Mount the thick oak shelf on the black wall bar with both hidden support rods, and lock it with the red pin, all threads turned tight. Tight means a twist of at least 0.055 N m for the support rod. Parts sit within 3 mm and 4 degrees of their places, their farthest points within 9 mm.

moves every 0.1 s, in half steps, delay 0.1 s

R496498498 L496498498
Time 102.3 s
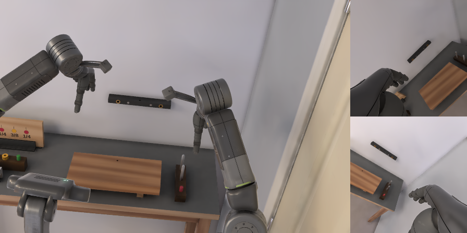C536 R542686487500600500518500598096t515488623i521606624m504606625r487607622l472604602e566694417 L461690525500600500482500402096t515512623i521394624m504394625r487393622l472396602e398685469

R496492496 L496492496
R495480495e503494512 L497482494e502500516
R495466493502500500500e504486518 L497466492502500500500e505496524
R497454494e502474518 L495454495e509486521
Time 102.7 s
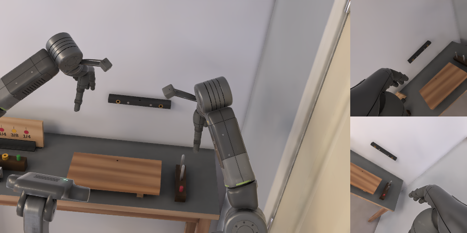C536 R542683486500600500518500598096t515488623i521606624m504606625r487607622l472604602e566694418 L461688524500600500482500402096t515512623i521394624m504394625r487393622l472396602e399685470

R498446496e494464517 L496446496e518478512
R496442496e491456513 L496444496e521470506
R496448496e493458509 L496448498e519470504
R496454498e497460506 L496454500e512470503
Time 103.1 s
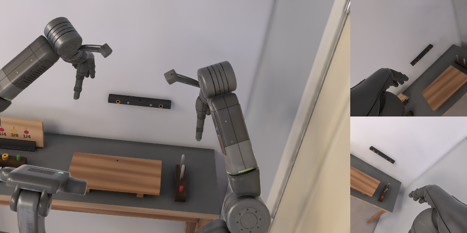C536 R542673486500600501518499598096t515488623i521606624m504606625r487607622l472604602e565687422 L461677524500600501482501402096t515512623i521394624m504394625r487393622l472396602e402680473

R496456500e496460504 L498456500e510468503
R496456500e498460504 L498458500e508468503
R496454500e496458504 L498456500e510466503
R496452500e496458504 L496454500e512466501
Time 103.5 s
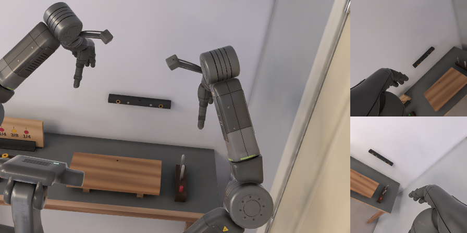C536 R542664486500600501518499598096t515488623i521606624m504606625r487607622l472604602e565678423 L461668524500600501482500402096t515512623i521394624m504394625r487393622l472396602e404673473

R496456500e496460504 L496456500e510466503
R498458500e499462506 L498458500e510468503
R498456500e499462506 L498458500e513468505
R498458500e499464508 L498460500e513472507
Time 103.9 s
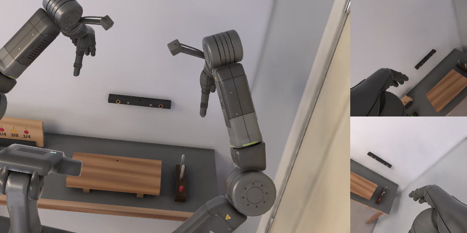C536 R542654487500600501518499598096t515488623i521606624m504606625r487607622l472604602e564668424 L461658524500600501482500402096t515512623i521394624m504394625r487393622l472396602e407665474

R496468500e503470508 L496468500e508480513
R496480500e507480505 L496480498498500500500e506492515
Re504492504 Le505502511
hold
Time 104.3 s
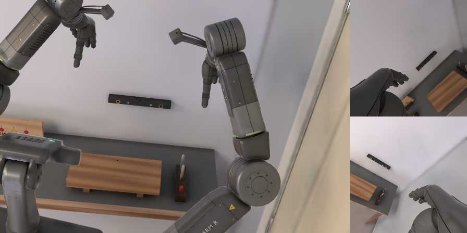C536 R542649487500600501518499598096t515488623i521606624m504606625r487607622l472604602e565664425 L461654525500600500482500402096t515512623i521394624m504394625r487393622l472396602e408662476

R498498496498500500500
L496496496
hold
hold
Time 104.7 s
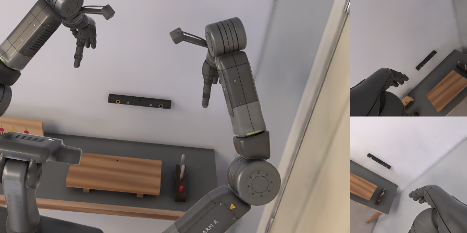C536 R543649487499600500518500598096t515488623i521606624m504606625r487607622l472604602e565664425 L461654525500600500482500402096t515512623i521394624m504394625r487393622l472396602e409663476

R496498500
R496502504502502502500
R495506509502502504500
R496512515501504506500
R494516521501506508500
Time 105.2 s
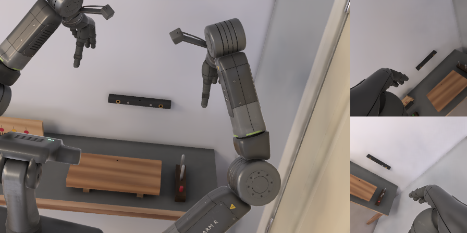C536 R542651489498600501519500598096t515488623i521606624m504606625r487607622l472604602e565665426 L461654525500600499482499402096t515512623i521394624m504394625r487393622l472396602e409663476

R495522527503508512500
R494528533504510514500
R494534537504510518500
R493540541504512520500
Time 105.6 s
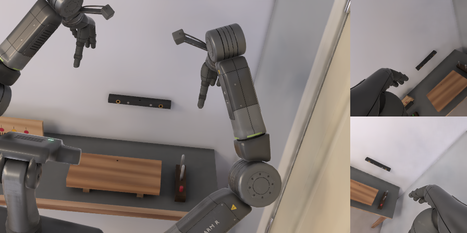C536 R542655494491600502524500597096t515488623i521606624m504606625r487607622l472604602e567668428 L461654525500600500482500402096t515512623i521394624m504394625r487393622l472396602e409663476

R493546545505514524500
R492550547503516526500e515544520
R492556549503518528500
R490562552504520530500
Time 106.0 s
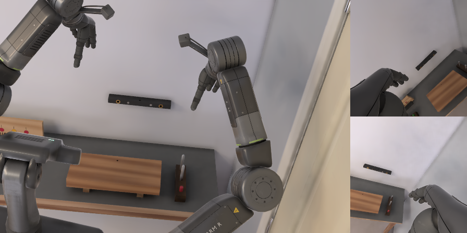C536 R540665504475597507533502594096t515488623i521606624m504606625r487607622l472604602e570675431 L461654525500600500482500402096t515512623i521394624m504394625r487393622l472396602e409663476

R490566552502522534500
R490572550502524536500
R487576546500524538500e519564508
R487580546501526542500e521570504
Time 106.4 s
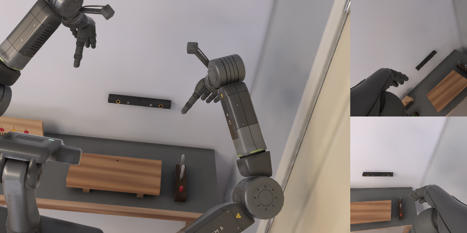C536 R538679515455588513546510588096t515488623i521606624m504606625r487607622l472604602e574686433 L461654525500600500482500402096t515512623i521394624m504394625r487393622l472396602e409663476

R489582542499528544500e520570498
R490586537497530547500e519566492
R488590532496532549500e519572488
R489588525494532551500
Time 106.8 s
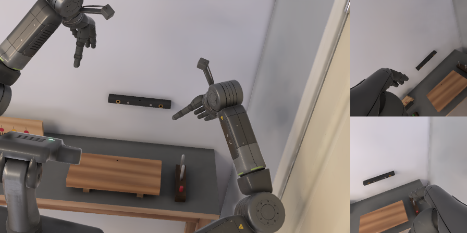C536 R535696525433570524556527578096t515488623i521606624m504606625r487607622l472604602e578700433 L461654525500600500482499402096t515512623i521394624m504394625r487393622l472396602e409663476

R490590519494532553500
R491594511492534555500
R490592503489536558500e514566466
R486586498487534562500e512562464
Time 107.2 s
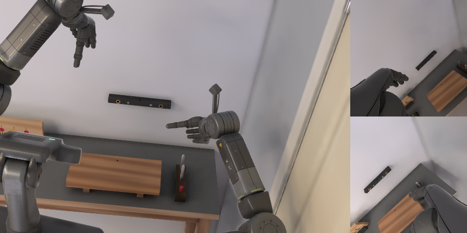C536 R533714530419543539558552563096t515488623i521606624m504606625r487607622l472604602e581714427 L461654525500600500482500402096t515512623i521394624m504394625r487393622l472396602e409662477

R475574493488532570500e508560465
R455544493490530586500e504556467
R431498496492522604500
R418444504498514617500
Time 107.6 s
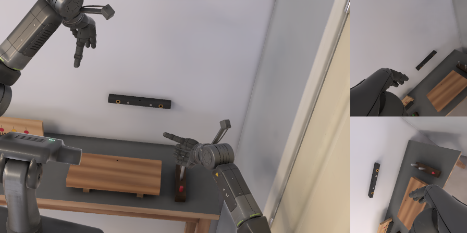C536 R528728530417504556535582546096t515488623i521606624m504606625r487607622l472604602e583726420 L461654525500600500482500402096t515512623i521394624m504394625r487393622l472396602e409662476

R425396509501508625500e480546518 L496498498
R443366513503504631500e473544531
R474354515501502631500e468540540
R502362518498500633500e463540547
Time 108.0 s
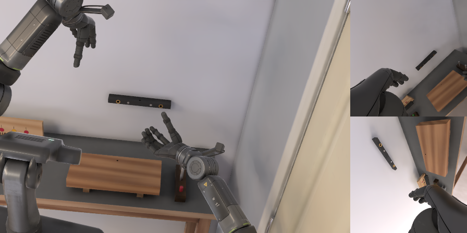C536 R515708532447441561462581545096t515488623i521606624m504606625r487607622l472604602e580736423 L461654525500600500482500402096t515512623i521394624m504394625r487393622l472396602e409662476

R527378523492500634500
R546412529483500633500
R552448534477498630500e448538551
R549488539468498625500e445538549
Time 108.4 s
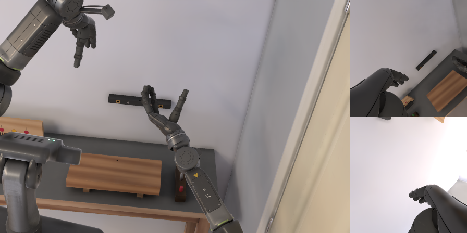C536 R523684538515426566411520542096t515488623i521606624m504606625r487607622l472604602e572742432 L461654525500600500482499402096t515512623i521394624m504394625r487393622l472396602e409662476

R537522540460496620500e443534547
R519554538453494612500e445530543
R498578534446492605500e446524539
R477596527442490591500e449520532
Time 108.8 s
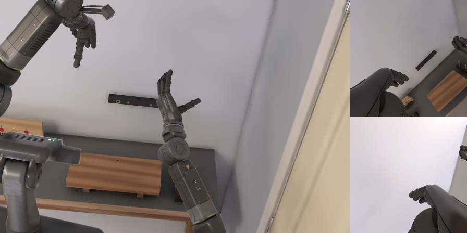C536 R533690547556481581422455544096t515488623i521606624m504606625r487607622l472604602e561749442 L461654525500600500482499402096t515512623i521394624m504394625r487393622l472396602e409662476

R460606519439488580500e455516527
R451612508435486564500e464510522
R449610496435484550500e476504517
R454604485438482536500e489498511
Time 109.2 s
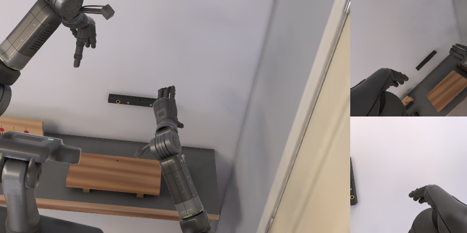C536 R526714551542547578450440563096t515488623i521606624m504606625r487607622l472604602e552753447 L461654525500600500482500402096t515512623i521394624m504394625r487393622l472396602e409662476

R463598478440482523500
R477590473445480513500
R492582469448478506500
R506576467454476501500e525480493
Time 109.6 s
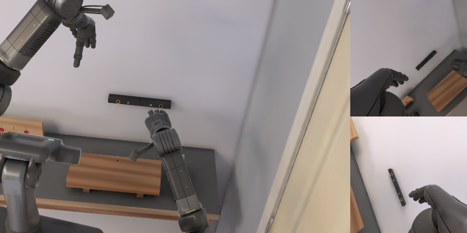C536 R518737546521582554450462578096t515488623i521606624m504606625r487607622l472604602e551752448 L461654525500600500482499402096t515512623i521394624m504394625r487393622l472396602e409662476

R518568468460476501500e531478490
R528560466464478500500e533478486
R534552466468480500500e531478486
R538542465472482501500e530476484
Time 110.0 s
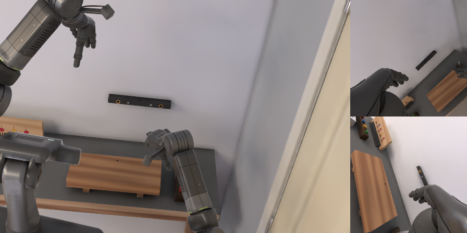C536 R521753539514595530437485577096t515488623i521606624m504606625r487607622l472604602e557749446 L461654525500600500482499402096t515512623i521394624m504394625r487393622l472396602e409662476

R540536467474482503500e528478485
R541528469478484505500e526480485
R539524469483486506500e524482485
R537516471485488506500e522482485
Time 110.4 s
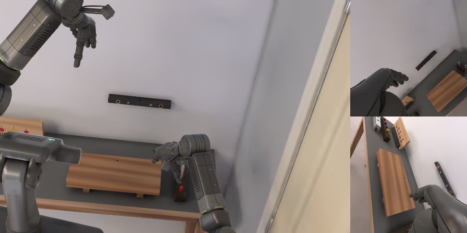C536 R529761532509599513428498570096t515488623i521606624m504606625r487607622l472604602e563744443 L461654525500600500482500402096t515512623i521394624m504394625r487393622l472396602e409662476

R533512474487490506500e520484485
R527510477491492505500e517488488
R524506481493494505500e515488488
R520502484495496505500e513488490
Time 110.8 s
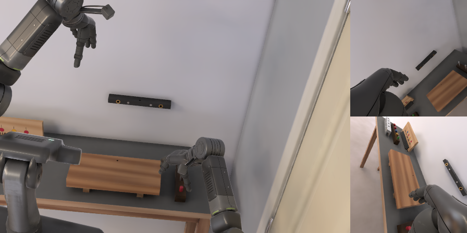C536 R536765526504600504423501564096t515488623i521606624m504606625r487607622l472604602e568741439 L461654525500600500482499402096t515512623i521394624m504394625r487393622l472396602e409662476

R518500486495496505500e509492493
R513500488496496504500e505494495
R507500491e504496498
R503498494498500502500
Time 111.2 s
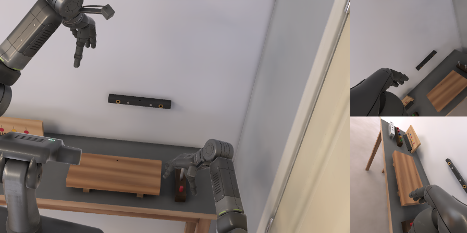C536 R540766524501600501421500561096t515488623i521606624m504606625r487607622l472604602e570739438 L461654525500600500482500402096t515512623i521394624m504394625r487393622l472396602e409662476

hold
R498496498500500500500
hold
hold
hold
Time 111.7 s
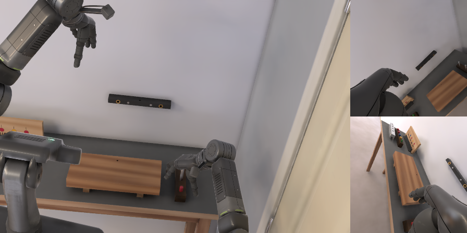C536 R541766523500600500421500561096t515488623i521606624m504606625r487607622l472604602e570739437 L461654525500600500482500402096t515512623i521394624m504394625r487393622l472396602e409662476

hold
R496496496
hold
R496496496
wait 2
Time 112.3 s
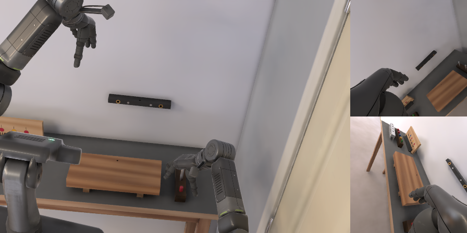C536 R541765523500600500421500561096t515488623i521606624m504606625r487607622l472604602e570739437 L461654525500600500482500402096t515512623i521394624m504394625r487393622l472396602e409662476

hold
B502501500
B508502500
B518505500
B529508500
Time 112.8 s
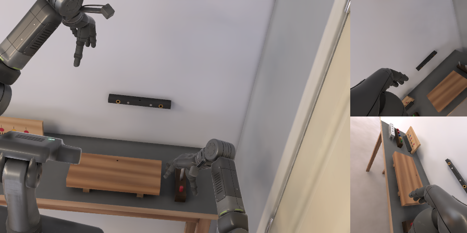C536 R541765524500600501421499561096t515488623i521606624m504606625r487607622l472604602e570739438 L461653526500600500482500402096t515512623i521394624m504394625r487393622l472396602e409662478

B539511500
B546512500
B551514501
B553515501
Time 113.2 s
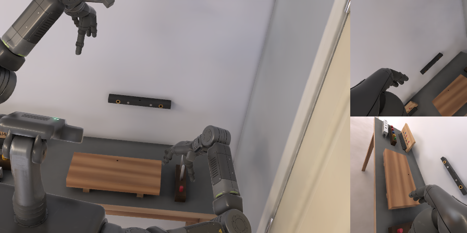C536 R539765543500600500421500561096t515488623i521606624m504606625r487607622l472604602e569739455 L459654545500600500482500402096t515512623i521394624m504394625r487393622l472396602e407663494

B553515500
B553514500
B550513500
B545512500
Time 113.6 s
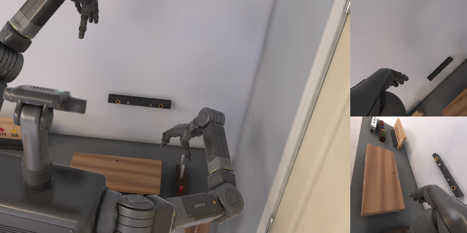C536 R536765567500600500421500561096t515488623i521606624m504606625r487607622l472604602e567739478 L457654569500600500483499402096t515512623i521394624m504394625r487393622l472396602e405662517

B537510500
B529508500
B519505500
B509503500
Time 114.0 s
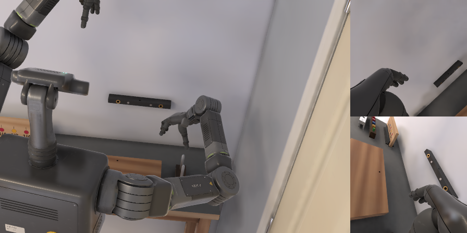C536 R535766583500600500421500561096t515488623i521606624m504606625r487607622l472604602e565739495 L455654585500600499482499402096t515512623i521394624m504394625r487393622l472396602e403662534

hold
hold
hold
hold
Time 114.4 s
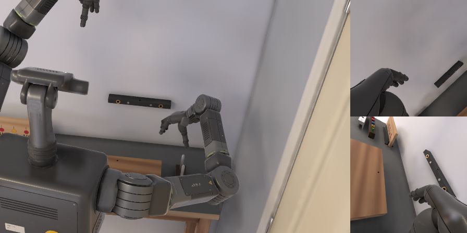C536 R535765582500600501421499561096t515488623i521606624m504606625r487607622l472604602e565739497 L455653584500600500482500402096t515512623i521394624m504394625r487393622l472396602e403662537

hold
hold
hold
hold
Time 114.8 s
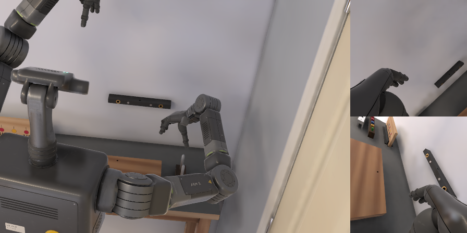C536 R535766584500600500421500561096t515488623i521606624m504606625r487607622l472604602e565739498 L455654586500600499483499402096t515512623i521394624m504394625r487393622l472396602e403662537

hold
hold
E495505
E475525
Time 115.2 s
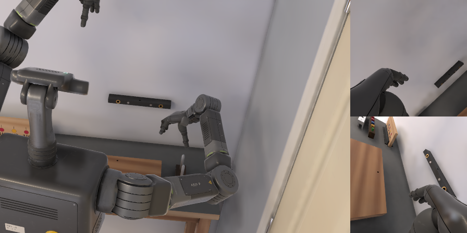C536 R535765583500600500421500561096t515488623i521606624m504606625r487607622l472604602e565739498 L455654585500600500482500402096t515512623i521394624m504394625r487393622l472396602e403662537

E447552
E427572
E426573
E447552
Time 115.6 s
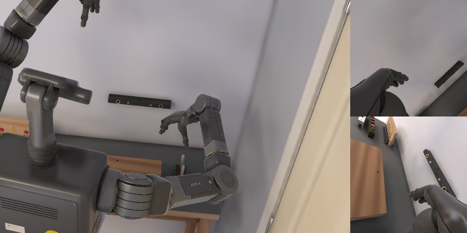C536 R535765584500600500421500561096t515488623i521606624m504606625r487607622l472604602e565739498 L455654586500600500483499402096t515512623i521394624m504394625r487393622l472396602e403662537

hold
hold
hold
hold
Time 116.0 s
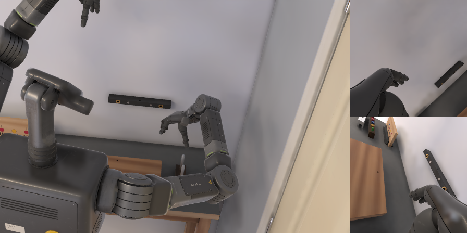C536 R535765583500600500421500561096t515488623i521606624m504606625r487607622l472604602e565739498 L455654585500600500482500402096t515512623i521394624m504394625r487393622l472396602e403662537

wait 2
R509512500500496500500t500502501i500498501m500498500r500498500l500499501
R523528502500492500500t500507501i500493501m500492500r500492500l500495503
R539544505500488500500t500511501i500489501m500488500r500488500l500492504
R546550506502486499500t500512501i500487500m500488500r500488500l500492504
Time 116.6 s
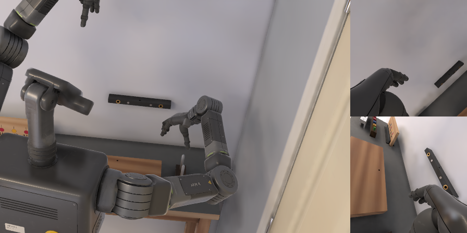C536 R537768584500600500419500559096t515490624i521603625m504604625r488604622l472603603e564740498 L455654585500600500483500402096t515512623i521394624m504394625r487393622l472396602e403662537

R540546504499486498500t500512500i500489500m500488500r500488500l501492504
R528532502499490498500t500512500i500488500m500488500r500488500l501493503
R512514501t500511500i500488500m500488500r500488500l501491502
Rt500502500i500498500m500496500r500494500l500492501
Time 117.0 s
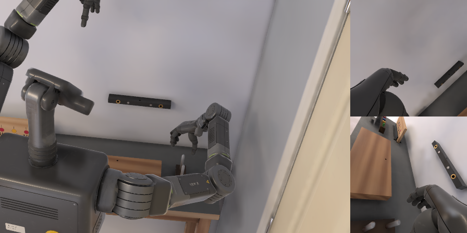C536 R546778585500600500414500551068t515505624i521588625m504588625r488588622l473592608e562741500 L455654586500600500482500402096t515512623i521394624m504394625r487393622l472396602e403662537

Rt500512500i500495500m500498500r500495500l500492500
Rt500501500i500498500m500498500r500498500l499499500
Rt500503500i500495500m500495500r500496500l500496500
Rt500501500i500497500m500495500
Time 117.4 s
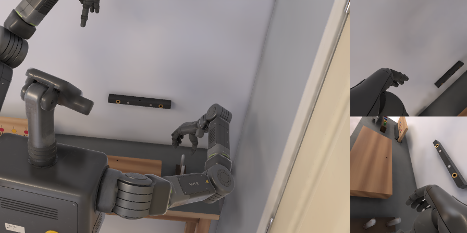C536 R546778585500600500414500551051t515515625i521580625m504582625r488580622l473583609e562741500 L455654585500600500483500402096t515512623i521394624m504394625r487393622l472396602e403662537

Rt501516497i500492499m500497499
Rt500502500i500498500m500498500r500499500
R499512498t500504500i500495500m500495500r500495500l500495500
R499538498t499501501i500496500
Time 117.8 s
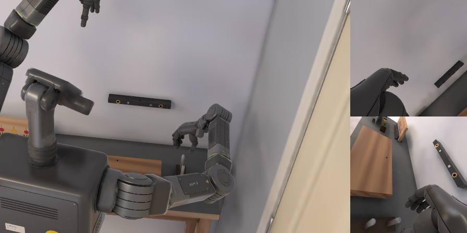C536 R546778585500600500414500551039t516521624i521574625m504577625r488578622l473580609e562741500 L455654586500600500482500402096t515512623i521394624m504394625r487393622l472396602e403662537

R499558498t500503500i500495500m500495500r500495500l500495500
R499562498t500504500i500495500m500495500r500495500l500495500
R499556498t500504500i500496500m500495500r500495500l500495500
R496548497i500495500m500495500r500495500l500495500
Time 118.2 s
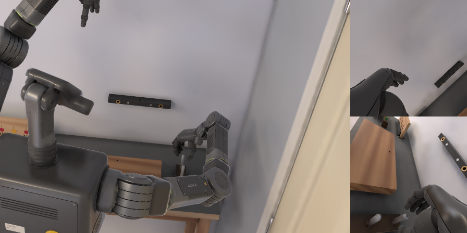C536 R547789585500600500414500551033t515523624i521570625m504572625r488572622l473574609e561744500 L455654586500600500483500402096t515512623i521394624m504394625r487393622l472396602e403662537

R496530497t500504500i500495500m500495500r500495500l500495500
R496512497t500504500i500496500m500495500r500495500l500495500
Rt500504500i500495500m500495500r500495500l500495500
Rt500504500i500495500m500495500r500495500l500495500
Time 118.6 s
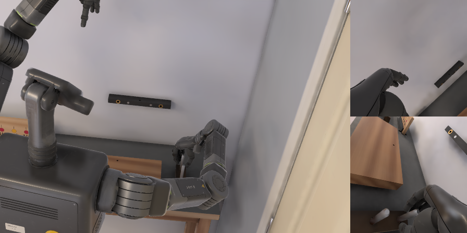C536 R547796585500600500414500551022t515527624i521564625m504566625r488566622l472568609e559747500 L455654586500600500482500402096t515512623i521394624m504394625r487393622l472396602e403662537

Rt500504500i500495500m500495500r500495500l500495500
Rt500504500i500495500m500495500r500495500l500495500
Rt500504500i500495500m500495500r500495500l500495500
Rt500505500i500495500m500495500r500495500l500495500
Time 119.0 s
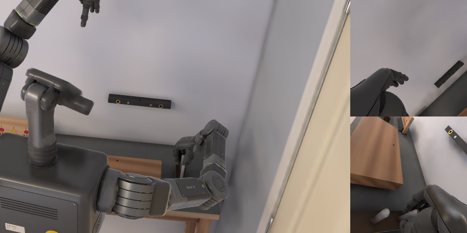C536 R547796585500600500414500551012t515532624i521558625m504559625r488560622l472562609e559747500 L455654586500600500483500402096t515512623i521394624m504394625r487393622l472396602e403662537

Rt499500500i500499500m500495500r500494500l500495500
Rm500495500r500494500l500495500
Rt500506498i500495498m500499499r500494500l500494500
Rt501512497i500493498m500499499
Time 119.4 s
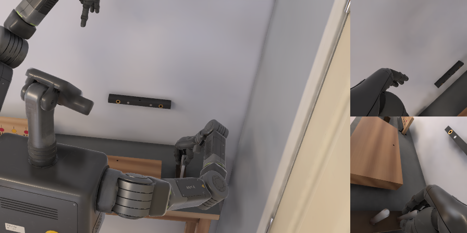C536 R547796585500600500414500551007t515533625i521557626m504554625r488553622l472556609e559747500 L455654585500600500483500402096t515512623i521394624m504394625r487393622l472396602e403662537

Rt502514496i499491497
Rm500499499
Ri499489497
hold
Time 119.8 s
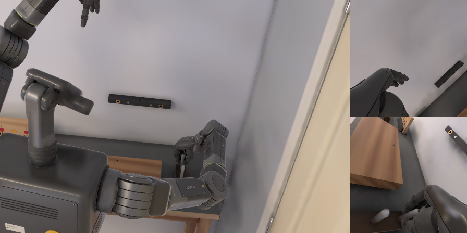C536 R547796585500600500414500551004t514536624i521557626m504553625r488549622l472551609e559747500 L455654586500600500482500402096t515512623i521394624m504394625r487393622l472396602e403662537

Ri499489496
hold
R499484498
R499464498
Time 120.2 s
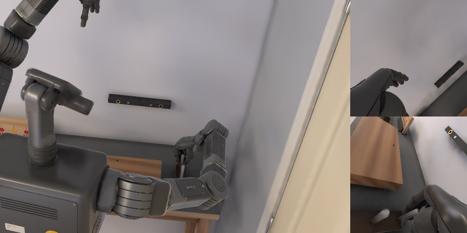C536 R547796585500600500414500551003t514536624i521556626m504553624r488549622l472551609e559747500 L455654585500600500482500402096t515512623i521394624m504394625r487393622l472396602e403662537

R497446499502500499500
R495438498503498496500i500490497
R488442499511490490500
R479450502521478480500e515484490
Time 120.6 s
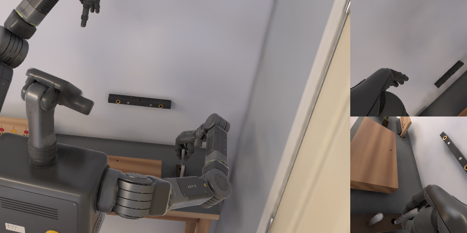C536 R547787585501600501414500551003t514536624i521557626m504553624r488549622l472551609e561745499 L455654586500600500482500402096t515512623i521394624m504394625r487393622l472396602e403662537

R471462504530468471500t503510497i499489496m500499500e517490485
R467468506536464466500
R466472504538464465500
R466472504538462465500
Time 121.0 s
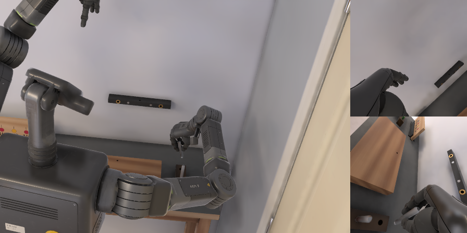C536 R542779587517596522406509534003t514537624i522556626m504553624r488549622l472551609e564743496 L455654586500600499483499402096t515512623i521394624m504394625r487393622l472396602e403663537

R466472504538462465500
R469474505538462465500
R469474505538462465500
R469474505540462464500
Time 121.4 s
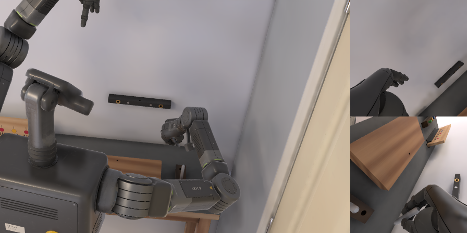C536 R536773590529580553405527513003t514537624i522556626m504553624r488549622l472551609e567743492 L455654585500600500482500402096t515512623i521394624m504394625r487393622l472396602e403662537

R470474506538462465500
R473476505537462463500
R474476506537462463500
R472476507540462464500t504510497i498489495
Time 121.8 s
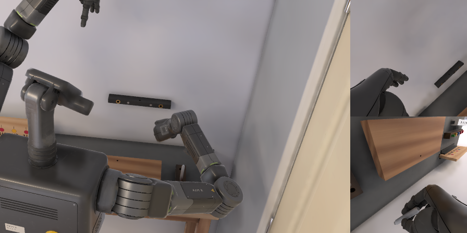C536 R531768592529554579413549498003t514537624i522556626m504553624r488549622l472551609e569743489 L455654585500600500482499402096t515512623i521394624m504394625r487393622l472396602e403662537

R472476507538462465500
R474476506538462465500
R475476513538462465500
R478478518536464466500i499490497
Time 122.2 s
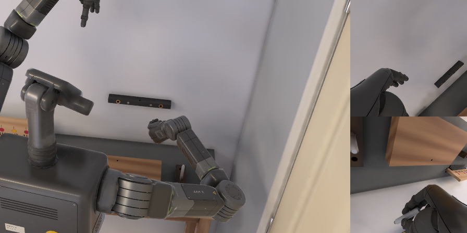C536 R525762595514523596430571493003t514536624i521556626m504552624r488549622l472551609e570744486 L455654585500600500482499402096t515512623i521394624m504394625r487393622l472396602e403662537

R482482527528474475500
R490488539515486486500t504510497i499488496
R495492534
hold
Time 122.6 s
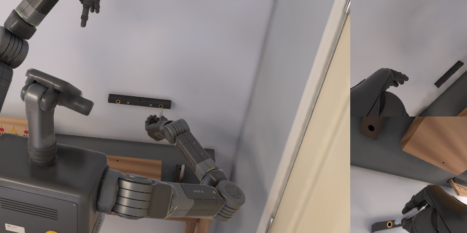C536 R521758602498502600446584497003t515537624i521557626m504552624r488549622l472551609e569744488 L455654585500600500482500402096t515512623i521394624m504394625r487393622l472396602e403662537

R498496501500500500500
hold
hold
R496502509
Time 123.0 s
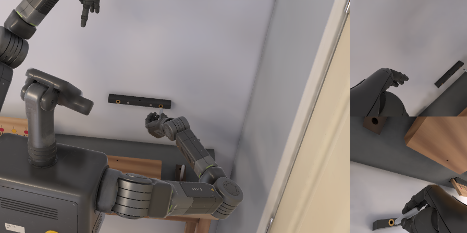C536 R521758603497502600446584496003t515537624i521557626m504552624r488549622l472551609e569743489 L455654586500600500483500402096t515512623i521394624m504394625r487393622l472396602e403662537

R494506523
R493504526
R495500521
R497496515
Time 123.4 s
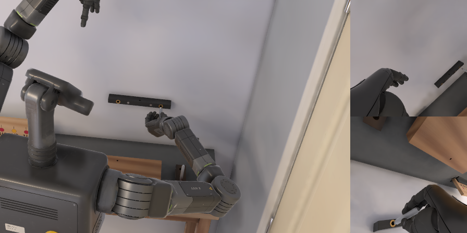C536 R521759607497503600446584496003t515536624i521557626m504552624r488549622l472551609e567744491 L455654586500600500482500402096t515512623i521394624m504394625r487393622l472396602e403662537

R498496510
R499496507
R498496505
hold
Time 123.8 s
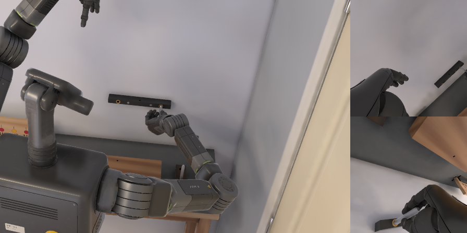C536 R521759609497503600445584496003t515537624i521557626m504552624r488549622l472551609e565744494 L455654585500600500483500402096t515512623i521394624m504394625r487393622l472396602e403662537

hold
R497498499
hold
hold
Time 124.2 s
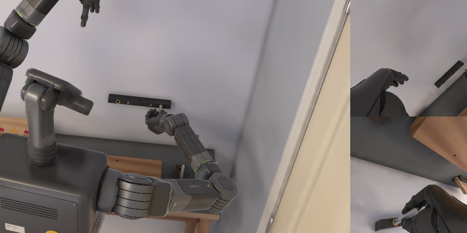C536 R521759610497503600446584496003t515536624i521556626m504552624r488549622l472551609e565744494 L455654586500600500483500402096t515512623i521394624m504394625r487393622l472396602e403662537

R498498501501500511500
R497498504501500524500
R496498502501500542500
R496498500500500558500
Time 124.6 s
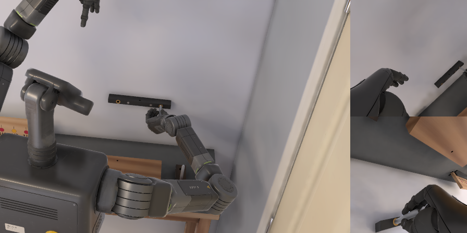C536 R521759611497502600436577497003t514536624i521556626m504552624r488549622l472551609e565745494 L455654585500600500482500402096t515512623i521394624m504394625r487393622l472396602e404662537

R497500499501500567500
R499500498501500564500
R500500496501500551500
R498500492500500536500
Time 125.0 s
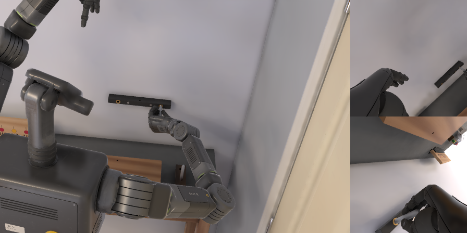C536 R521759611497500600409542497003t514536624i521555626m504552624r488549622l472551609e564751490 L455654585500600500482500402096t515512623i521394624m504394625r487393622l472396602e404662537

R498500492501500520500
hold
hold
R498500496t504508498i499492497
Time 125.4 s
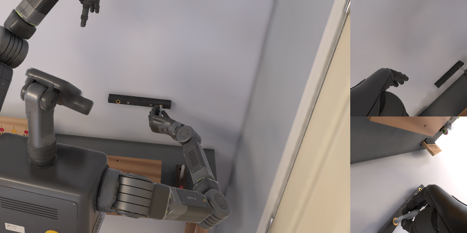C536 R521759610497499600405531497003t514536624i521555626m504553624r488549622l472551609e561756488 L455654586500600500483499402096t515512623i521394624m504394625r487393622l472396602e403662537

R499498498497500499500t501503499i500497499
R498490496482504496500t500499500i500501500m500501500r500501500l500501500
R495480496466510490500t500499500i500501500m500502500r500502500l500502500
R491472496452514484500t500498500i500502500m500503500r500503500l500503500
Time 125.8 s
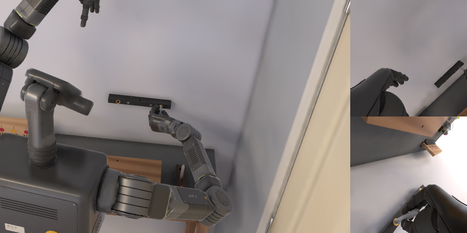C536 R521758610499507600406533496006t514535624i522557627m504553625r488549622l472552609e563753489 L455654585500600500482500402096t515512623i521394624m504394625r487393622l472396602e403662537

R487466496444518482500t500497500i500501499m500503500r500503500l500503500
R487464497439520482500t500494500i499505499m500507500r500507500l500506500
R483464497435522482500t501494500i499507498m500509501r500511500l500510500
R479468499432522481500t501496500m500508501r500509499l500509500
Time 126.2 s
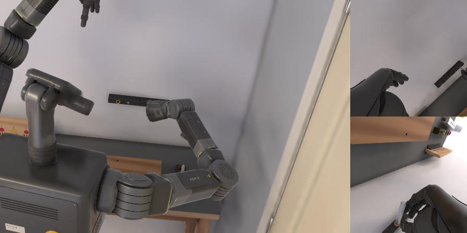C536 R520754610514544589410542493014t514531624i521562626m504558624r488555622l472557609e565736500 L455654585500600500483500402096t515512623i521394624m504394625r487393622l472396602e403662537

R484478499452516486500i500503500r500509500l500508500
R492490497478506493500m500502500l500506500
Ri500498500
hold
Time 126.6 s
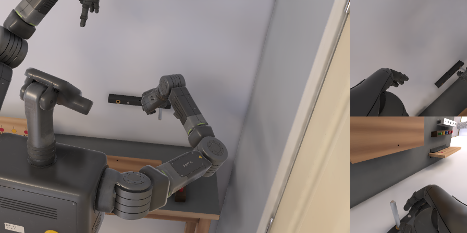C536 R518751609526565572413547488023t515528624i521566626m504565625r488565622l472567609e556725513 L455654586500600499483499402096t515512623i521394624m504394625r487393622l472396602e404662537

Ri500499500
hold
hold
hold
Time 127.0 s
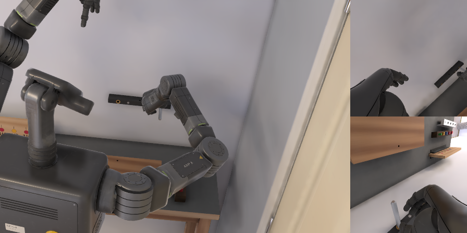C536 R518751609525565572413547488022t515528624i521565625m504565625r488566622l472568609e556725513 L455654585500600500482500402096t515512623i521394624m504394625r487393622l472396602e403662537

hold
R496498497
hold
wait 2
R506522499
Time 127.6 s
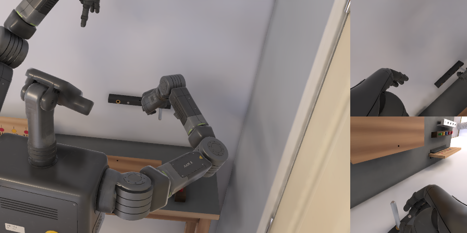C536 R518751609525565572413547488022t515528624i521565626m504565625r488566622l472568609e556725513 L455654585500600500482500402096t515512623i521394624m504394625r487393622l472396602e403662537

R517550498
R541574497
R562576498
R562546498
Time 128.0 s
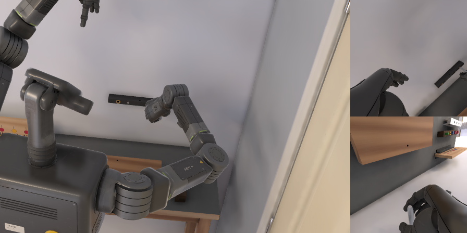C536 R524763609525565572413547488022t515528624i521565626m504565625r488566622l472568609e558729510 L455654586500600500482500402096t515512623i521394624m504394625r487393622l472396602e403662537

R546508497
R510474497
R486458498l501497500e499478507
R470444499l501494500e496472513
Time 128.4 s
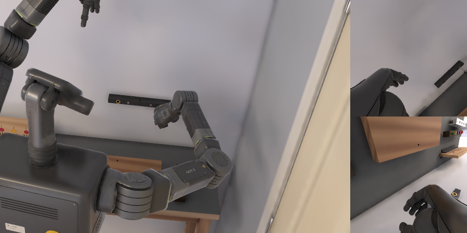C536 R530766609525565571413548487022t515528624i521565626m504565625r488566622l472573610e560732507 L455654586500600500483499402096t515512623i521394624m504394625r487393622l472396602e403662537

R465436498l500492499
R461440498l500494499
R459442499l500499500
R465474498r500496498l500501500
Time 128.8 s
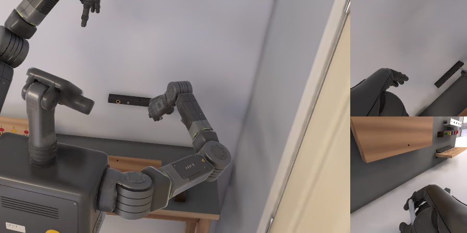C536 R524756609526565571413548488028t515528624i522570626m504572627r488567622l473566609e559727510 L455654586500600499482499402096t515512623i521394624m504394625r487393622l472396602e403662537

R479522495i499492498m500495498r500499499l500502500
R518568495i499494498m500499500
R551582499i500499499r500501501
R563552500
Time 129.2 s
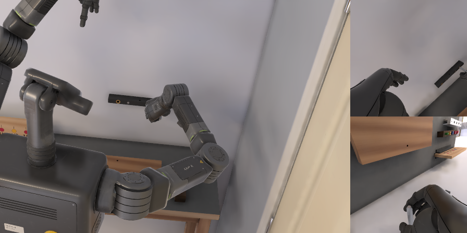C536 R524762609526565572413547488022t515528624i521564625m504565625r488565621l473568609e558729510 L455654585500600500482500402096t515512623i521394624m504394625r487393622l472396602e403662537

R546510497i500501501
R512474496
R485456497l500497500
R468444498l500494500
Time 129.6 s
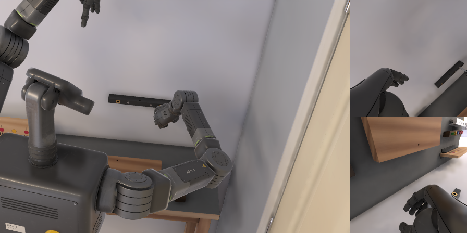C536 R530766609525565571413548487022t515528624i521565625m504565625r488566622l473573609e560731507 L455654586500600500483499402096t515512623i521394624m504394625r487393622l472396602e403662537

R465438498l499492500
R462440497l499495500
R461442498r500492498l500499500e490474516
R465476498r500496498l500501500e492488511
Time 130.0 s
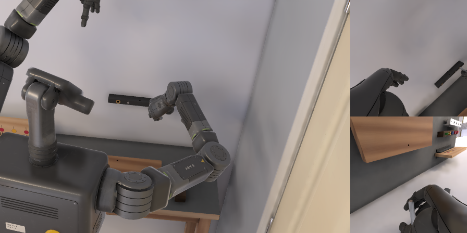C536 R524756609526565571413548488028t515528624i521570626m504572628r488567622l472566609e558728510 L455654586500600500482499402096t515512623i521394624m504394625r487393622l472396602e403662537

R479522495i499491498m500495498r500499499
R518570495i500494498m500499499
R551580499i500499499
R562552498i500501500m500501500
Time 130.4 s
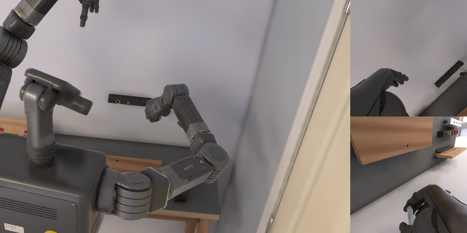C536 R524762609526565572413547488021t515528624i521564625m504564625r488565621l473567609e558729510 L455654585500600500482500402096t515512623i521394624m504394625r487393622l472396602e403662537

R547510496
R510474497
R484456499
R469442500l500494500
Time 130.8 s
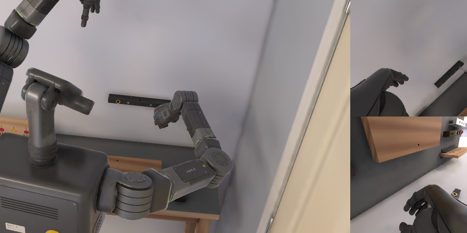C536 R530766609525565571413548488022t515528624i521565625m504565625r488566621l473573610e560731507 L455654586500600500483499402096t515512623i521394624m504394625r487393622l472396602e403662537

R465438498
R462440497l499495499
R460444496r499491498l500499500
R464476496m499493498r500496499l500501500
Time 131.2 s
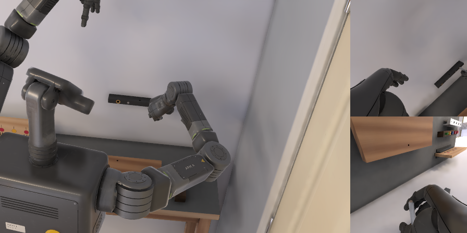C536 R523755609526565571413548488028t515528624i522573627m504569626r488566621l473566609e558727511 L455654586500600500482499402096t515512623i521394624m504394625r487393622l472396602e403662537

R479522495i499491499m500495499r500499500
R518570495i500494499m500499500e505526488
R551580499i500499500
R563552500r500501500
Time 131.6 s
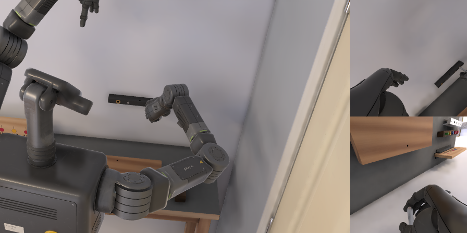C536 R524762609526565572413547488021t515528624i521564625m504565625r487565621l473568609e558729510 L455654585500600500482500402096t515512623i521394624m504394625r487393622l472396602e403662537

R548510498i500502500
R510474497
R483456497
R470444498l500494499
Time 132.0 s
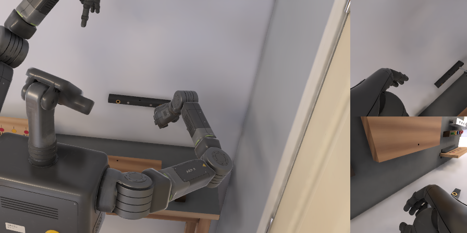C536 R530765609525565571413548488022t515528624i521565625m504565625r487566621l473573610e560731507 L455654586500600499483499402096t515512623i521394624m504394625r487393622l472396602e403662537

R467440497l499492499
R462440497r500496499
R458438497r500490498l499500500
R456450498i500497500m499493497r500495499
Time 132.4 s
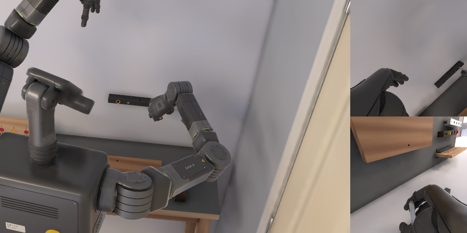C536 R524756609526565571413548488028t515528624i522570626m504573628r488568622l473566609e558727510 L455654586500600499482499402096t515512623i521394624m504394625r487393622l472396602e403662537

R456468498i498491499m500493498r500499500
R472496494m500499499
Ri500499500
Ri500501500m500501500r500501500
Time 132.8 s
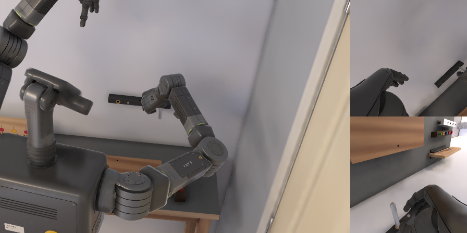C536 R517751609526564572413547489022t515528624i521564626m504564625r488565621l472567609e556725513 L455654585500600500482500402096t515512623i521394624m504394625r487393622l472396602e403662537

hold
hold
hold
hold
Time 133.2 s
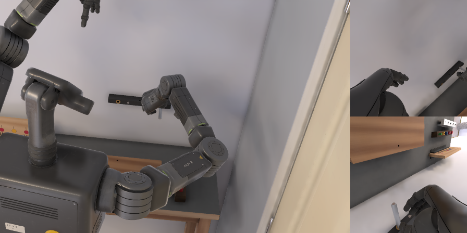C536 R518751609525565572413547488022t515528624i521565626m504565625r488566621l472567609e556725513 L455654586500600500482499402096t515512623i521394624m504394625r487393622l472396602e403662537

R498496496
hold
hold
hold
R505522497
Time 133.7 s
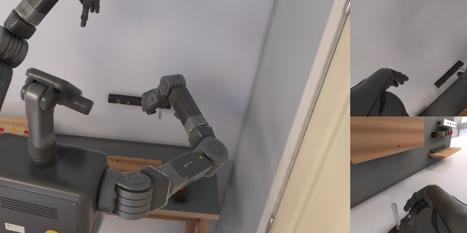C536 R518751609525565572413547488022t515528624i521565626m504565625r488566621l472567609e556725513 L455654586500600500483500402096t515512623i521394624m504394625r487393622l472396602e403662537

R516550496
R541574497e516526478
R560576499e518528473
R562546498e516518478
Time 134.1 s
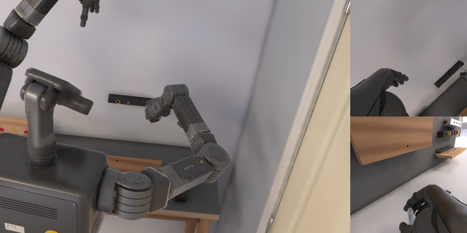C536 R524762609525565572413547488022t515528624i521565626m504565625r488566621l472567609e558729510 L455654586500600500483499402096t515512623i521394624m504394625r487393622l472396602e403662537

R545508495
R512474496
R486456498l502497500
R470444499
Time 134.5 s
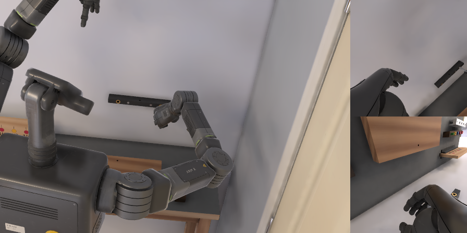C536 R530765609526565571413548488022t515528624i521565626m504565625r488566621l472574609e561731507 L455654586500600500483499402096t515512623i521394624m504394625r487393622l472396602e403662537

R463436498l499492500
R461438498l499493500
R447432498r499493498l499497500
R445448497r498488497l500501500
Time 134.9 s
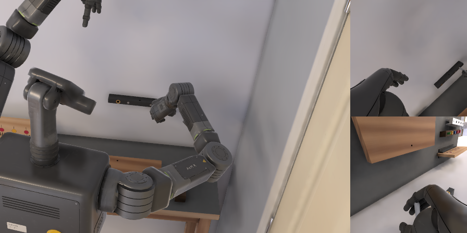C536 R527759609527566570414549487024t515528624i522568626m505567626r488575624l473566609e559727510 L457654586499600499482499402096t515512623i521394624m504394625r487393622l472396602e403662537

R447470498i499496499r500489497
R478508496i499494498m499495498r500498499
R507536501i500498499m500499500r500501500
R518528504r500503501
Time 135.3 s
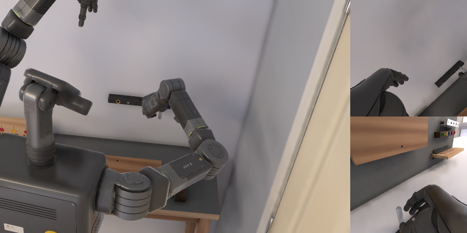C536 R519757609526565572413548488022t515528624i521565625m504565625r488564621l473568609e557728511 L454653585500600500483500402096t515512623i521394624m504394625r487393622l472396602e403662537

hold
hold
hold
R494496496
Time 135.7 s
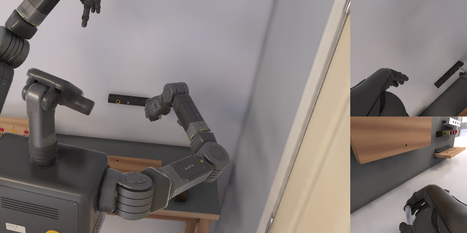C536 R521759609525565572413547488022t515528624i521565625m504565625r488566622l473568609e557728511 L456654586499600499482499402096t515512623i521394624m504394625r487393622l472396602e404662537

hold
hold
R498500501
hold
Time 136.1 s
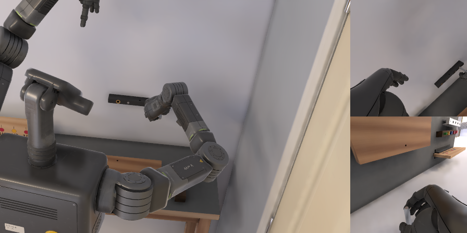C536 R521759609525565572413547488022t515528624i521565625m504565625r488566622l473568609e557728511 L455654585500600500483500402096t515512623i521394624m504394625r487393622l472396602e403662537

hold
hold
Rt500503500i500499500m500497500r500497500l500497500
Rt500505500i500497501m500495500r500495500l500495500
Rr500495500
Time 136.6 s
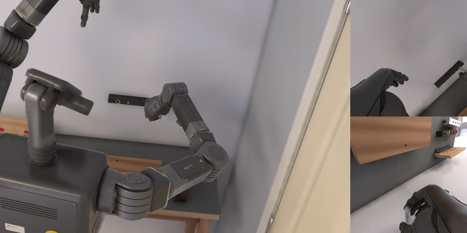C536 R521759609525565572413547488020t515529624i521564625m504564625r488564622l473566609e557728511 L455654585500600500482500402096t515512623i521394624m504394625r487393622l472396602e404662537

Rt500504500i500496500m500495500r500495500l500495500
Rt500504500i500494500m500495500r500495500l500495500
Rt500504500i500494500m500495500r500495500l500495500
Rt500504500i500495500m500495500r500495500l500495500
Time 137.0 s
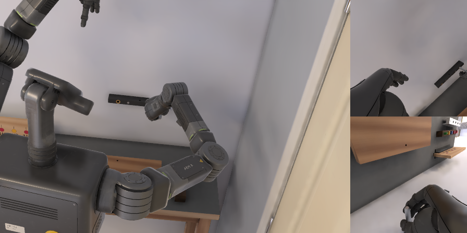C536 R521759610525565572413547488009t515534624i521559626m504558625r488558622l473560609e557728511 L455654586500600500483500402096t515512623i521394624m504394625r487393622l472396602e404662537

Rt500499500i500494500m500500499r500495500l500495500
Rt500499500i500494500r500495500l500495500
Rt501516495i500492497m500495498r500496500l500496500
Rt503531486i499485492m501490496
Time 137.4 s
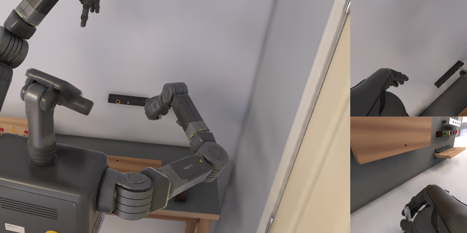C536 R521759609525565572413547488007t515534625i521555627m504558625r488552622l473554609e557728511 L455654586500600500483500402096t515512623i521394624m504394625r487393622l472396602e404662537

Rt505541478i498479488m501487495
Rt505538479i498483490m501487494
R495494496501500502500t504536480m500486493r500499500l500499500
R495494496500500504500t503529485i498488494m500487494
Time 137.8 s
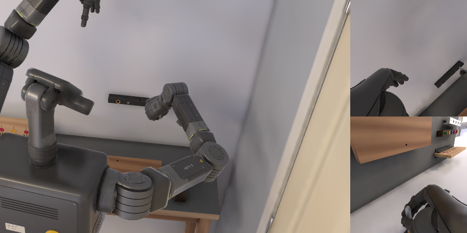C536 R521759610525565572413547488000t516540623i522551624m505557625r488550622l473552609e557729511 L455654586500600500482499402096t515512623i521394624m504394625r487393622l472396602e404662537

R495494496499500507500t503528486
R496494497500500513500t504532483i498486493m502486493
R496492497501500524500t505535480i500483491m502485492
R498494496502500535500i499483492
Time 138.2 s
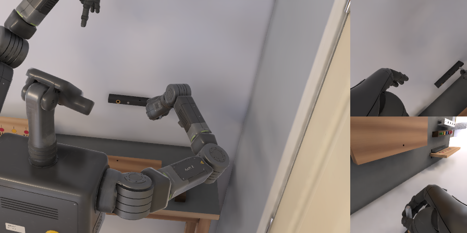C536 R521759610520566572409541488000t516540623i523551624m504557625r488550622l473551609e558729510 L455654586500600500482500402096t515512623i521394624m504394625r487393622l472396602e403662537

R500496496500500545500i496486494m501483492r500499500
R500494496500500552500
R500494496500500556500i498484492m499483491e499534485
R501492497500500558500m497483491r501494497
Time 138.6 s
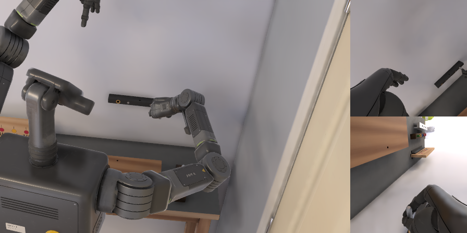C536 R521760610498570572401509488000t515541623i518550624m508555625r487550622l473551609e559735507 L455654586500600500482500402096t515512623i521394624m504394625r487393622l472396602e403662537

R504490498502502557500
R503490496502502557500i498485493r502492496l500499500
R503492496502502557500
R504492495500500554500t505534481i497486493m499482489
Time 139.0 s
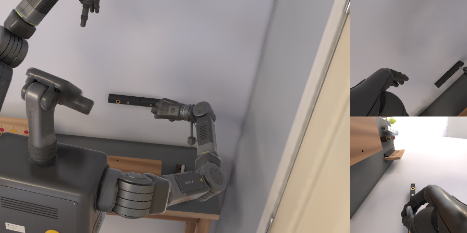C536 R520760610471563572405470488000t515541623i522550624m506556626r487550622l473551609e557744504 L455654586500600500483499402096t515512623i521394624m504394625r487393622l472396602e403662537

R503492496500500536500
R503490496t505533482r502490495
hold
hold
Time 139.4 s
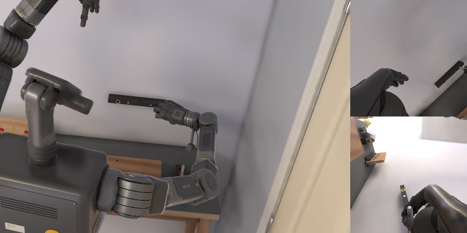C536 R520760610458555573414451488000t515542623i522550624m504556626r487551623l473550609e553750505 L455654586500600500483500402096t515512623i521394624m504394625r487393622l472396602e403662537

Rt504526487i498489495m501486492r501492496
R504488494t501509497i499496499m500495498r501497499
R503488492t500499500i501500500m500501500r500501500l500501500
R503488487t500499500i501501500m499502500r500502500l500502500
R502490468t500499499i501501499m499502499r500503500l500503500e524502472
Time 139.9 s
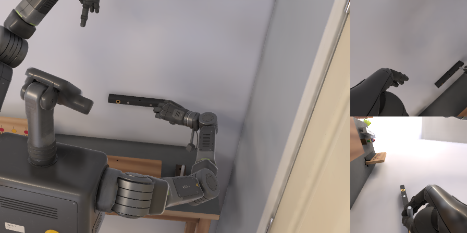C536 R520760610459555573414451488000t515540623i521552625m505557627r487550623l473551609e553750504 L455654586500600500483499402096t515512623i521394624m504394625r487393622l472396602e403662537

R502494443t499500499i500502499m500502499r500504500l500503500
R504500415495502498500t499498499i500506500m500505500r501507500l500506500
R506504402487504496500t499490500i499513500m500510500r500516499l500517500
R518512417473510491500t500482500i499518500m499514499r500520500l499516500
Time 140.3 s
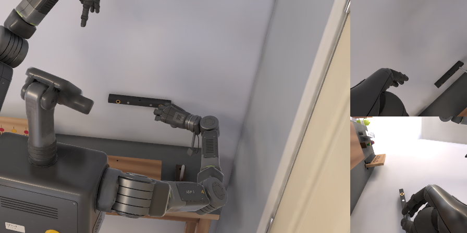C536 R521759600460555573414451490006t515536623i522555624m505561626r487555622l473554609e560752494 L455654586500600500482499402096t515512623i521394624m504394625r487393622l472396602e403662537

R529516443460514487500t500482501i499518501m499515499r500515499l499520500
R536518461452518486500r500511500l500512500e543446474
R537516467452518486500m500505500l500509500
R540518464452518486500i500502500m500501500
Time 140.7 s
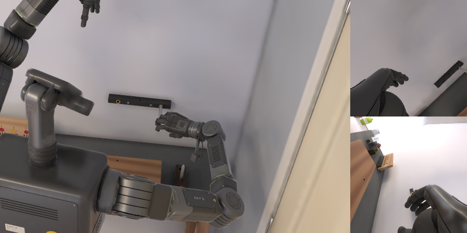C536 R527762586471574560410457509043t515518624i521575625m504577625r487574622l472576610e570746483 L455654585500600500482500402096t515512623i521394624m504394625r487393622l472396602e403662537

R539520462453518483500
R540528464453518483500
R538532465454518485500
R539538467452520486500
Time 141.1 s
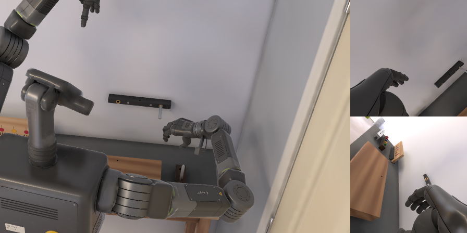C536 R536768579486593535409474533046t515516624i521577625m504578625r487577622l473580609e575737481 L455654585500600500482500402096t515512623i521394624m504394625r487393622l472396602e403662537

R536540470455518487500
R528534477465514489500
R520524481475510490500
R510510488486506494500
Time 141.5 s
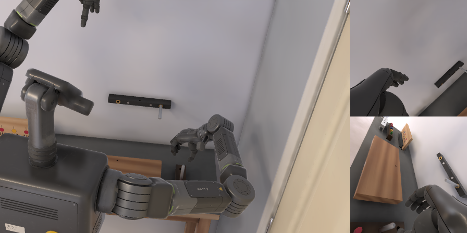C536 R545777572498600506413495549046t515516624i521577625m504578625r487577622l473580609e575735483 L455654586500600500482500402096t515512623i521394624m504394625r487393622l472396602e403663537

hold
hold
hold
hold
R496522500t500506500i500495500m500495500r500494500l500496500
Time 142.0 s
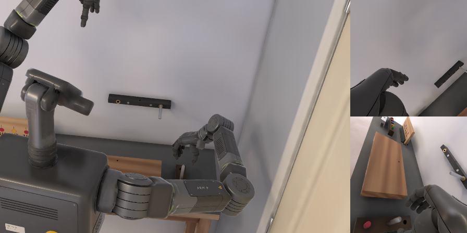C536 R546779570500600500414500551046t515516624i521577625m504578625r487577622l473580609e574734484 L455654585500600500482500402096t515512623i521394624m504394625r487393622l472396602e403663537

R496548500
R496564497i500495500m500495500l500496500e494518501
R497560499t500504500i500495500m500495500r500494500l500496500
R497552499t500503500i500495500m500495500r500494500l500496500
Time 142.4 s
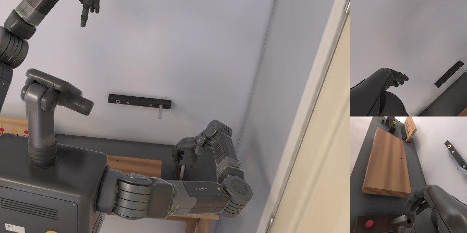C536 R546788570500600499414500551036t515522624i521572625m504573625r487572622l473576609e573738484 L455654586500600500482500402096t515512623i521394624m504394625r487393622l472396602e403662537

R496542497t500503500i500495500m500495500r500494500l500496500
R498522496t500503500i500495500m500495500r500494500l500496500
R499506498t500504500i500495500m500495500r500494500l500495500
Ri500495500m500495500r500494500l500495500
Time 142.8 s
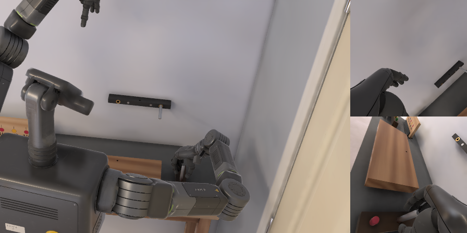C536 R546796570500600500414500551027t515525624i521567625m504567625r487565622l473571609e572740484 L455654586500600500482500402096t515512623i521394624m504394625r487393622l472396602e403662537

Rt500504500i500495500m500495500r500494500l500495500
Rt500504500i500495500m500495500r500494500l500495500
Rt500504500i500494500m500495500r500494500l500494500
Rt500504500i500494500m500495500r500494500l500494500
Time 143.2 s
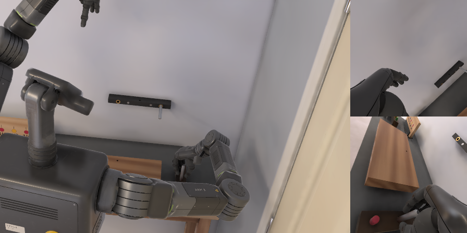C536 R546796570500600500414500551017t515529624i521561626m504561625r487558622l473565609e572740484 L455654586500600500483500402096t515512623i521394624m504394625r487393622l472396602e403662537

Rt500504500i500494500m500495500r500495499l500494500
Rt500504500i500494500m500495500l500494500
Rt500499500i500499499m500495500l500494500
Rt500502500i500497499m500500499r500497500l500493500
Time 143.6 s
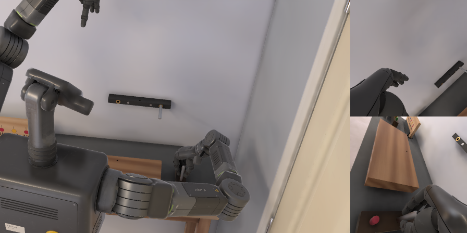C536 R546796570500600500414500551008t515532625i521555626m504555625r487551621l473558610e572740484 L455654586500600500483500402096t515512623i521394624m504394625r487393622l472396602e403662537

Rt501507498i499495498m500500499
Rt501512497i499493498m500500499
R497494499t501512496i499491497m500498499
R497476499t502512497i499490497l500499500
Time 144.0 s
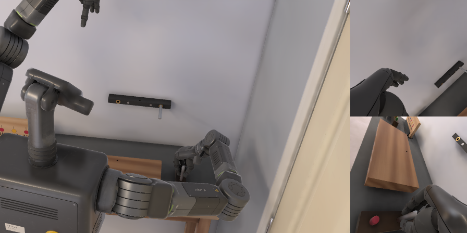C536 R546796570500600500414500551006t515534624i521555626m504554624r487549621l473551610e572740484 L455654586500600500483500402096t515512623i521394624m504394625r487393622l472396602e403662537

R497456499m500498500r500499500l500498500
R496442500502498499500i499489496
R489440501504496495500
R467446506516486487500
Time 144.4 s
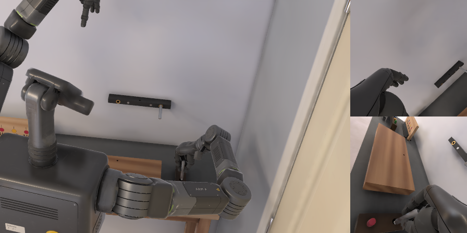C536 R546789570500600500414500551004t514535624i521555627m504552625r487548621l473550610e573738484 L455654586500600500482500402096t515512623i521394624m504394625r487393622l472396602e403662537

R446456514527476477500
R429466518535468471500
R421470520537466468500e496494513
R419472521539464467500e494492519
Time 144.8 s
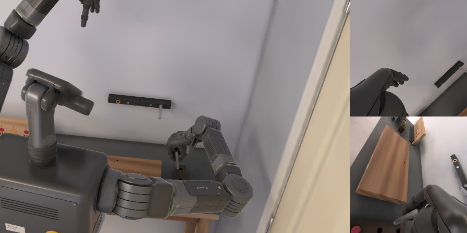C536 R538780574513598517408506538003t514535624i521555626m504552625r487547621l473549610e574736485 L455654585500600500482500402096t515512623i521394624m504394625r487393622l472396602e403662537

R419472521541464466500
R419472521541464466500
R421472520541462466500
R424474523541464466500
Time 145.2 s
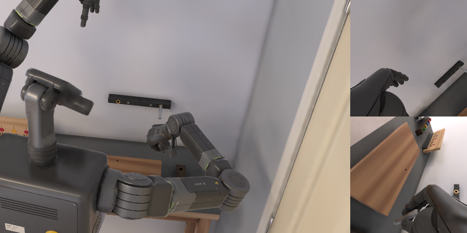C536 R522775580527583549404521517003t514535624i521555626m504552625r487547621l473549610e572735489 L455654586500600500483499402096t515512623i521394624m504394625r487393622l472396602e403662537

R424476523541464466500
R422476524541464466500t504511497m500499499
R424476523541462466500
R426476522539464467500
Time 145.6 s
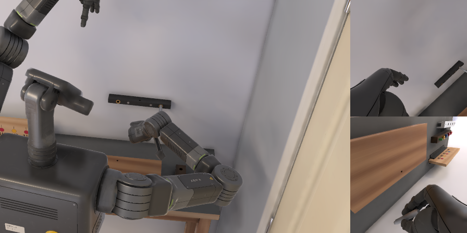C536 R505768587527554580411545500003t514535624i521555626m504552624r487547621l473549610e566737498 L455654586500600500482500402096t515512623i521394624m504394625r487393622l472396602e403662537

R427476524541464466500
R428476526541464466500
R428476526541462466500
R432478530537466468500
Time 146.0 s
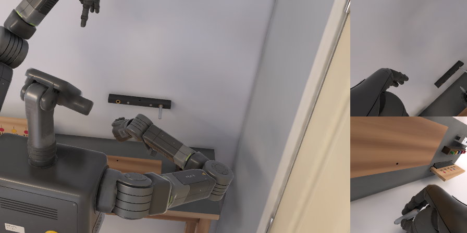C536 R491763592516527595423563495003t514535624i521555626m504552624r487547621l473549610e561739503 L455654585500600500483500402096t515512623i521394624m504394625r487393622l472396602e404662537

R441482534533470472500
R462486540522480482500
R482492540
R496496527504498498500
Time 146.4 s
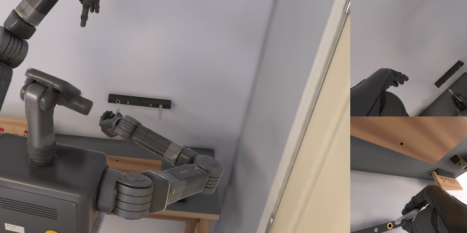C536 R479759600498503600438578497003t514535624i521555626m504552624r487547621l473549610e555739509 L455654586500600500483500402096t515512623i521394624m504394625r487393622l472396602e404662537

hold
hold
hold
hold
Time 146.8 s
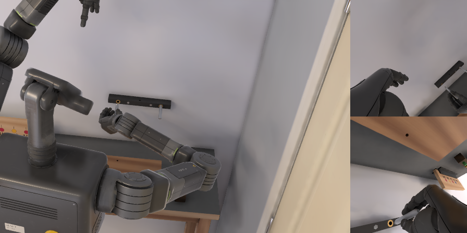C536 R478758603497501600438579497003t514535624i521555626m504552624r487547621l473549610e554738510 L455654586500600500482500402096t515512623i521394624m504394625r487393622l472396602e403662537

hold
R502498499
hold
hold
hold
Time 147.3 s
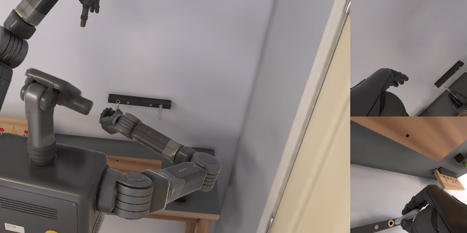C536 R479759603497502600438579497003t514535624i521555626m504552624r487547621l473549610e554738510 L455654586500600500483500402096t515512623i521394624m504394625r487393622l472396602e403662537

R496498509497504499500
R493498522495508498500
R493498526495506498500t505510497
R495498521
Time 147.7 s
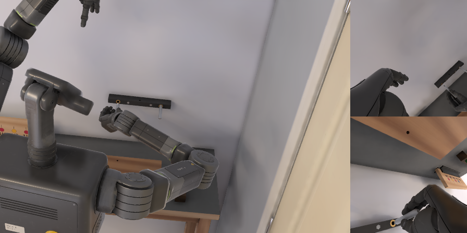C536 R478759606501504600439579497003t515535624i521555626m504552624r487547621l473549610e552738512 L455654585500600500482500402096t515512623i521394624m504394625r487393622l472396602e403662537

R498498514
R497496508
R499496507
R499496507
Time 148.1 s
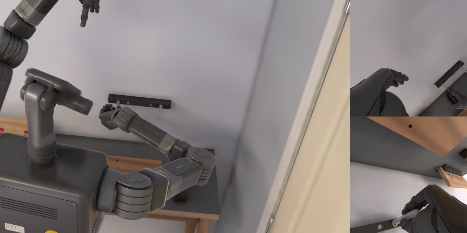C536 R478759610501505600439579497003t516535624i521555626m504551624r487547621l473549610e550737514 L455654586500600500482500402096t515512623i521394624m504394625r487393622l472396602e403662537

hold
hold
Rt502510497
hold
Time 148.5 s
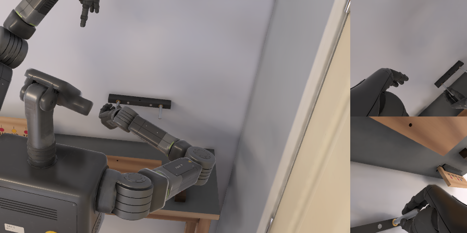C536 R478759610501505600439579497003t516535624i521556627m504551624r487547621l473549610e549737515 L455654585500600500482500402096t515512623i521394624m504394625r487393622l472396602e404662537

hold
R502498495
R500498487
R500498478
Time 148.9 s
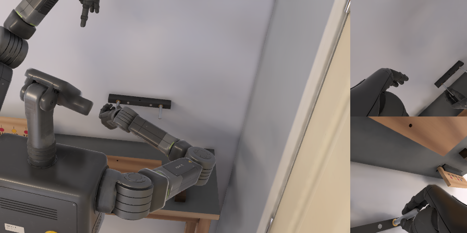C536 R478759609501505600439579497003t516535624i521556627m504551624r487547621l473549610e550737514 L455654586500600500483499402096t515512623i521394624m504394625r487393622l472396602e404662537

R499494471
R498494470
R497494472
hold
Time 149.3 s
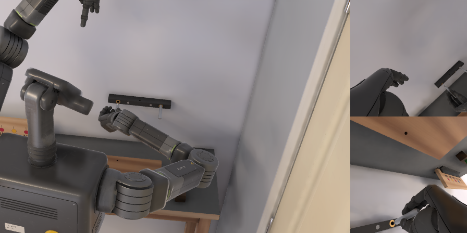C536 R478758604501504600439579497003t516535624i521556627m504551624r487547621l473549610e552738512 L455654585500600500482500402096t515512623i521394624m504394625r487393622l472396602e403662537

R499498494
hold
hold
hold
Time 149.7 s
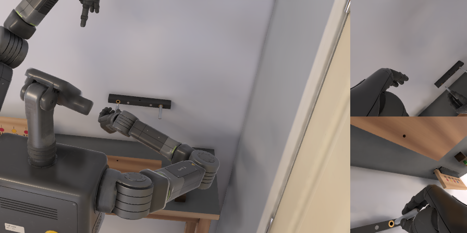C536 R478758603501505600439579497003t516535624i521556627m504551624r487547621l473549610e553738512 L455654586500600500483499402096t515512623i521394624m504394625r487393622l472396602e403662537

R498498510498498501500
R498500523
R498500526498498501500
R497500521
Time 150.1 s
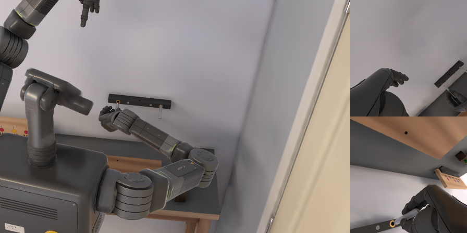C536 R478759606500506600438579496003t516535624i521556627m504551624r487547621l473549610e552737513 L455654585500600500482500402096t515512623i521394624m504394625r487393622l472396602e403662537

R498496514t501509497i499488496
R498496510
R499496507
R499498507
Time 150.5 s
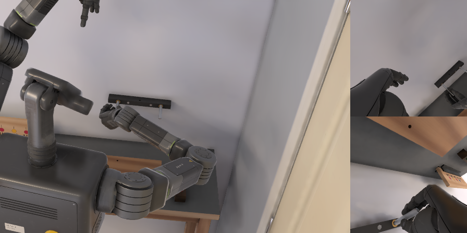C536 R478759610500506600438579495003t515535624i521555627m504551624r487547621l473549610e550736514 L455654586500600500482500402096t515512623i521394624m504394625r487393622l472396602e403662537

hold
hold
hold
hold
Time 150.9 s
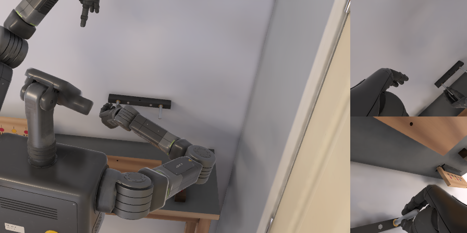C536 R478759611500506600438579495003t514535624i521554626m504551624r487547621l473549610e550736515 L455654586500600500483500402096t515512623i521394624m504394625r487393622l472396602e403662537

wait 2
R499498498499500507500t504510497
R498496501500500518500
R501498502501500533500
R501498502502500544500
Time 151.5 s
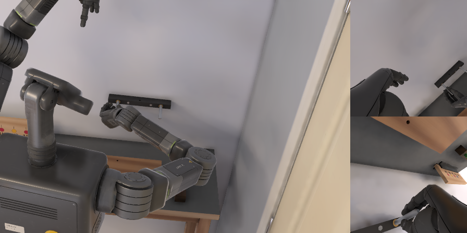C536 R478759611499506600432573495003t514535624i521554626m504551624r487547621l473549610e550737514 L455654585500600500482500402096t515512623i521394624m504394625r487393622l472396602e403662537

R500498500501500551500
R500498500501500551500
R500498496500500540500
R500498491500500527500
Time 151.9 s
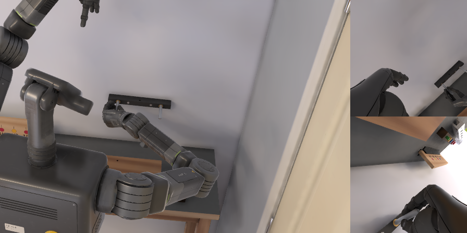C536 R478759611497505600411546495003t514535624i521554626m504551624r487547621l473549610e552744509 L455654585500600500483500402096t515512623i521394624m504394625r487393622l472396602e404662537

R498498492502500513500
R499498494
hold
R499498494500500500500
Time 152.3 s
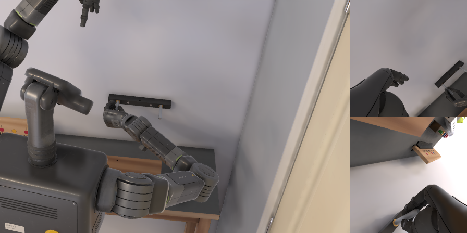C536 R478759611497504600407538495003t514535624i521555627m504552624r487547621l473549610e553747507 L455654586500600499483499402096t515512623i521394624m504394625r487393622l472396602e403662537

hold
R500498496t502505499i499494498
R499498498t501500500i500499500m500499500
R500492500491504496500t500499500i500501500m500501500r500501500l500501500
R499484498478508491500t500498500i500501500m500502500r500502500l500502500
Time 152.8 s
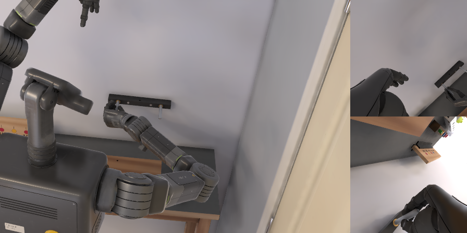C536 R478759611497504600407537495004t514534624i521555627m504552624r487547621l473549610e553747507 L455654586500600500482500402096t515512623i521394624m504394625r487393622l472396602e403662537

R493472499457516486500t500497500i500502499m500503500r500503500l500503500
R484462499434526480500t500497500i500501499m500503500r500504500l500504500
R477458498423530476500t500492500i499508498m500511501r500511500l500511500
R473462496425530476500t501495500i499507497r500516501l499513500
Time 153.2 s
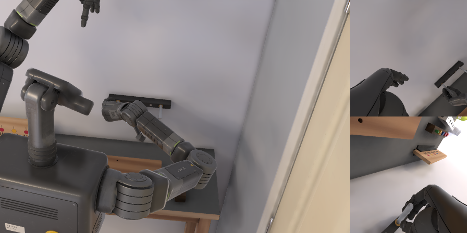C536 R478756611509533594410544494012t514532624i522562627m504555624r487550621l473552609e549736516 L455654586500600500482499402096t515512623i521394624m504394625r487393622l472396602e404662537

R478474493444522482500t501498500i499506498r500513500l500509500
R488486495470512490500i500501500m500503500l500507500
R500496496i500498501l500505500
Rm500501500
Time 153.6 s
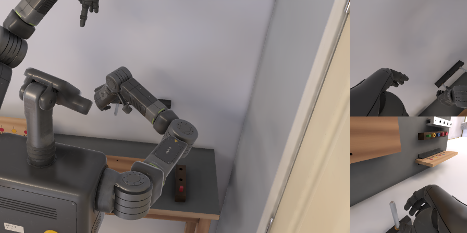C536 R474751610528563572415551488023t515528624i521567625m504564625r487565621l473564610e534722528 L454654586500600500482500402096t515512623i521394624m504394625r487393622l472396602e403662537

hold
hold
hold
R508524498
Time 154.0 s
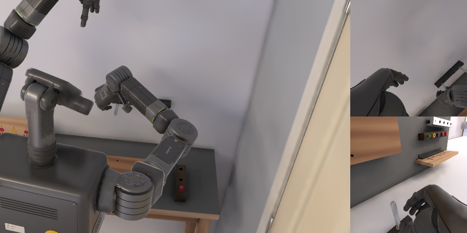C536 R475751610529564571415551488022t515528624i521566626m504565625r487566621l472568610e533721528 L455654585500600500482500402096t515512623i521394624m504394625r487393622l472396602e403662537

R521550498
R547572496
R566572498
R568546497
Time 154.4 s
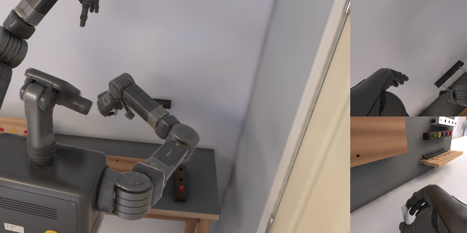C536 R479760610529564571415551488022t515528624i521565626m504565625r487566621l472568610e537726525 L455654586500600500482500402096t515512623i521394624m504394625r487393622l472396602e403662537

R550508497
R512474496
R483458497
R466446499l501494499
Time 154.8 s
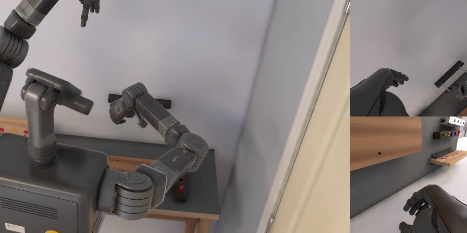C536 R489766609529564571415552488022t515528624i521565626m504565625r487566621l472574610e543729522 L455654586500600500483499402096t515512623i521394624m504394625r487393622l472396602e403662537

R463440498l500491499
R461442498r500496499
R461446498r500491498l500499500
R467480497i500496499m500492497l500501500
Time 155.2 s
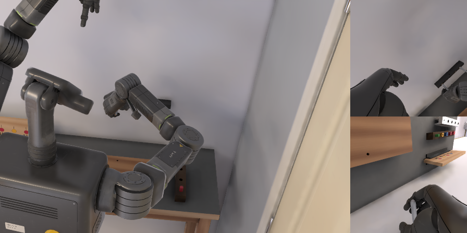C536 R482757610529564571416552488027t515528624i521568626m504573628r487568622l473566609e538725525 L455654586500600499482499402096t515512623i521394624m504394625r487393622l472396602e403662537

R484526495i499491498r500499500
R522568495i499494498m500499500r500501500
R558576500i500499499
R566548498i500501500
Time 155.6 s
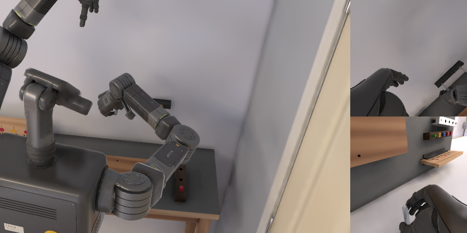C536 R479760609529564572415552489021t515528624i521564625m504565625r487565621l473567609e537727525 L454654585500600500482500402096t515512623i521394624m504394625r487393622l472396602e403662537

R547508496e531500482
R512474496
R484458499l500497500
R466446499
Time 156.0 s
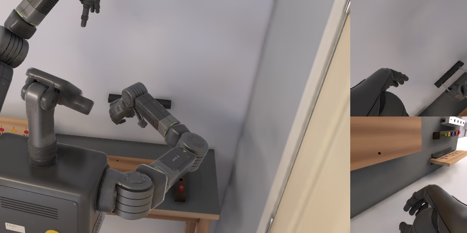C536 R489766609529564571415552488022t515528624i521565625m504565625r487566621l473573609e543729522 L455654586500600500483499402096t515512623i521394624m504394625r487393622l472396602e403662537

R462440497l499492500
R460442496
R462448497r500491498l500499500
R469480496m500492497l500501500
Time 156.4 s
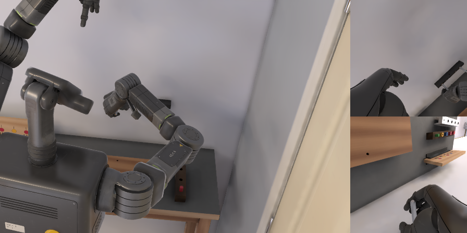C536 R482757610530564571416552488027t515528624i521568626m504573628r487568622l473567609e538724525 L455654586500600499482499402096t515512623i521394624m504394625r487393622l472396602e403662537

R484526495i499491499r500499500
R522570495i499494499r500501500
R558578500i500498500
R567550499i500501500m500501500
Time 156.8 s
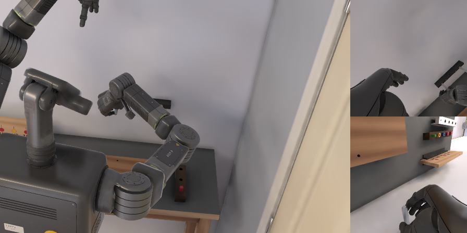C536 R479760609529564572415552489021t515528624i521564625m504565625r487565622l473568609e537726525 L454654585500600500482500402096t515512623i521394624m504394625r487393622l472396602e403662537

R547508496
R511474495
R483458497
R468446498l501493499
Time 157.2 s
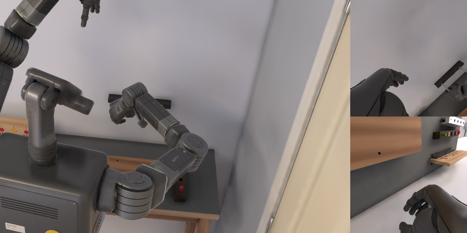C536 R489765609529564571415552488022t515528624i521565625m504566625r487566622l472574610e542729522 L455654586500600499483499402096t515512623i521394624m504394625r487393622l472396602e403662537

R464442496l499492499
R460442496l499495500e476468519
R461446498r500490497l499500500
R467480497m499492497r500496499
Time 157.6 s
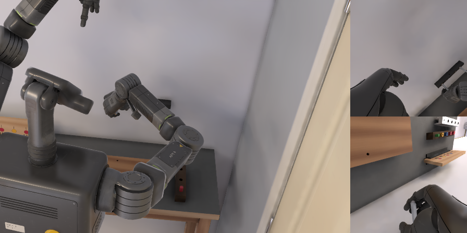C536 R482757610530564571416552488027t515528624i521568626m505573627r487569622l472567609e538725525 L455654586500600499482499402096t515512623i521394624m504394625r487393622l472396602e403662537

R484528495i499491498m500496499r500499500
R522570495i500495499m500499500
R558576500i500499500
R567548499r500501500
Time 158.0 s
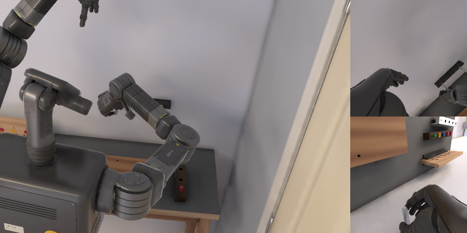C536 R479760609529564572415552489021t515528624i521565625m504565625r487565621l472567609e537726525 L454654585500600500482500402096t515512623i521394624m504394625r487393622l472396602e403662537

R547508496
R512474496i500501500
R485458497l501497500
R467446497
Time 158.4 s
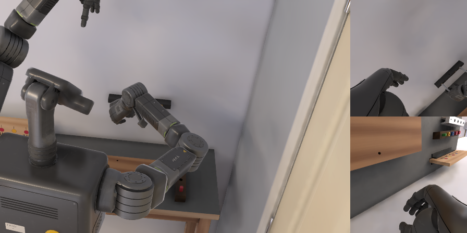C536 R489766610529564571415552488022t515528624i521565625m504565625r487566621l471573609e542729522 L455654586500600499483499402096t515512623i521394624m504394625r487393622l472396602e403662537

R462440497l500492500
R458442497r500496499l500495500
R458442497r500490498l500499500
R453452497m499493497r500495499
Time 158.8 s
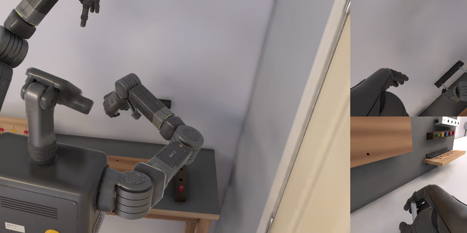C536 R483758610530564570416552488026t515528624i521568626m505572628r487569622l473567609e538725525 L455654586500600499482499402096t515512623i521394624m504394625r487393622l472396602e403662537

R458470497i499492498m500494498r500499500
R475498495m500499500l500501500
Ri500499500
Rr500501500
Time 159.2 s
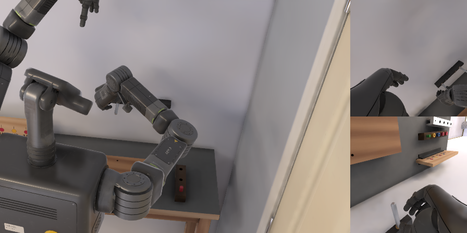C536 R475751609529563572415552489021t515528624i521565625m504564625r488565622l473567609e533722528 L454653585500600500482500402096t515512623i521394624m504394625r487393622l472396602e403662537

hold
hold
R507522496
R521548496e519522488
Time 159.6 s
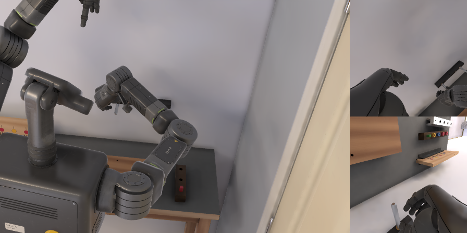C536 R475752610529564571415551488022t515528624i521565625m504565625r488566622l473568609e533722528 L455654586500600499482499402096t515512623i521394624m504394625r487393622l472396602e403662537

R546572497e534534478
R566572498e544536471
R568546497
R548506498
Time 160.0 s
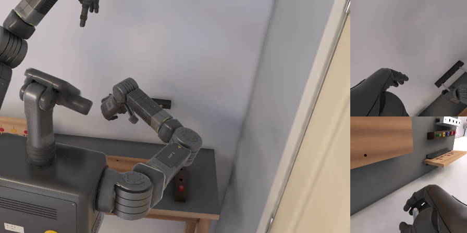C536 R483764610529564571415551488022t515528624i521565625m504565625r488566622l473568609e539728524 L455654586500600500483499402096t515512623i521394624m504394625r487393622l472396602e403662537

R512474496
R483458497
R466446499l501493500
R461438498l498491500
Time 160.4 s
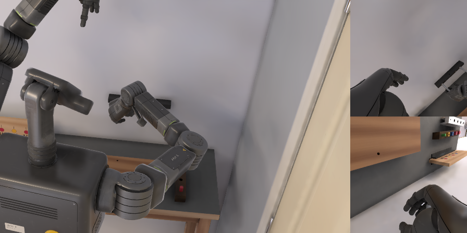C536 R488764609529564571416552488022t515528624i521565625m504565625r488566622l474574609e542728523 L455654586500600499483499402096t515512623i521394624m504394625r487393622l472396602e403662537

R458442497l499493499
R451438496r499493498l499499500
R452458498r499489497l500502500
R451478496
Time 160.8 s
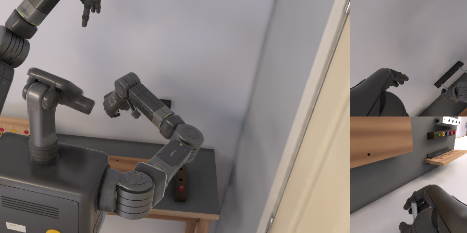C536 R483758610531565570416553488026t515528624i522569626m506570628r488570623l473565609e538724526 L456654586499600499482499402096t515512623i521394624m504394625r487393622l472396602e403662537

R482516496i498492498r500499500
R509536500i499498499
R518526504r500502501
Ri500501501
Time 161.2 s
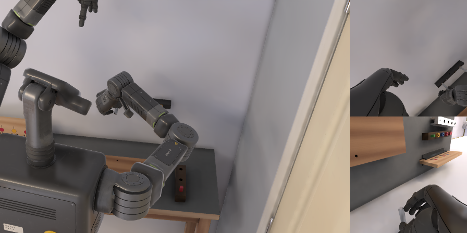C536 R477757610529563572415552488021t515528624i521564625m504565625r487565621l473568609e535725526 L454653585500600500483500402096t515512623i521394624m504394625r487393622l472396602e403662537

Rr500501500
hold
hold
hold
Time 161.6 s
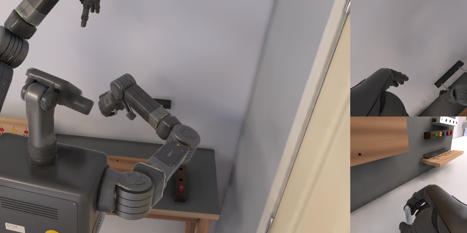C536 R479759610529564571415551488022t515528624i521565626m504565625r487566622l473568609e536726526 L455654586500600499482499402096t515512623i521394624m504394625r487393622l472396602e403662537

Rt500502500i500496500m500497500r500497500l500497500
Rt500505500i500494500m500495500r500495500l500495500
Ri500493500m500495500r500495500l500495500
Rt500504500i500493499m500495500r500495500l500495500
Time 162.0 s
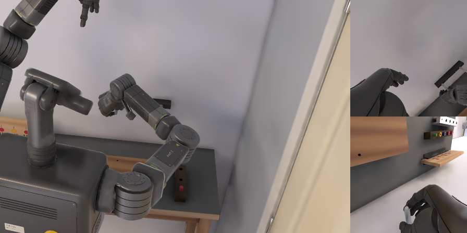C536 R478759610529564571415551488018t515530624i521562626m504563625r487564622l473565609e536726526 L455654586500600500483500402096t515512623i521394624m504394625r487393622l472396602e403662537

Rt500504500i500493499m500495500r500495500l500495500
Rt500504500i500494500m500495500r500495500l500495500
Rt500504500i500495500m500495500r500494500l500495500
Rt500501500i500499500m500499500r500493500l500494500
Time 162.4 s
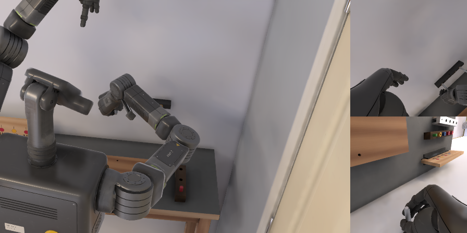C536 R478759610529564571415551488007t515535624i521555626m504557626r487557622l473559609e536726526 L455654586500600500482500402096t515512623i521394624m504394625r487393622l472396602e403662537

Rt501516494i500492496m500496497l500495500
Rt503530486i499485492m501492495
Rt505539478i499480489m501488494
Rt504533482i499483491m501489494
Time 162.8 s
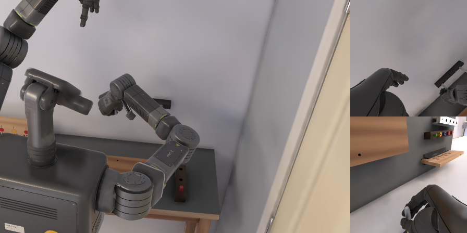C536 R478759610529564571415551488002t516538624i521552625m504557625r487551622l473553609e536726526 L455654586500600500483500402096t515512623i521394624m504394625r487393622l472396602e403662537

R498496496502500504500t502525489i500487495m500490496r500499500l500499500
R496494497502500508500t502525488i500486494m500489495
R498494496500500513500t503529486i500484493m500488495
R500496496500500522500t502526488i498487494m501489495
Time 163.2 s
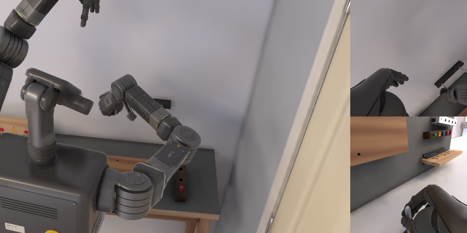C536 R479759610527564572414549489000t516539623i522551624m504557625r487550622l473552609e537726525 L455654586500600500482500402096t515512623i521394624m504394625r487393622l472396602e403662537

R501494497500500536500t503529485i499484492m501488494
R499494498501500547500t505533483i501482491m501487494
R501496497500500554500t504532483i498484492
R502494495501500555500t502524489i497490495m501489495
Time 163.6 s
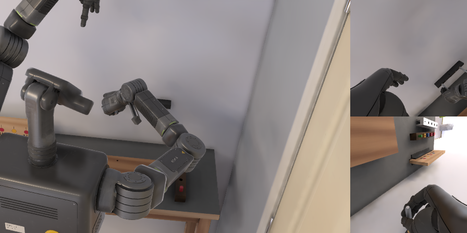C536 R479760610509569572404524489000t516540623i522550624m503557625r487550622l473552609e543735520 L455654586500600500482499402096t515512623i521394624m504394625r487393622l472396602e403662537

R501494497502500557500t503526487i498487494m502488494e520550465
R501492497502500557500t504530485i499485493m502486493r501496498
R503492496500500558500t505533481i500483491m501485492
R504492498500500558500t505532482r501495497
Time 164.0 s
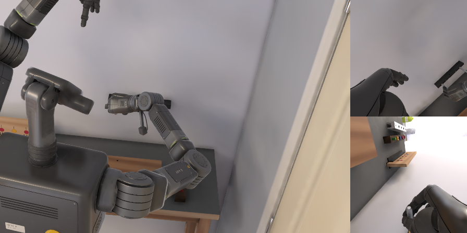C536 R478760610484567572401489488000t515541623i518551624m505557625r487550622l473552609e546743514 L455654586500600500483500402096t515512623i521394624m504394625r487393622l472396602e403662537

R503494496502500553500t504533482i498482492m499484492r501493497l500499500
R503492496502500535500i498483492
R503490496
Rt505533482i499481491r502492496l500499500
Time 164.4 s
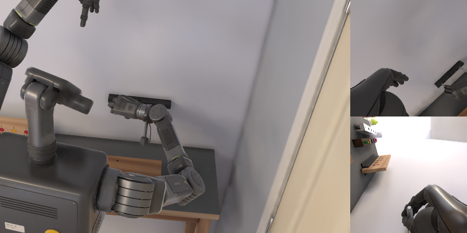C536 R477760610462557572411456488000t515541622i520550624m503556626r487550622l473551609e543755509 L455654586500600500483499402096t515512623i521394624m504394625r487393622l472396602e403662537

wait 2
Rt502518492i500490495m502492496r501496498
R504490495t500501500i500500499m500501500r499500500
R505490493t500499500i500501500r500501500l500502500
R505490488500502500500t500499500i499502500m499502500r500502500l500503500
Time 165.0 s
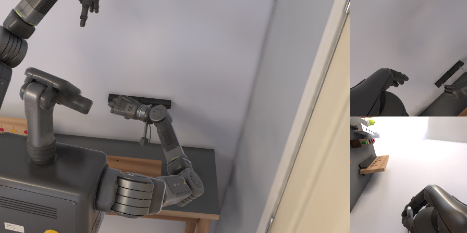C536 R477760610461557573411456488000t515540623i521550624m503556626r487550622l473550609e542756509 L455654586500600500483500402096t515512623i521394624m504394625r487393622l472396602e403662537

R501496466508506498500t499499499i499501500m500501499r500504500l500504500
R500500437517512498500t499499499i499501499m500502499r500504500l500504500
R497506407528520497500t499493499i500509499m500508499r500511500l499511500e559538409
R496514392538528499500t499485500i501518499m501512500r501514500l500518500
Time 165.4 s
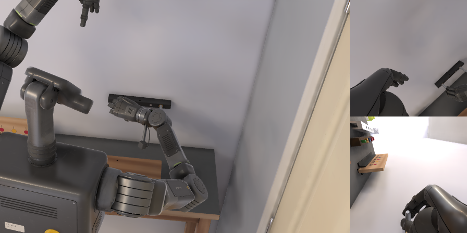C536 R478759605465552578411456489007t515535623i519556625m502559626r487553622l473554609e547759503 L455654586500600499482499402096t515512623i521394624m504394625r487393622l472396602e403662537

R494522395545534504500t500480501i501521500m501516500r501517500l500517500
R493526412548538511500t500483501i501518501m501515500r500518500l498518500
R492530419549542517500t501491501i501509501m501510500r500514500l500512500
R493532420549542522500
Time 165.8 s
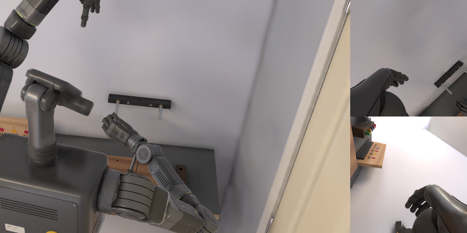C536 R479762585485526595410456497043t515518624i520576625m503575625r488571622l473574610e553771479 L455654585500600500482500402096t515512623i521394624m504394625r487393622l472396602e404662537

R498538413540540531500
R504544406533534544500
R507548404519522555500r500501500
R509548408508508563500
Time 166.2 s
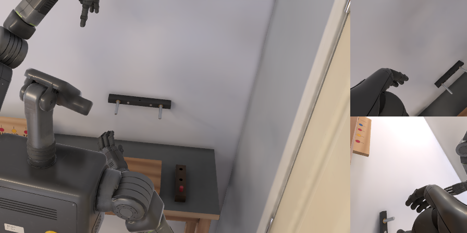C536 R480768568510497599423436505050t515514625i521579625m504580625r488579622l473581610e540785455 L455654585500600499483499402096t515512623i521394624m504394625r487393622l472396602e404662537

R510548414499496568500
R513546419494490568500
R513546424492488569500
R513550428493488566500
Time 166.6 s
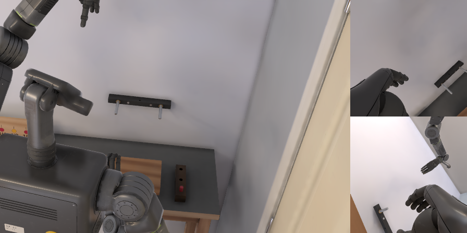C536 R482778549511500599460409505050t515514625i521579625m504580625r488580622l473581609e539785443 L455654585500600500482500402096t515512623i521394624m504394625r487393622l472396602e404662537

R509568444494490555500
R506588468495492539500
R502584490495496521500
R500564504
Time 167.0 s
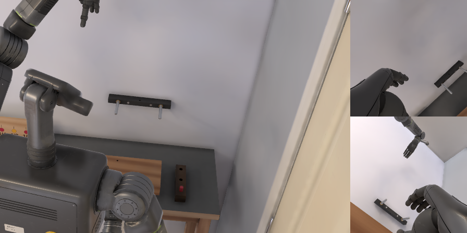C536 R484791538502507600497400507050t515514625i521579625m504580625r488580622l473581609e536785437 L455654585500600500482500402096t515512623i521394624m504394625r487393622l472396602e404662537

R499536507498500501500
hold
hold
hold
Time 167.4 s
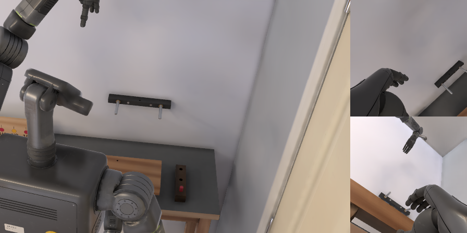C536 R484800538501508600500400508050t515514625i521579625m504580625r488580622l473581609e533787439 L455654585500600500483500402096t515512623i521394624m504394625r487393622l472396602e404662537

hold
hold
R499500503
hold
hold
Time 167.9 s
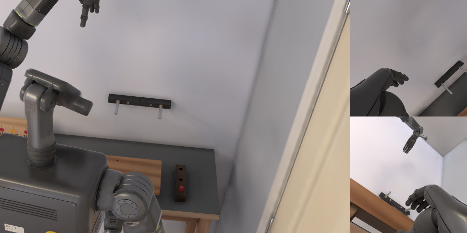C536 R484800538501508600500400508050t515514625i521579625m504580625r488580622l473581609e533787439 L455654585500600500482500402096t515512623i521394624m504394625r487393622l472396602e404662537

hold
R499500521
R499500543
R500500563e489510548
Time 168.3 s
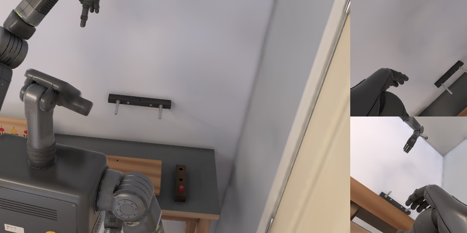C536 R484800541501508600500400508050t515514625i521579625m504580625r488580622l473581609e533787440 L455654585500600500482500402096t515512623i521394624m504394625r487393622l472396602e404662537

R501500573e488510556
R501500576e484510557
R499500572e483508554
R499500559
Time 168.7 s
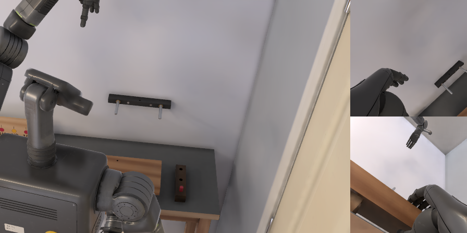C536 R485801558501508600500400508050t515514625i521579625m504580625r488580622l473581609e529789453 L455654585500600500483500402096t515512623i521394624m504394625r487393622l472396602e404662537

R499500543
R500498522
hold
hold
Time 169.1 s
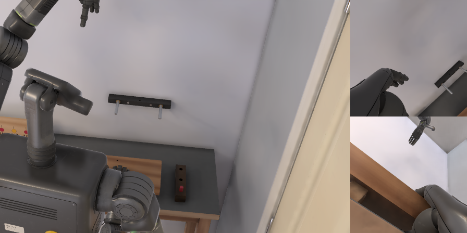C536 R485801564501508600500400508050t515514625i521579625m504580625r488580622l473581609e528790457 L455654585500600500482500402096t515512623i521394624m504394625r487393622l472396602e404662537

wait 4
R499498498
hold
hold
hold
Rt500505500i500495500m500495500r500495500l500496500
hold
Rt500505500i500495500m500495500r500495500
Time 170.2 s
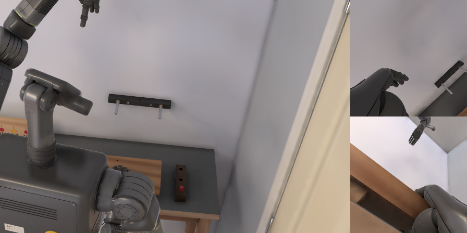C536 R485801563501508600500400508049t515515625i521579625m504579625r488579622l473581609e528790457 L455654585500600500483500402096t515512623i521394624m504394625r487393622l472396602e404662537

R499498498t500499500i500495500m500495500r500495500l500497500
Ri500495500m500495500r500495500l500497500
Ri500495500m500495500r500495500l500496500
Rt500508499i500496499m500498499r500494500l500495500
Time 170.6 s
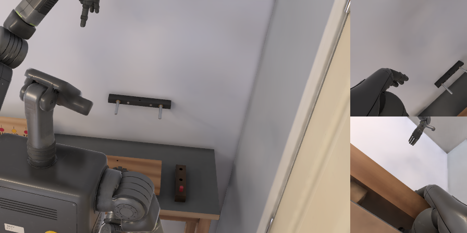C536 R485801563501508600500400508040t515517625i521572626m504572626r488572622l473575609e528790457 L455654585500600500482500402096t515512623i521394624m504394625r487393622l472396602e404662537

Rt502526494i499489497m500495498r500497499l500494500
Rt504541486i499481494m500491496r500494498
Rt504543483i499477493m500488496r500492498
R499488498t504542483i499475492m501486496r501493498l500498499
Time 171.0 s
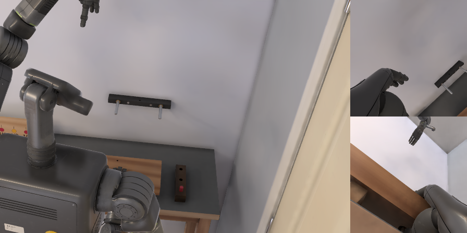C536 R485801563501508600499400508034t515522624i521571625m504571625r487571622l473570610e528790457 L455654585500600500482500402096t515512623i521394624m504394625r487393622l472396602e404662537

R499470498l500497499
R503448501t505543482i500476492r501493498
R506434504m500489496
R518424509
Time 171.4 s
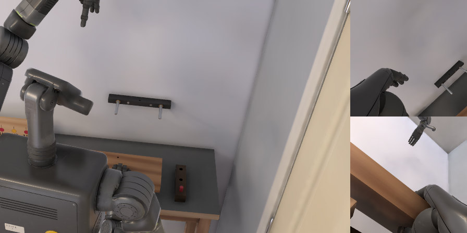C536 R485795564501508600499400508034t516521624i521569625m504569625r488569621l473568609e529789456 L455654586500600499483499402096t515512623i521394624m504394625r487393622l472396602e404662537

R532412519
R545402526e539482507
R549400529e541482510
R545402531e531484513
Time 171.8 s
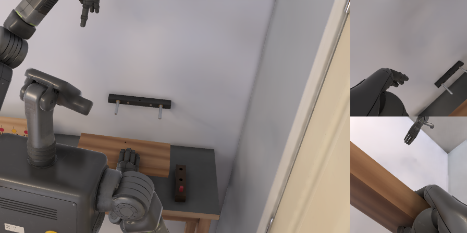C536 R492778568501508600499400508034t517521624i521569625m504569625r488569621l473568609e535787455 L455654585500600500482500402096t515512623i521394624m504394625r487393622l472396602e404662537

R539408532e522488518
R526422529t503544481r500495499
R512440528
R502460521
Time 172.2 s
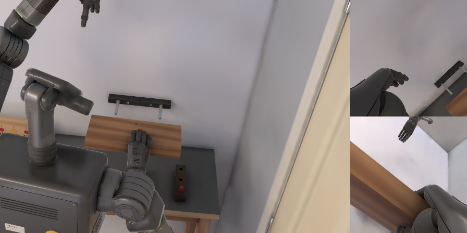C536 R500760576501508600499400508034t516520624i521569625m504569625r488569622l473568609e540784459 L455654586500600500482499402096t515512623i521394624m504394625r487393622l472396602e404662537

R498478510
hold
hold
hold
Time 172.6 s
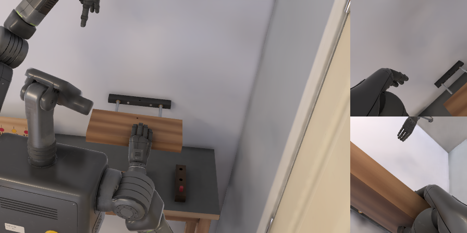C536 R500758578501508600500400508034t516520624i521569625m504569625r488569622l473568609e540784460 L455654586500600500482499402096t515512623i521394624m504394625r487393622l472396602e404662537

hold
R497494513501500497500t502544481r500494498l501499500
R499492530502500495500
R499492546
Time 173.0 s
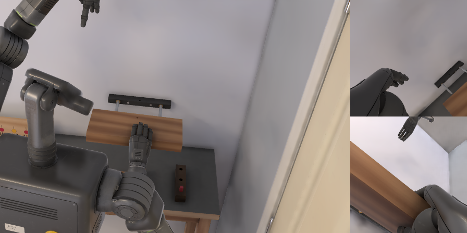C536 R500758579501508600499400508034t516520624i521569625m504569625r487569621l473568609e540784461 L455654585500600500483500402096t515512623i521394624m504394625r487393622l472396602e404662537

R498494553
R497494547
R499494534502500499500
R498496530
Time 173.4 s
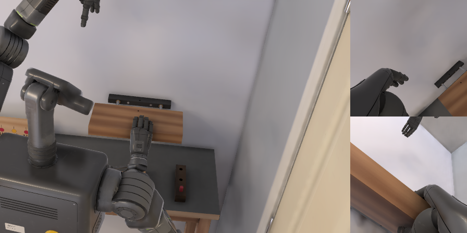C536 R500758590501508600497400508034t516520624i521569625m504569625r487569621l473568609e538784470 L455654586500600500483499402096t515512623i521394624m504394625r487393622l472396602e404662537

R498494537
R499494547
R500496561e492484556
R500494565
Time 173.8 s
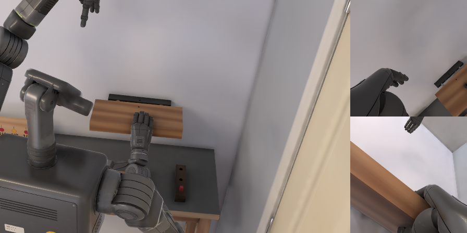C536 R500758597501507600497400507034t516520624i521569625m504569625r487568621l473568609e536783477 L455654585500600500482500402096t515512623i521394624m504394625r487393622l472396602e404662537

R500494563
R500494549
R500494536t501544482m501489496r501495499l499500500
R498494526
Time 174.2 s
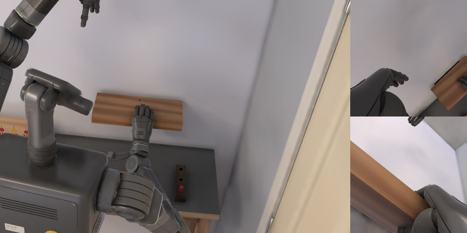C536 R500758609501507600497400507034t516520624i521569625m504569625r487568621l473568609e534779488 L455654586500600500483499402096t515512623i521394624m504394625r487393622l472396602e404662537

R499494521
R498494514
hold
hold
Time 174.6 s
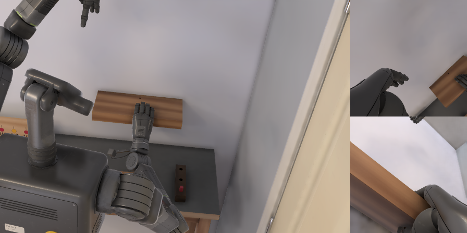C536 R500758611501507600497400507034t516520624i521569625m504569625r488569621l473568609e533778490 L455654585500600500482500402096t515512623i521394624m504394625r487393622l472396602e404662537

hold
R498498505t500524494i499488497m500494498r500497499
R499500503t501500500i500499500m500499500r500499500
R498500501t500499500i500501500m500501500r500501500l500501500
R497502495t500499500i500502500m500502500r500502500l500502500
R497502472t500499500i500503500m500503500r500503500l500503500
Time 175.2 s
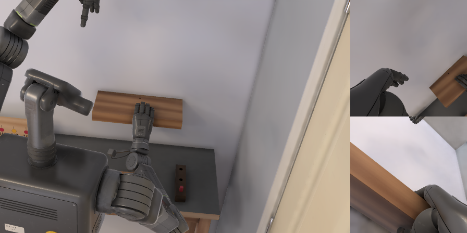C536 R500758611501507600497400507037t516517624i521570625m504569625r488569621l473568609e533778490 L455654585500600500483500402096t515512623i521394624m504394625r487393622l472396602e404662537

R496502444i500503500m500503500r500503500l500504500
R498502413t500496500i500507500m500506500r500507500l500510500e523522426
R500502394499500498500t499498500i500505500e531518410
R511508393494496488500t499499500e549506406
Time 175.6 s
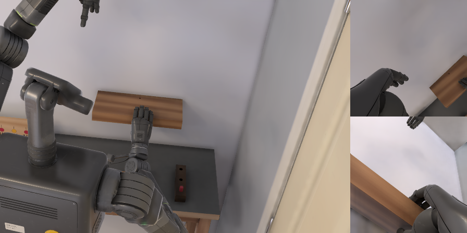C536 R500758601501507600497400507043t516516624i521574625m504573625r488573621l473573609e535781481 L455654586500600499483499402096t515512623i521394624m504394625r487393622l472396602e403662537

R520516402486492476500t499501500r500502500e568488405
R538526420478488462500t500502500
R549534437474488453500
R561542444471494447500t500501500
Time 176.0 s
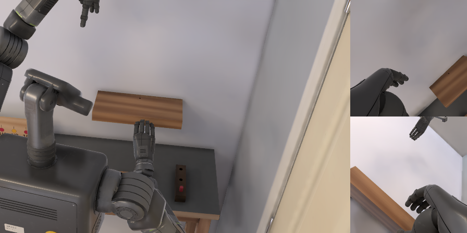C536 R504762581498516599481403516047t515515624i521577625m504577625r488578621l473580609e548779462 L455654585500600500482499402096t515512623i521394624m504394625r487393622l472396602e404662537

R564546445470500446500
R564546445470506446500e548448431
R563544448471510447500e560424451
R568546448470512446500e577394474
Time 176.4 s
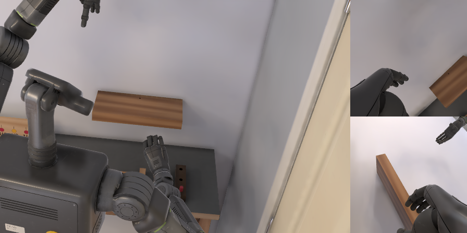C536 R518772570507536593447422534046t515516624i521577625m504577625r488578621l473580609e562768447 L455654585500600500482500402096t515512623i521394624m504394625r487393622l472396602e404662537

R570550448469514444500
R572554448469514444500
R571552450470514446500
R557542458476512456500
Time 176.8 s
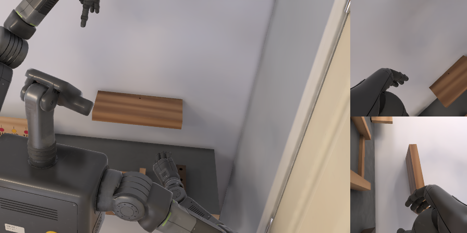C536 R533783558532547582427456553046t515516624i521577625m504577625r488578621l473580609e576745443 L455654585500600500483500402096t515512623i521394624m504394625r487393622l472396602e403663537

R540530468484508468500
R520516483491504482500
R508504494
R499498498499500498500
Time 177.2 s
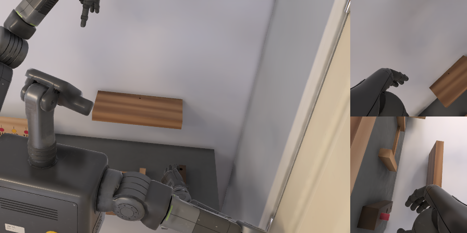C536 R543790551548547574423482561046t515516624i521577625m504577625r488578621l473580609e580736444 L455654585500600500482500402096t515512623i521394624m504394625r487393622l472396602e403663537

hold
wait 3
R496496502
hold
hold
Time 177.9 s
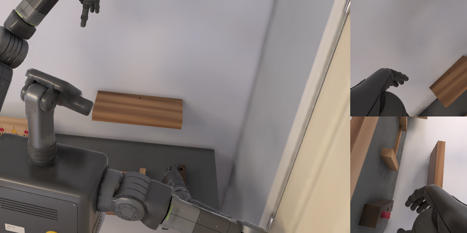C536 R544790551548547574423483561046t515516624i521577625m504577625r488578621l473580609e580736444 L455654585500600500483500402096t515512623i521394624m504394625r487393622l472396602e403662537

hold
R503510505t500505500i500495500m500495500r500495500l500494500
R506524512
R507528514t500505500i500495500r500495500l500494500
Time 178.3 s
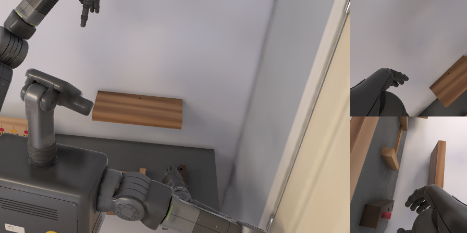C536 R544791552548547574423483561042t515518624i521575625m504575625r488576621l473577609e580737444 L455654585500600500482500402096t515512623i521394624m504394625r487393622l472396602e403662537

R505526509t500504500i500495500m500495500r500495500l500494500
R502522504t500504500i500495500m500495500r500495500l500494500
R498520501t500504500i500495500r500495500
R499516498t500504500i500495500m500495500r500495500l500495500
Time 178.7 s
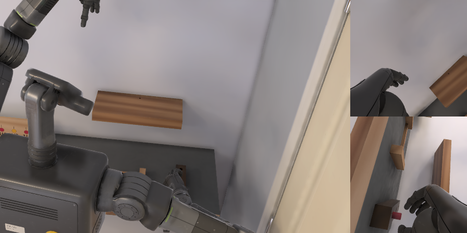C536 R545797554548547574423483561031t515523624i521569625m504569625r488569621l473569609e578742444 L455654585500600500482500402096t515512623i521394624m504394625r487393622l472396602e403662537

R499514498t500504500i500495500m500495500r500495500l500496500
R499508498t500504500i500495500r500495500l500496500
Rt499505500i500495500m500495500r500495500l500496500
Rt499505500i500495500m500495500r500495500l500496500
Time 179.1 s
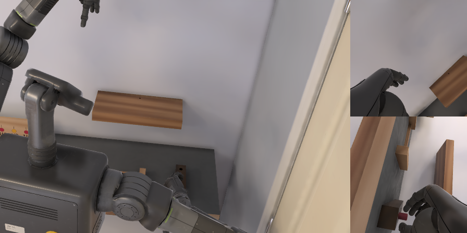C536 R545800554548547574423483561021t516527624i521563625m504563625r488563621l473564609e577744444 L455654585500600500482500402096t515512623i521394624m504394625r487393622l472396602e403662537

Rt500505500i500495500m500495500r500495500l500496500
Rt500505500i500495500m500495500r500495500l500496500
Rt500505500i500495500m500495500r500495500l500496500
R498498501t500500499i500499500m500495500r500495500l500496500
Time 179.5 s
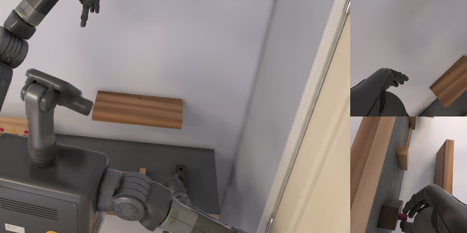C536 R545800554548547574423483561010t515532625i521558626m504557625r488557622l473560609e577744444 L455654585500600500483500402096t515512623i521394624m504394625r487393622l472396602e403662537

Rt500500499m500495500r500495500l500496500
Rt500503499i500496499m500499500r500495500l500495500
R497498499t501508499i499494499r500496500l500495500
Rt501512498i499492498m500500499
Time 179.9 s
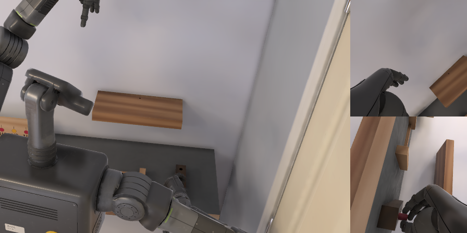C536 R545800554548547574423483561007t515533624i522558626m504553625r488551622l473553609e577744444 L455654585500600500483500402096t515512623i521394624m504394625r487393622l472396602e403662537

R497494499t501514497i499491497
R497478499i499490496
R498456501i499488496m500498499r500499500l499499500
R498442501
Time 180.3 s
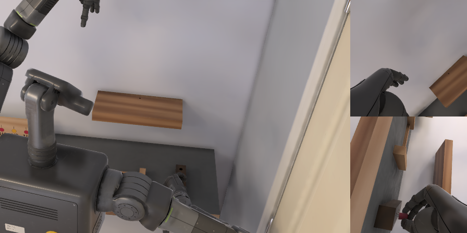C536 R545796554548547574423483561005t514536625i521558627m504553624r488550622l473551609e578741445 L455654585500600500482500402096t515512623i521394624m504394625r487393622l472396602e403662537

R496440502
R491434509500498500500
R483428520500496500500t504512496
R474418533500494500500
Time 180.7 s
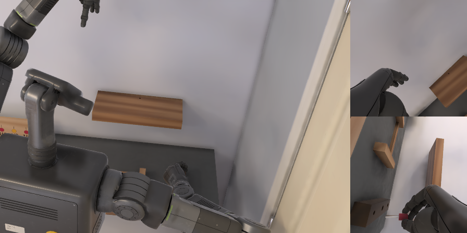C536 R544785555547548574422483561004t513536625i521558627m504552624r488549622l472551609e580735445 L455654585500600500482500402096t515512623i521394624m504394625r487393622l472396602e403662537

R470414542500492500500e508474534
R473432536500492500500e507470537
R484458522e508464529
R488474513500498500500e507460528
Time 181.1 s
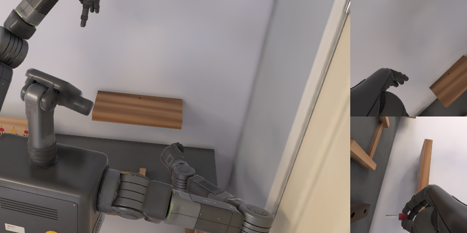C536 R539771563544548576420483557004t513536624i521558627m504552624r488549622l472551609e582729451 L455654585500600500483500402096t515512623i521394624m504394625r487393622l472396602e403662537

R492474511500498500500e505460527
R489474510e506458524
R489474510500498500500t505511497e502460526
R488474511500496500500e501460524
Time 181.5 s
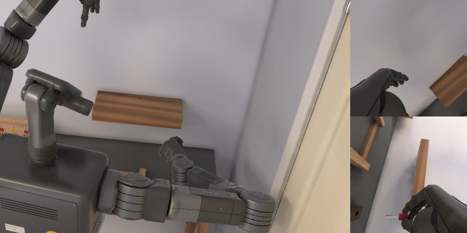C536 R538766565543548577419483556004t513536624i521558627m504552624r488549622l472551609e583721457 L455654585500600500482500402096t515512623i521394624m504394625r487393622l472396602e403663537

R490474512e500462522
R489472514500496500500e500454527
R486466516e496442531 Le501500502
R485460519502496499500e492434533
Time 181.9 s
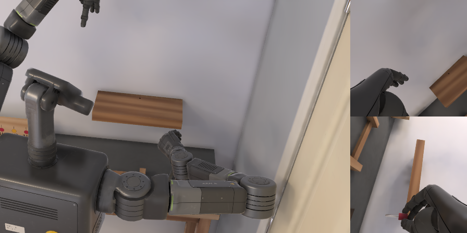C536 R535760569541548578418483554004t514536625i521558627m504551624r488549622l472551609e583709464 L455654585500600500483500402096t515512623i521394624m504394625r487393622l472396602e403662537

R485460519e490436532
R485460519500496500500e486436530
R478450531500492500500e478426540
R467436550500488500500e471422549
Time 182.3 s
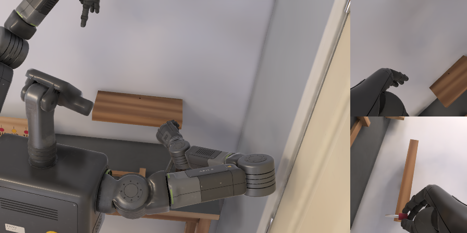C536 R533753572538548579416482551004t514536625i521558627m504551624r488549622l472551609e581699469 L455654586500600500483499402096t515512623i521394624m504394625r487393622l472396602e404663537

R454430568500484500500e463426559
R449438576500480500500e465450558
R445450582501474502500
R444464585501472502500
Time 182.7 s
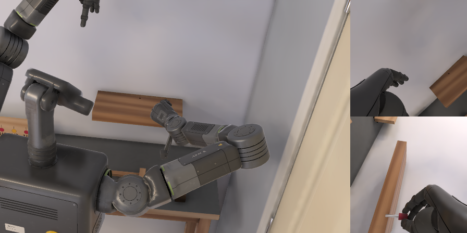C536 R522739589526548584409482538004t514536625i521558627m504551624r488549622l472551609e573685483 L455654586500600500483500402096t515512623i521394624m504394625r487393622l472396602e403663537

R443480587502470504500e477536570
R443488587502468504500
R445496586501470502500
R451500584501472502500
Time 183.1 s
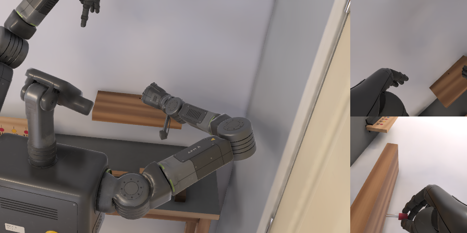C536 R512737606509548587404480520004t514536625i521558627m504551624r488549622l472551609e569691494 L455654586500600500483500402096t515512623i521394624m504394625r487393622l472396602e404663537

R456502576502474504500
R463506564502478504500
R468506552503484501500
R473510536503492501500e461554538
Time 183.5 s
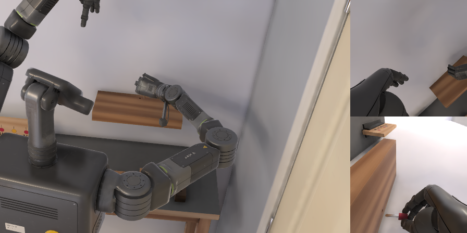C536 R502738621493548587402479504004t514536625i521558627m504551624r488549622l472551609e562711508 L455654586500600500483500402096t515512623i521394624m504394625r487393622l472396602e403663537

R481514523e473536523
Re486520512
R496500502
hold
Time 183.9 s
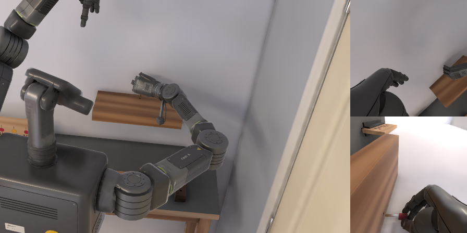C536 R500740626491547588402478501004t514536625i521558627m504551624r488549622l472551609e557718513 L455654586500600500482500402096t515512623i521394624m504394625r487393622l472396602e404663537

hold
hold
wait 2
R497496495
hold
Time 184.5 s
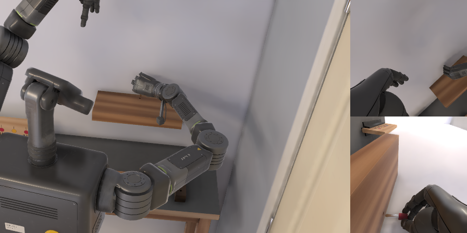C536 R500740626491547588402478501004t514536625i521558627m504551624r488549622l472551609e557719513 L455654586500600500483500402096t515512623i521394624m504394625r487393622l472396602e403662537

hold
hold
R497498499500498504500
R496500500500498509500
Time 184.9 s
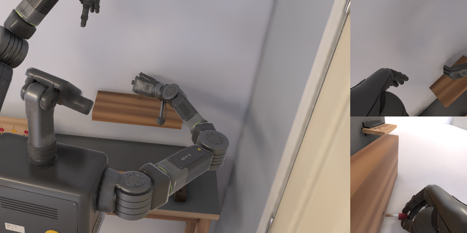C536 R500740626491547588402478501004t514536625i521558627m504551624r488549622l472551609e557718513 L455654585500600500482500402096t515512623i521394624m504394625r487393622l472396602e403662537

R497504499499500507500i499487495
R497504499
R499504498
R498506496
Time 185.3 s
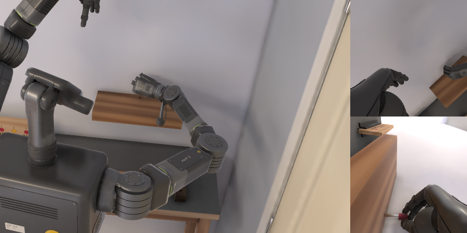C536 R499741626488547587403474501004t514535625i521557626m504551624r488549622l472551609e557721513 L455654586500600500482500402096t515512623i521394624m504394625r487393622l472396602e403662537

R498504496
hold
hold
hold
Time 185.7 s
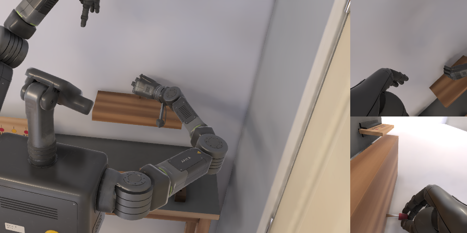C536 R499742626488547588403474501004t514535625i521557626m504551624r488549622l472551609e557722513 L455654585500600500482500402096t515512623i521394624m504394625r487393622l472396602e403662537

R497500499
hold
hold
hold
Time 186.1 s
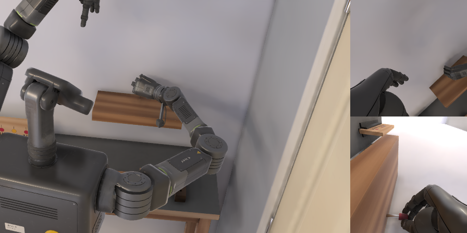C536 R499742626488547587403474501004t514535625i521557626m504551624r488549622l472551609e557722513 L455654585500600500483500402096t515512623i521394624m504394625r487393622l472396602e403662537

R496502497
R496504497
R497506499
R499508498
R499512498
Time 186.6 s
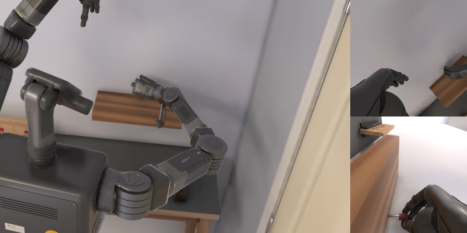C536 R499743626489547588403474501004t513535625i521557626m504551624r488549622l472551609e556723513 L455654585500600500483500402096t515512623i521394624m504394625r487393622l472396602e403662537

R499516498500500500500
R497522499t507511497i500488496
R497526499
R497528499
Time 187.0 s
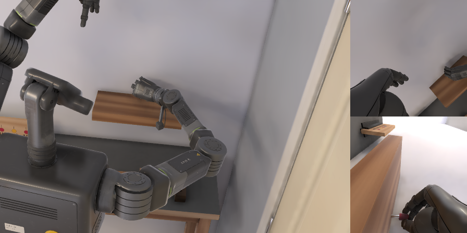C536 R499745626488547588403474501004t513535625i521557626m504551624r488549622l472551609e556725513 L455654585500600500483500402096t515512623i521394624m504394625r487393622l472396602e403662537

R497528499
R497524499
R497520499
hold
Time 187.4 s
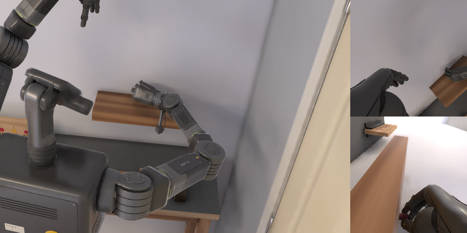C536 R500749626488546588404474501004t514535625i522557627m504551624r488549622l472551609e555728512 L455654585500600500482500402096t515512623i521394624m504394625r487393622l472396602e403662537

hold
R496516500
hold
Ri498487495
hold
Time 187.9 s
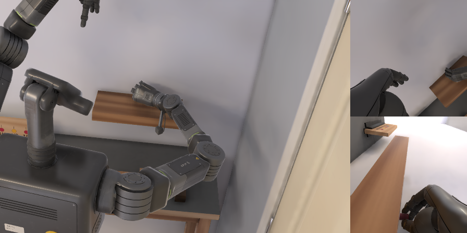C536 R500749625488546588404474501004t513536624i522557627m504551624r488549622l472551609e555729512 L455654585500600500482500402096t515512623i521394624m504394625r487393622l472396602e404663537

Re494520501
Re490534498
Re486542498
Re483542497
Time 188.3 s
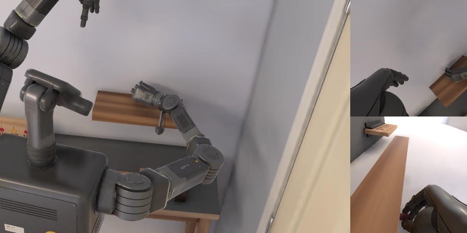C536 R500749625488546588404474501004t513536624i521557626m504551624r488549622l472551609e555732512 L455654585500600500483500402096t515512623i521394624m504394625r487393622l472396602e404663537

Re481544498
Re478546500
Rt508512496e475546499
Re470546499
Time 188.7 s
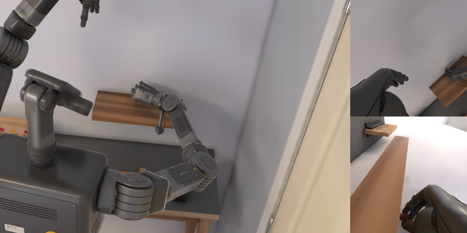C536 R500750625488546588404474501004t513536624i521557626m504551624r488549622l472551609e551741512 L455654585500600500483500402096t515512623i521394624m504394625r487393622l472396602e404663537

Rt507511497i499489496e467546501
R496512500t503505499i500495498
R496508500t500500501i500501500
R496504502t500499500m500501500r500501500l500501500
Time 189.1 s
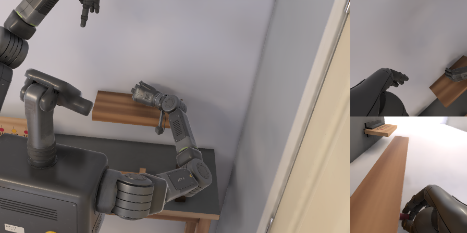C536 R499750625488546588404474501005t512535625i521558626m504551623r488549622l472551609e547747512 L455654585500600500483500402096t515512623i521394624m504394625r487393622l472396602e404663537

R496500500t501498500i500502500m500502500r500502500l500502500
R496488493t501498499m500504500r500503500l500503500
R496468484t501496500i500504500m500506501r500505500l500505500
R501454466499504498500t501492500i500509499m500513501r500510500l500514500
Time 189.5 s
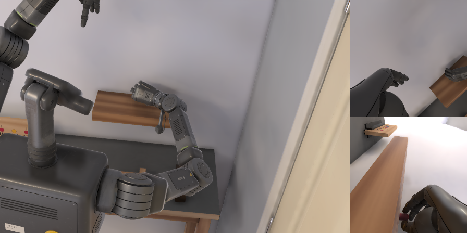C536 R499749625488547587403474501009t513533624i521560626m504554623r488551622l472553609e548746512 L455654586500600499483499402096t515512623i521394624m504394625r487393622l472396602e404663537

R507454447500508496500t502488500i500513499m500516502r500521500l500519500
R514464426498512492500t502485500i500515499m500516501r500524500l500520501
R520474411495516489500t501483500i500516500m500518501l500519501e564482440
R523480403494520488500i500512500m500515500r500516500l501512500
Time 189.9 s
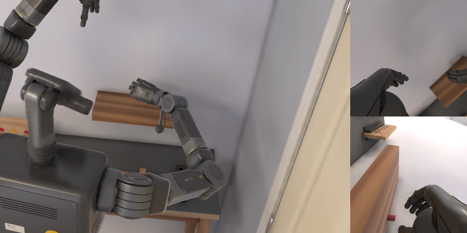C536 R503740611498549587403479510044t515517625i521577625m504574625r488576622l472577610e561741502 L455654585500600500482500402096t515512623i521394624m504394625r487393622l472396602e403662537

R522482401494522488500r500509500l500510499
R521482404494520488500m500505500
R522482406492520488500
R518486421494518492500l500501500
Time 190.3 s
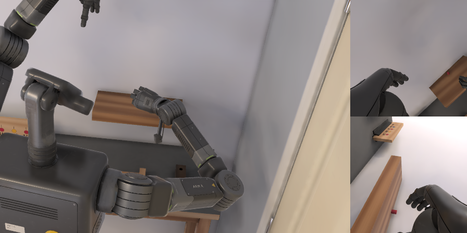C536 R509737591516552584404489525060t514509625i521584625m504584625r488584622l472586609e570738489 L455654585500600500482500402096t515512623i521394624m504394625r487393622l472396602e403662537

R513488442496514493500
R505492466497508495500
hold
hold
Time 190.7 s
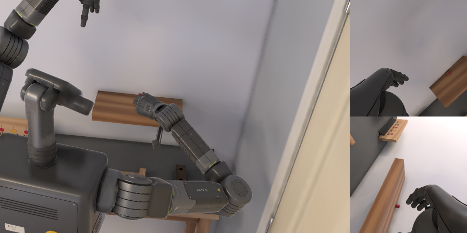C536 R511736583523553582405493532060t514509625i521584625m504584625r488584622l472587609e573737485 L455654585500600500483500402096t515512623i521394624m504394625r487393622l472396602e403662537

R497498499
hold
hold
hold
hold
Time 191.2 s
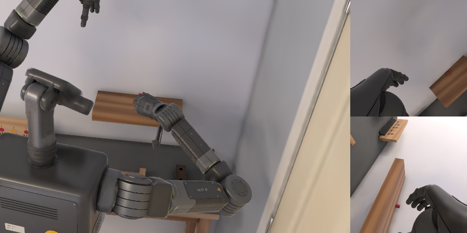C536 R511736583523553582405493532060t514509625i521584625m504584625r488584622l472587609e573737485 L455654586500600500482499402096t515512623i521394624m504394625r487393622l472396602e403663537

hold
hold
R497498499
hold
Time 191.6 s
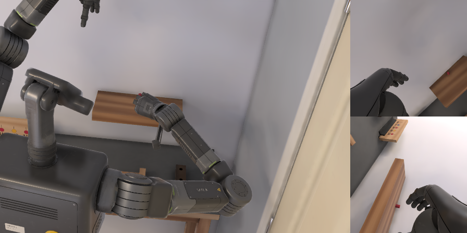C536 R511736583523553582405493532060t514509625i521584625m504584625r488584622l472587609e573737485 L455654586500600500482500402096t515512623i521394624m504394625r487393622l472396602e403663537

hold
hold
hold
hold
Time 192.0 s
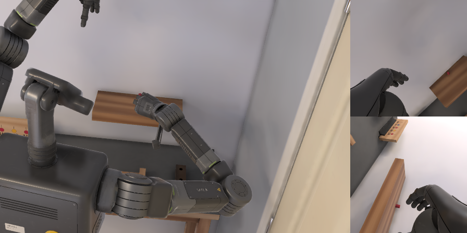C536 R511736583523553582405493532060t514509625i521584625m504584625r488584622l472587609e573737485 L455654585500600500483500402096t515512623i521394624m504394625r487393622l472396602e403663537

done
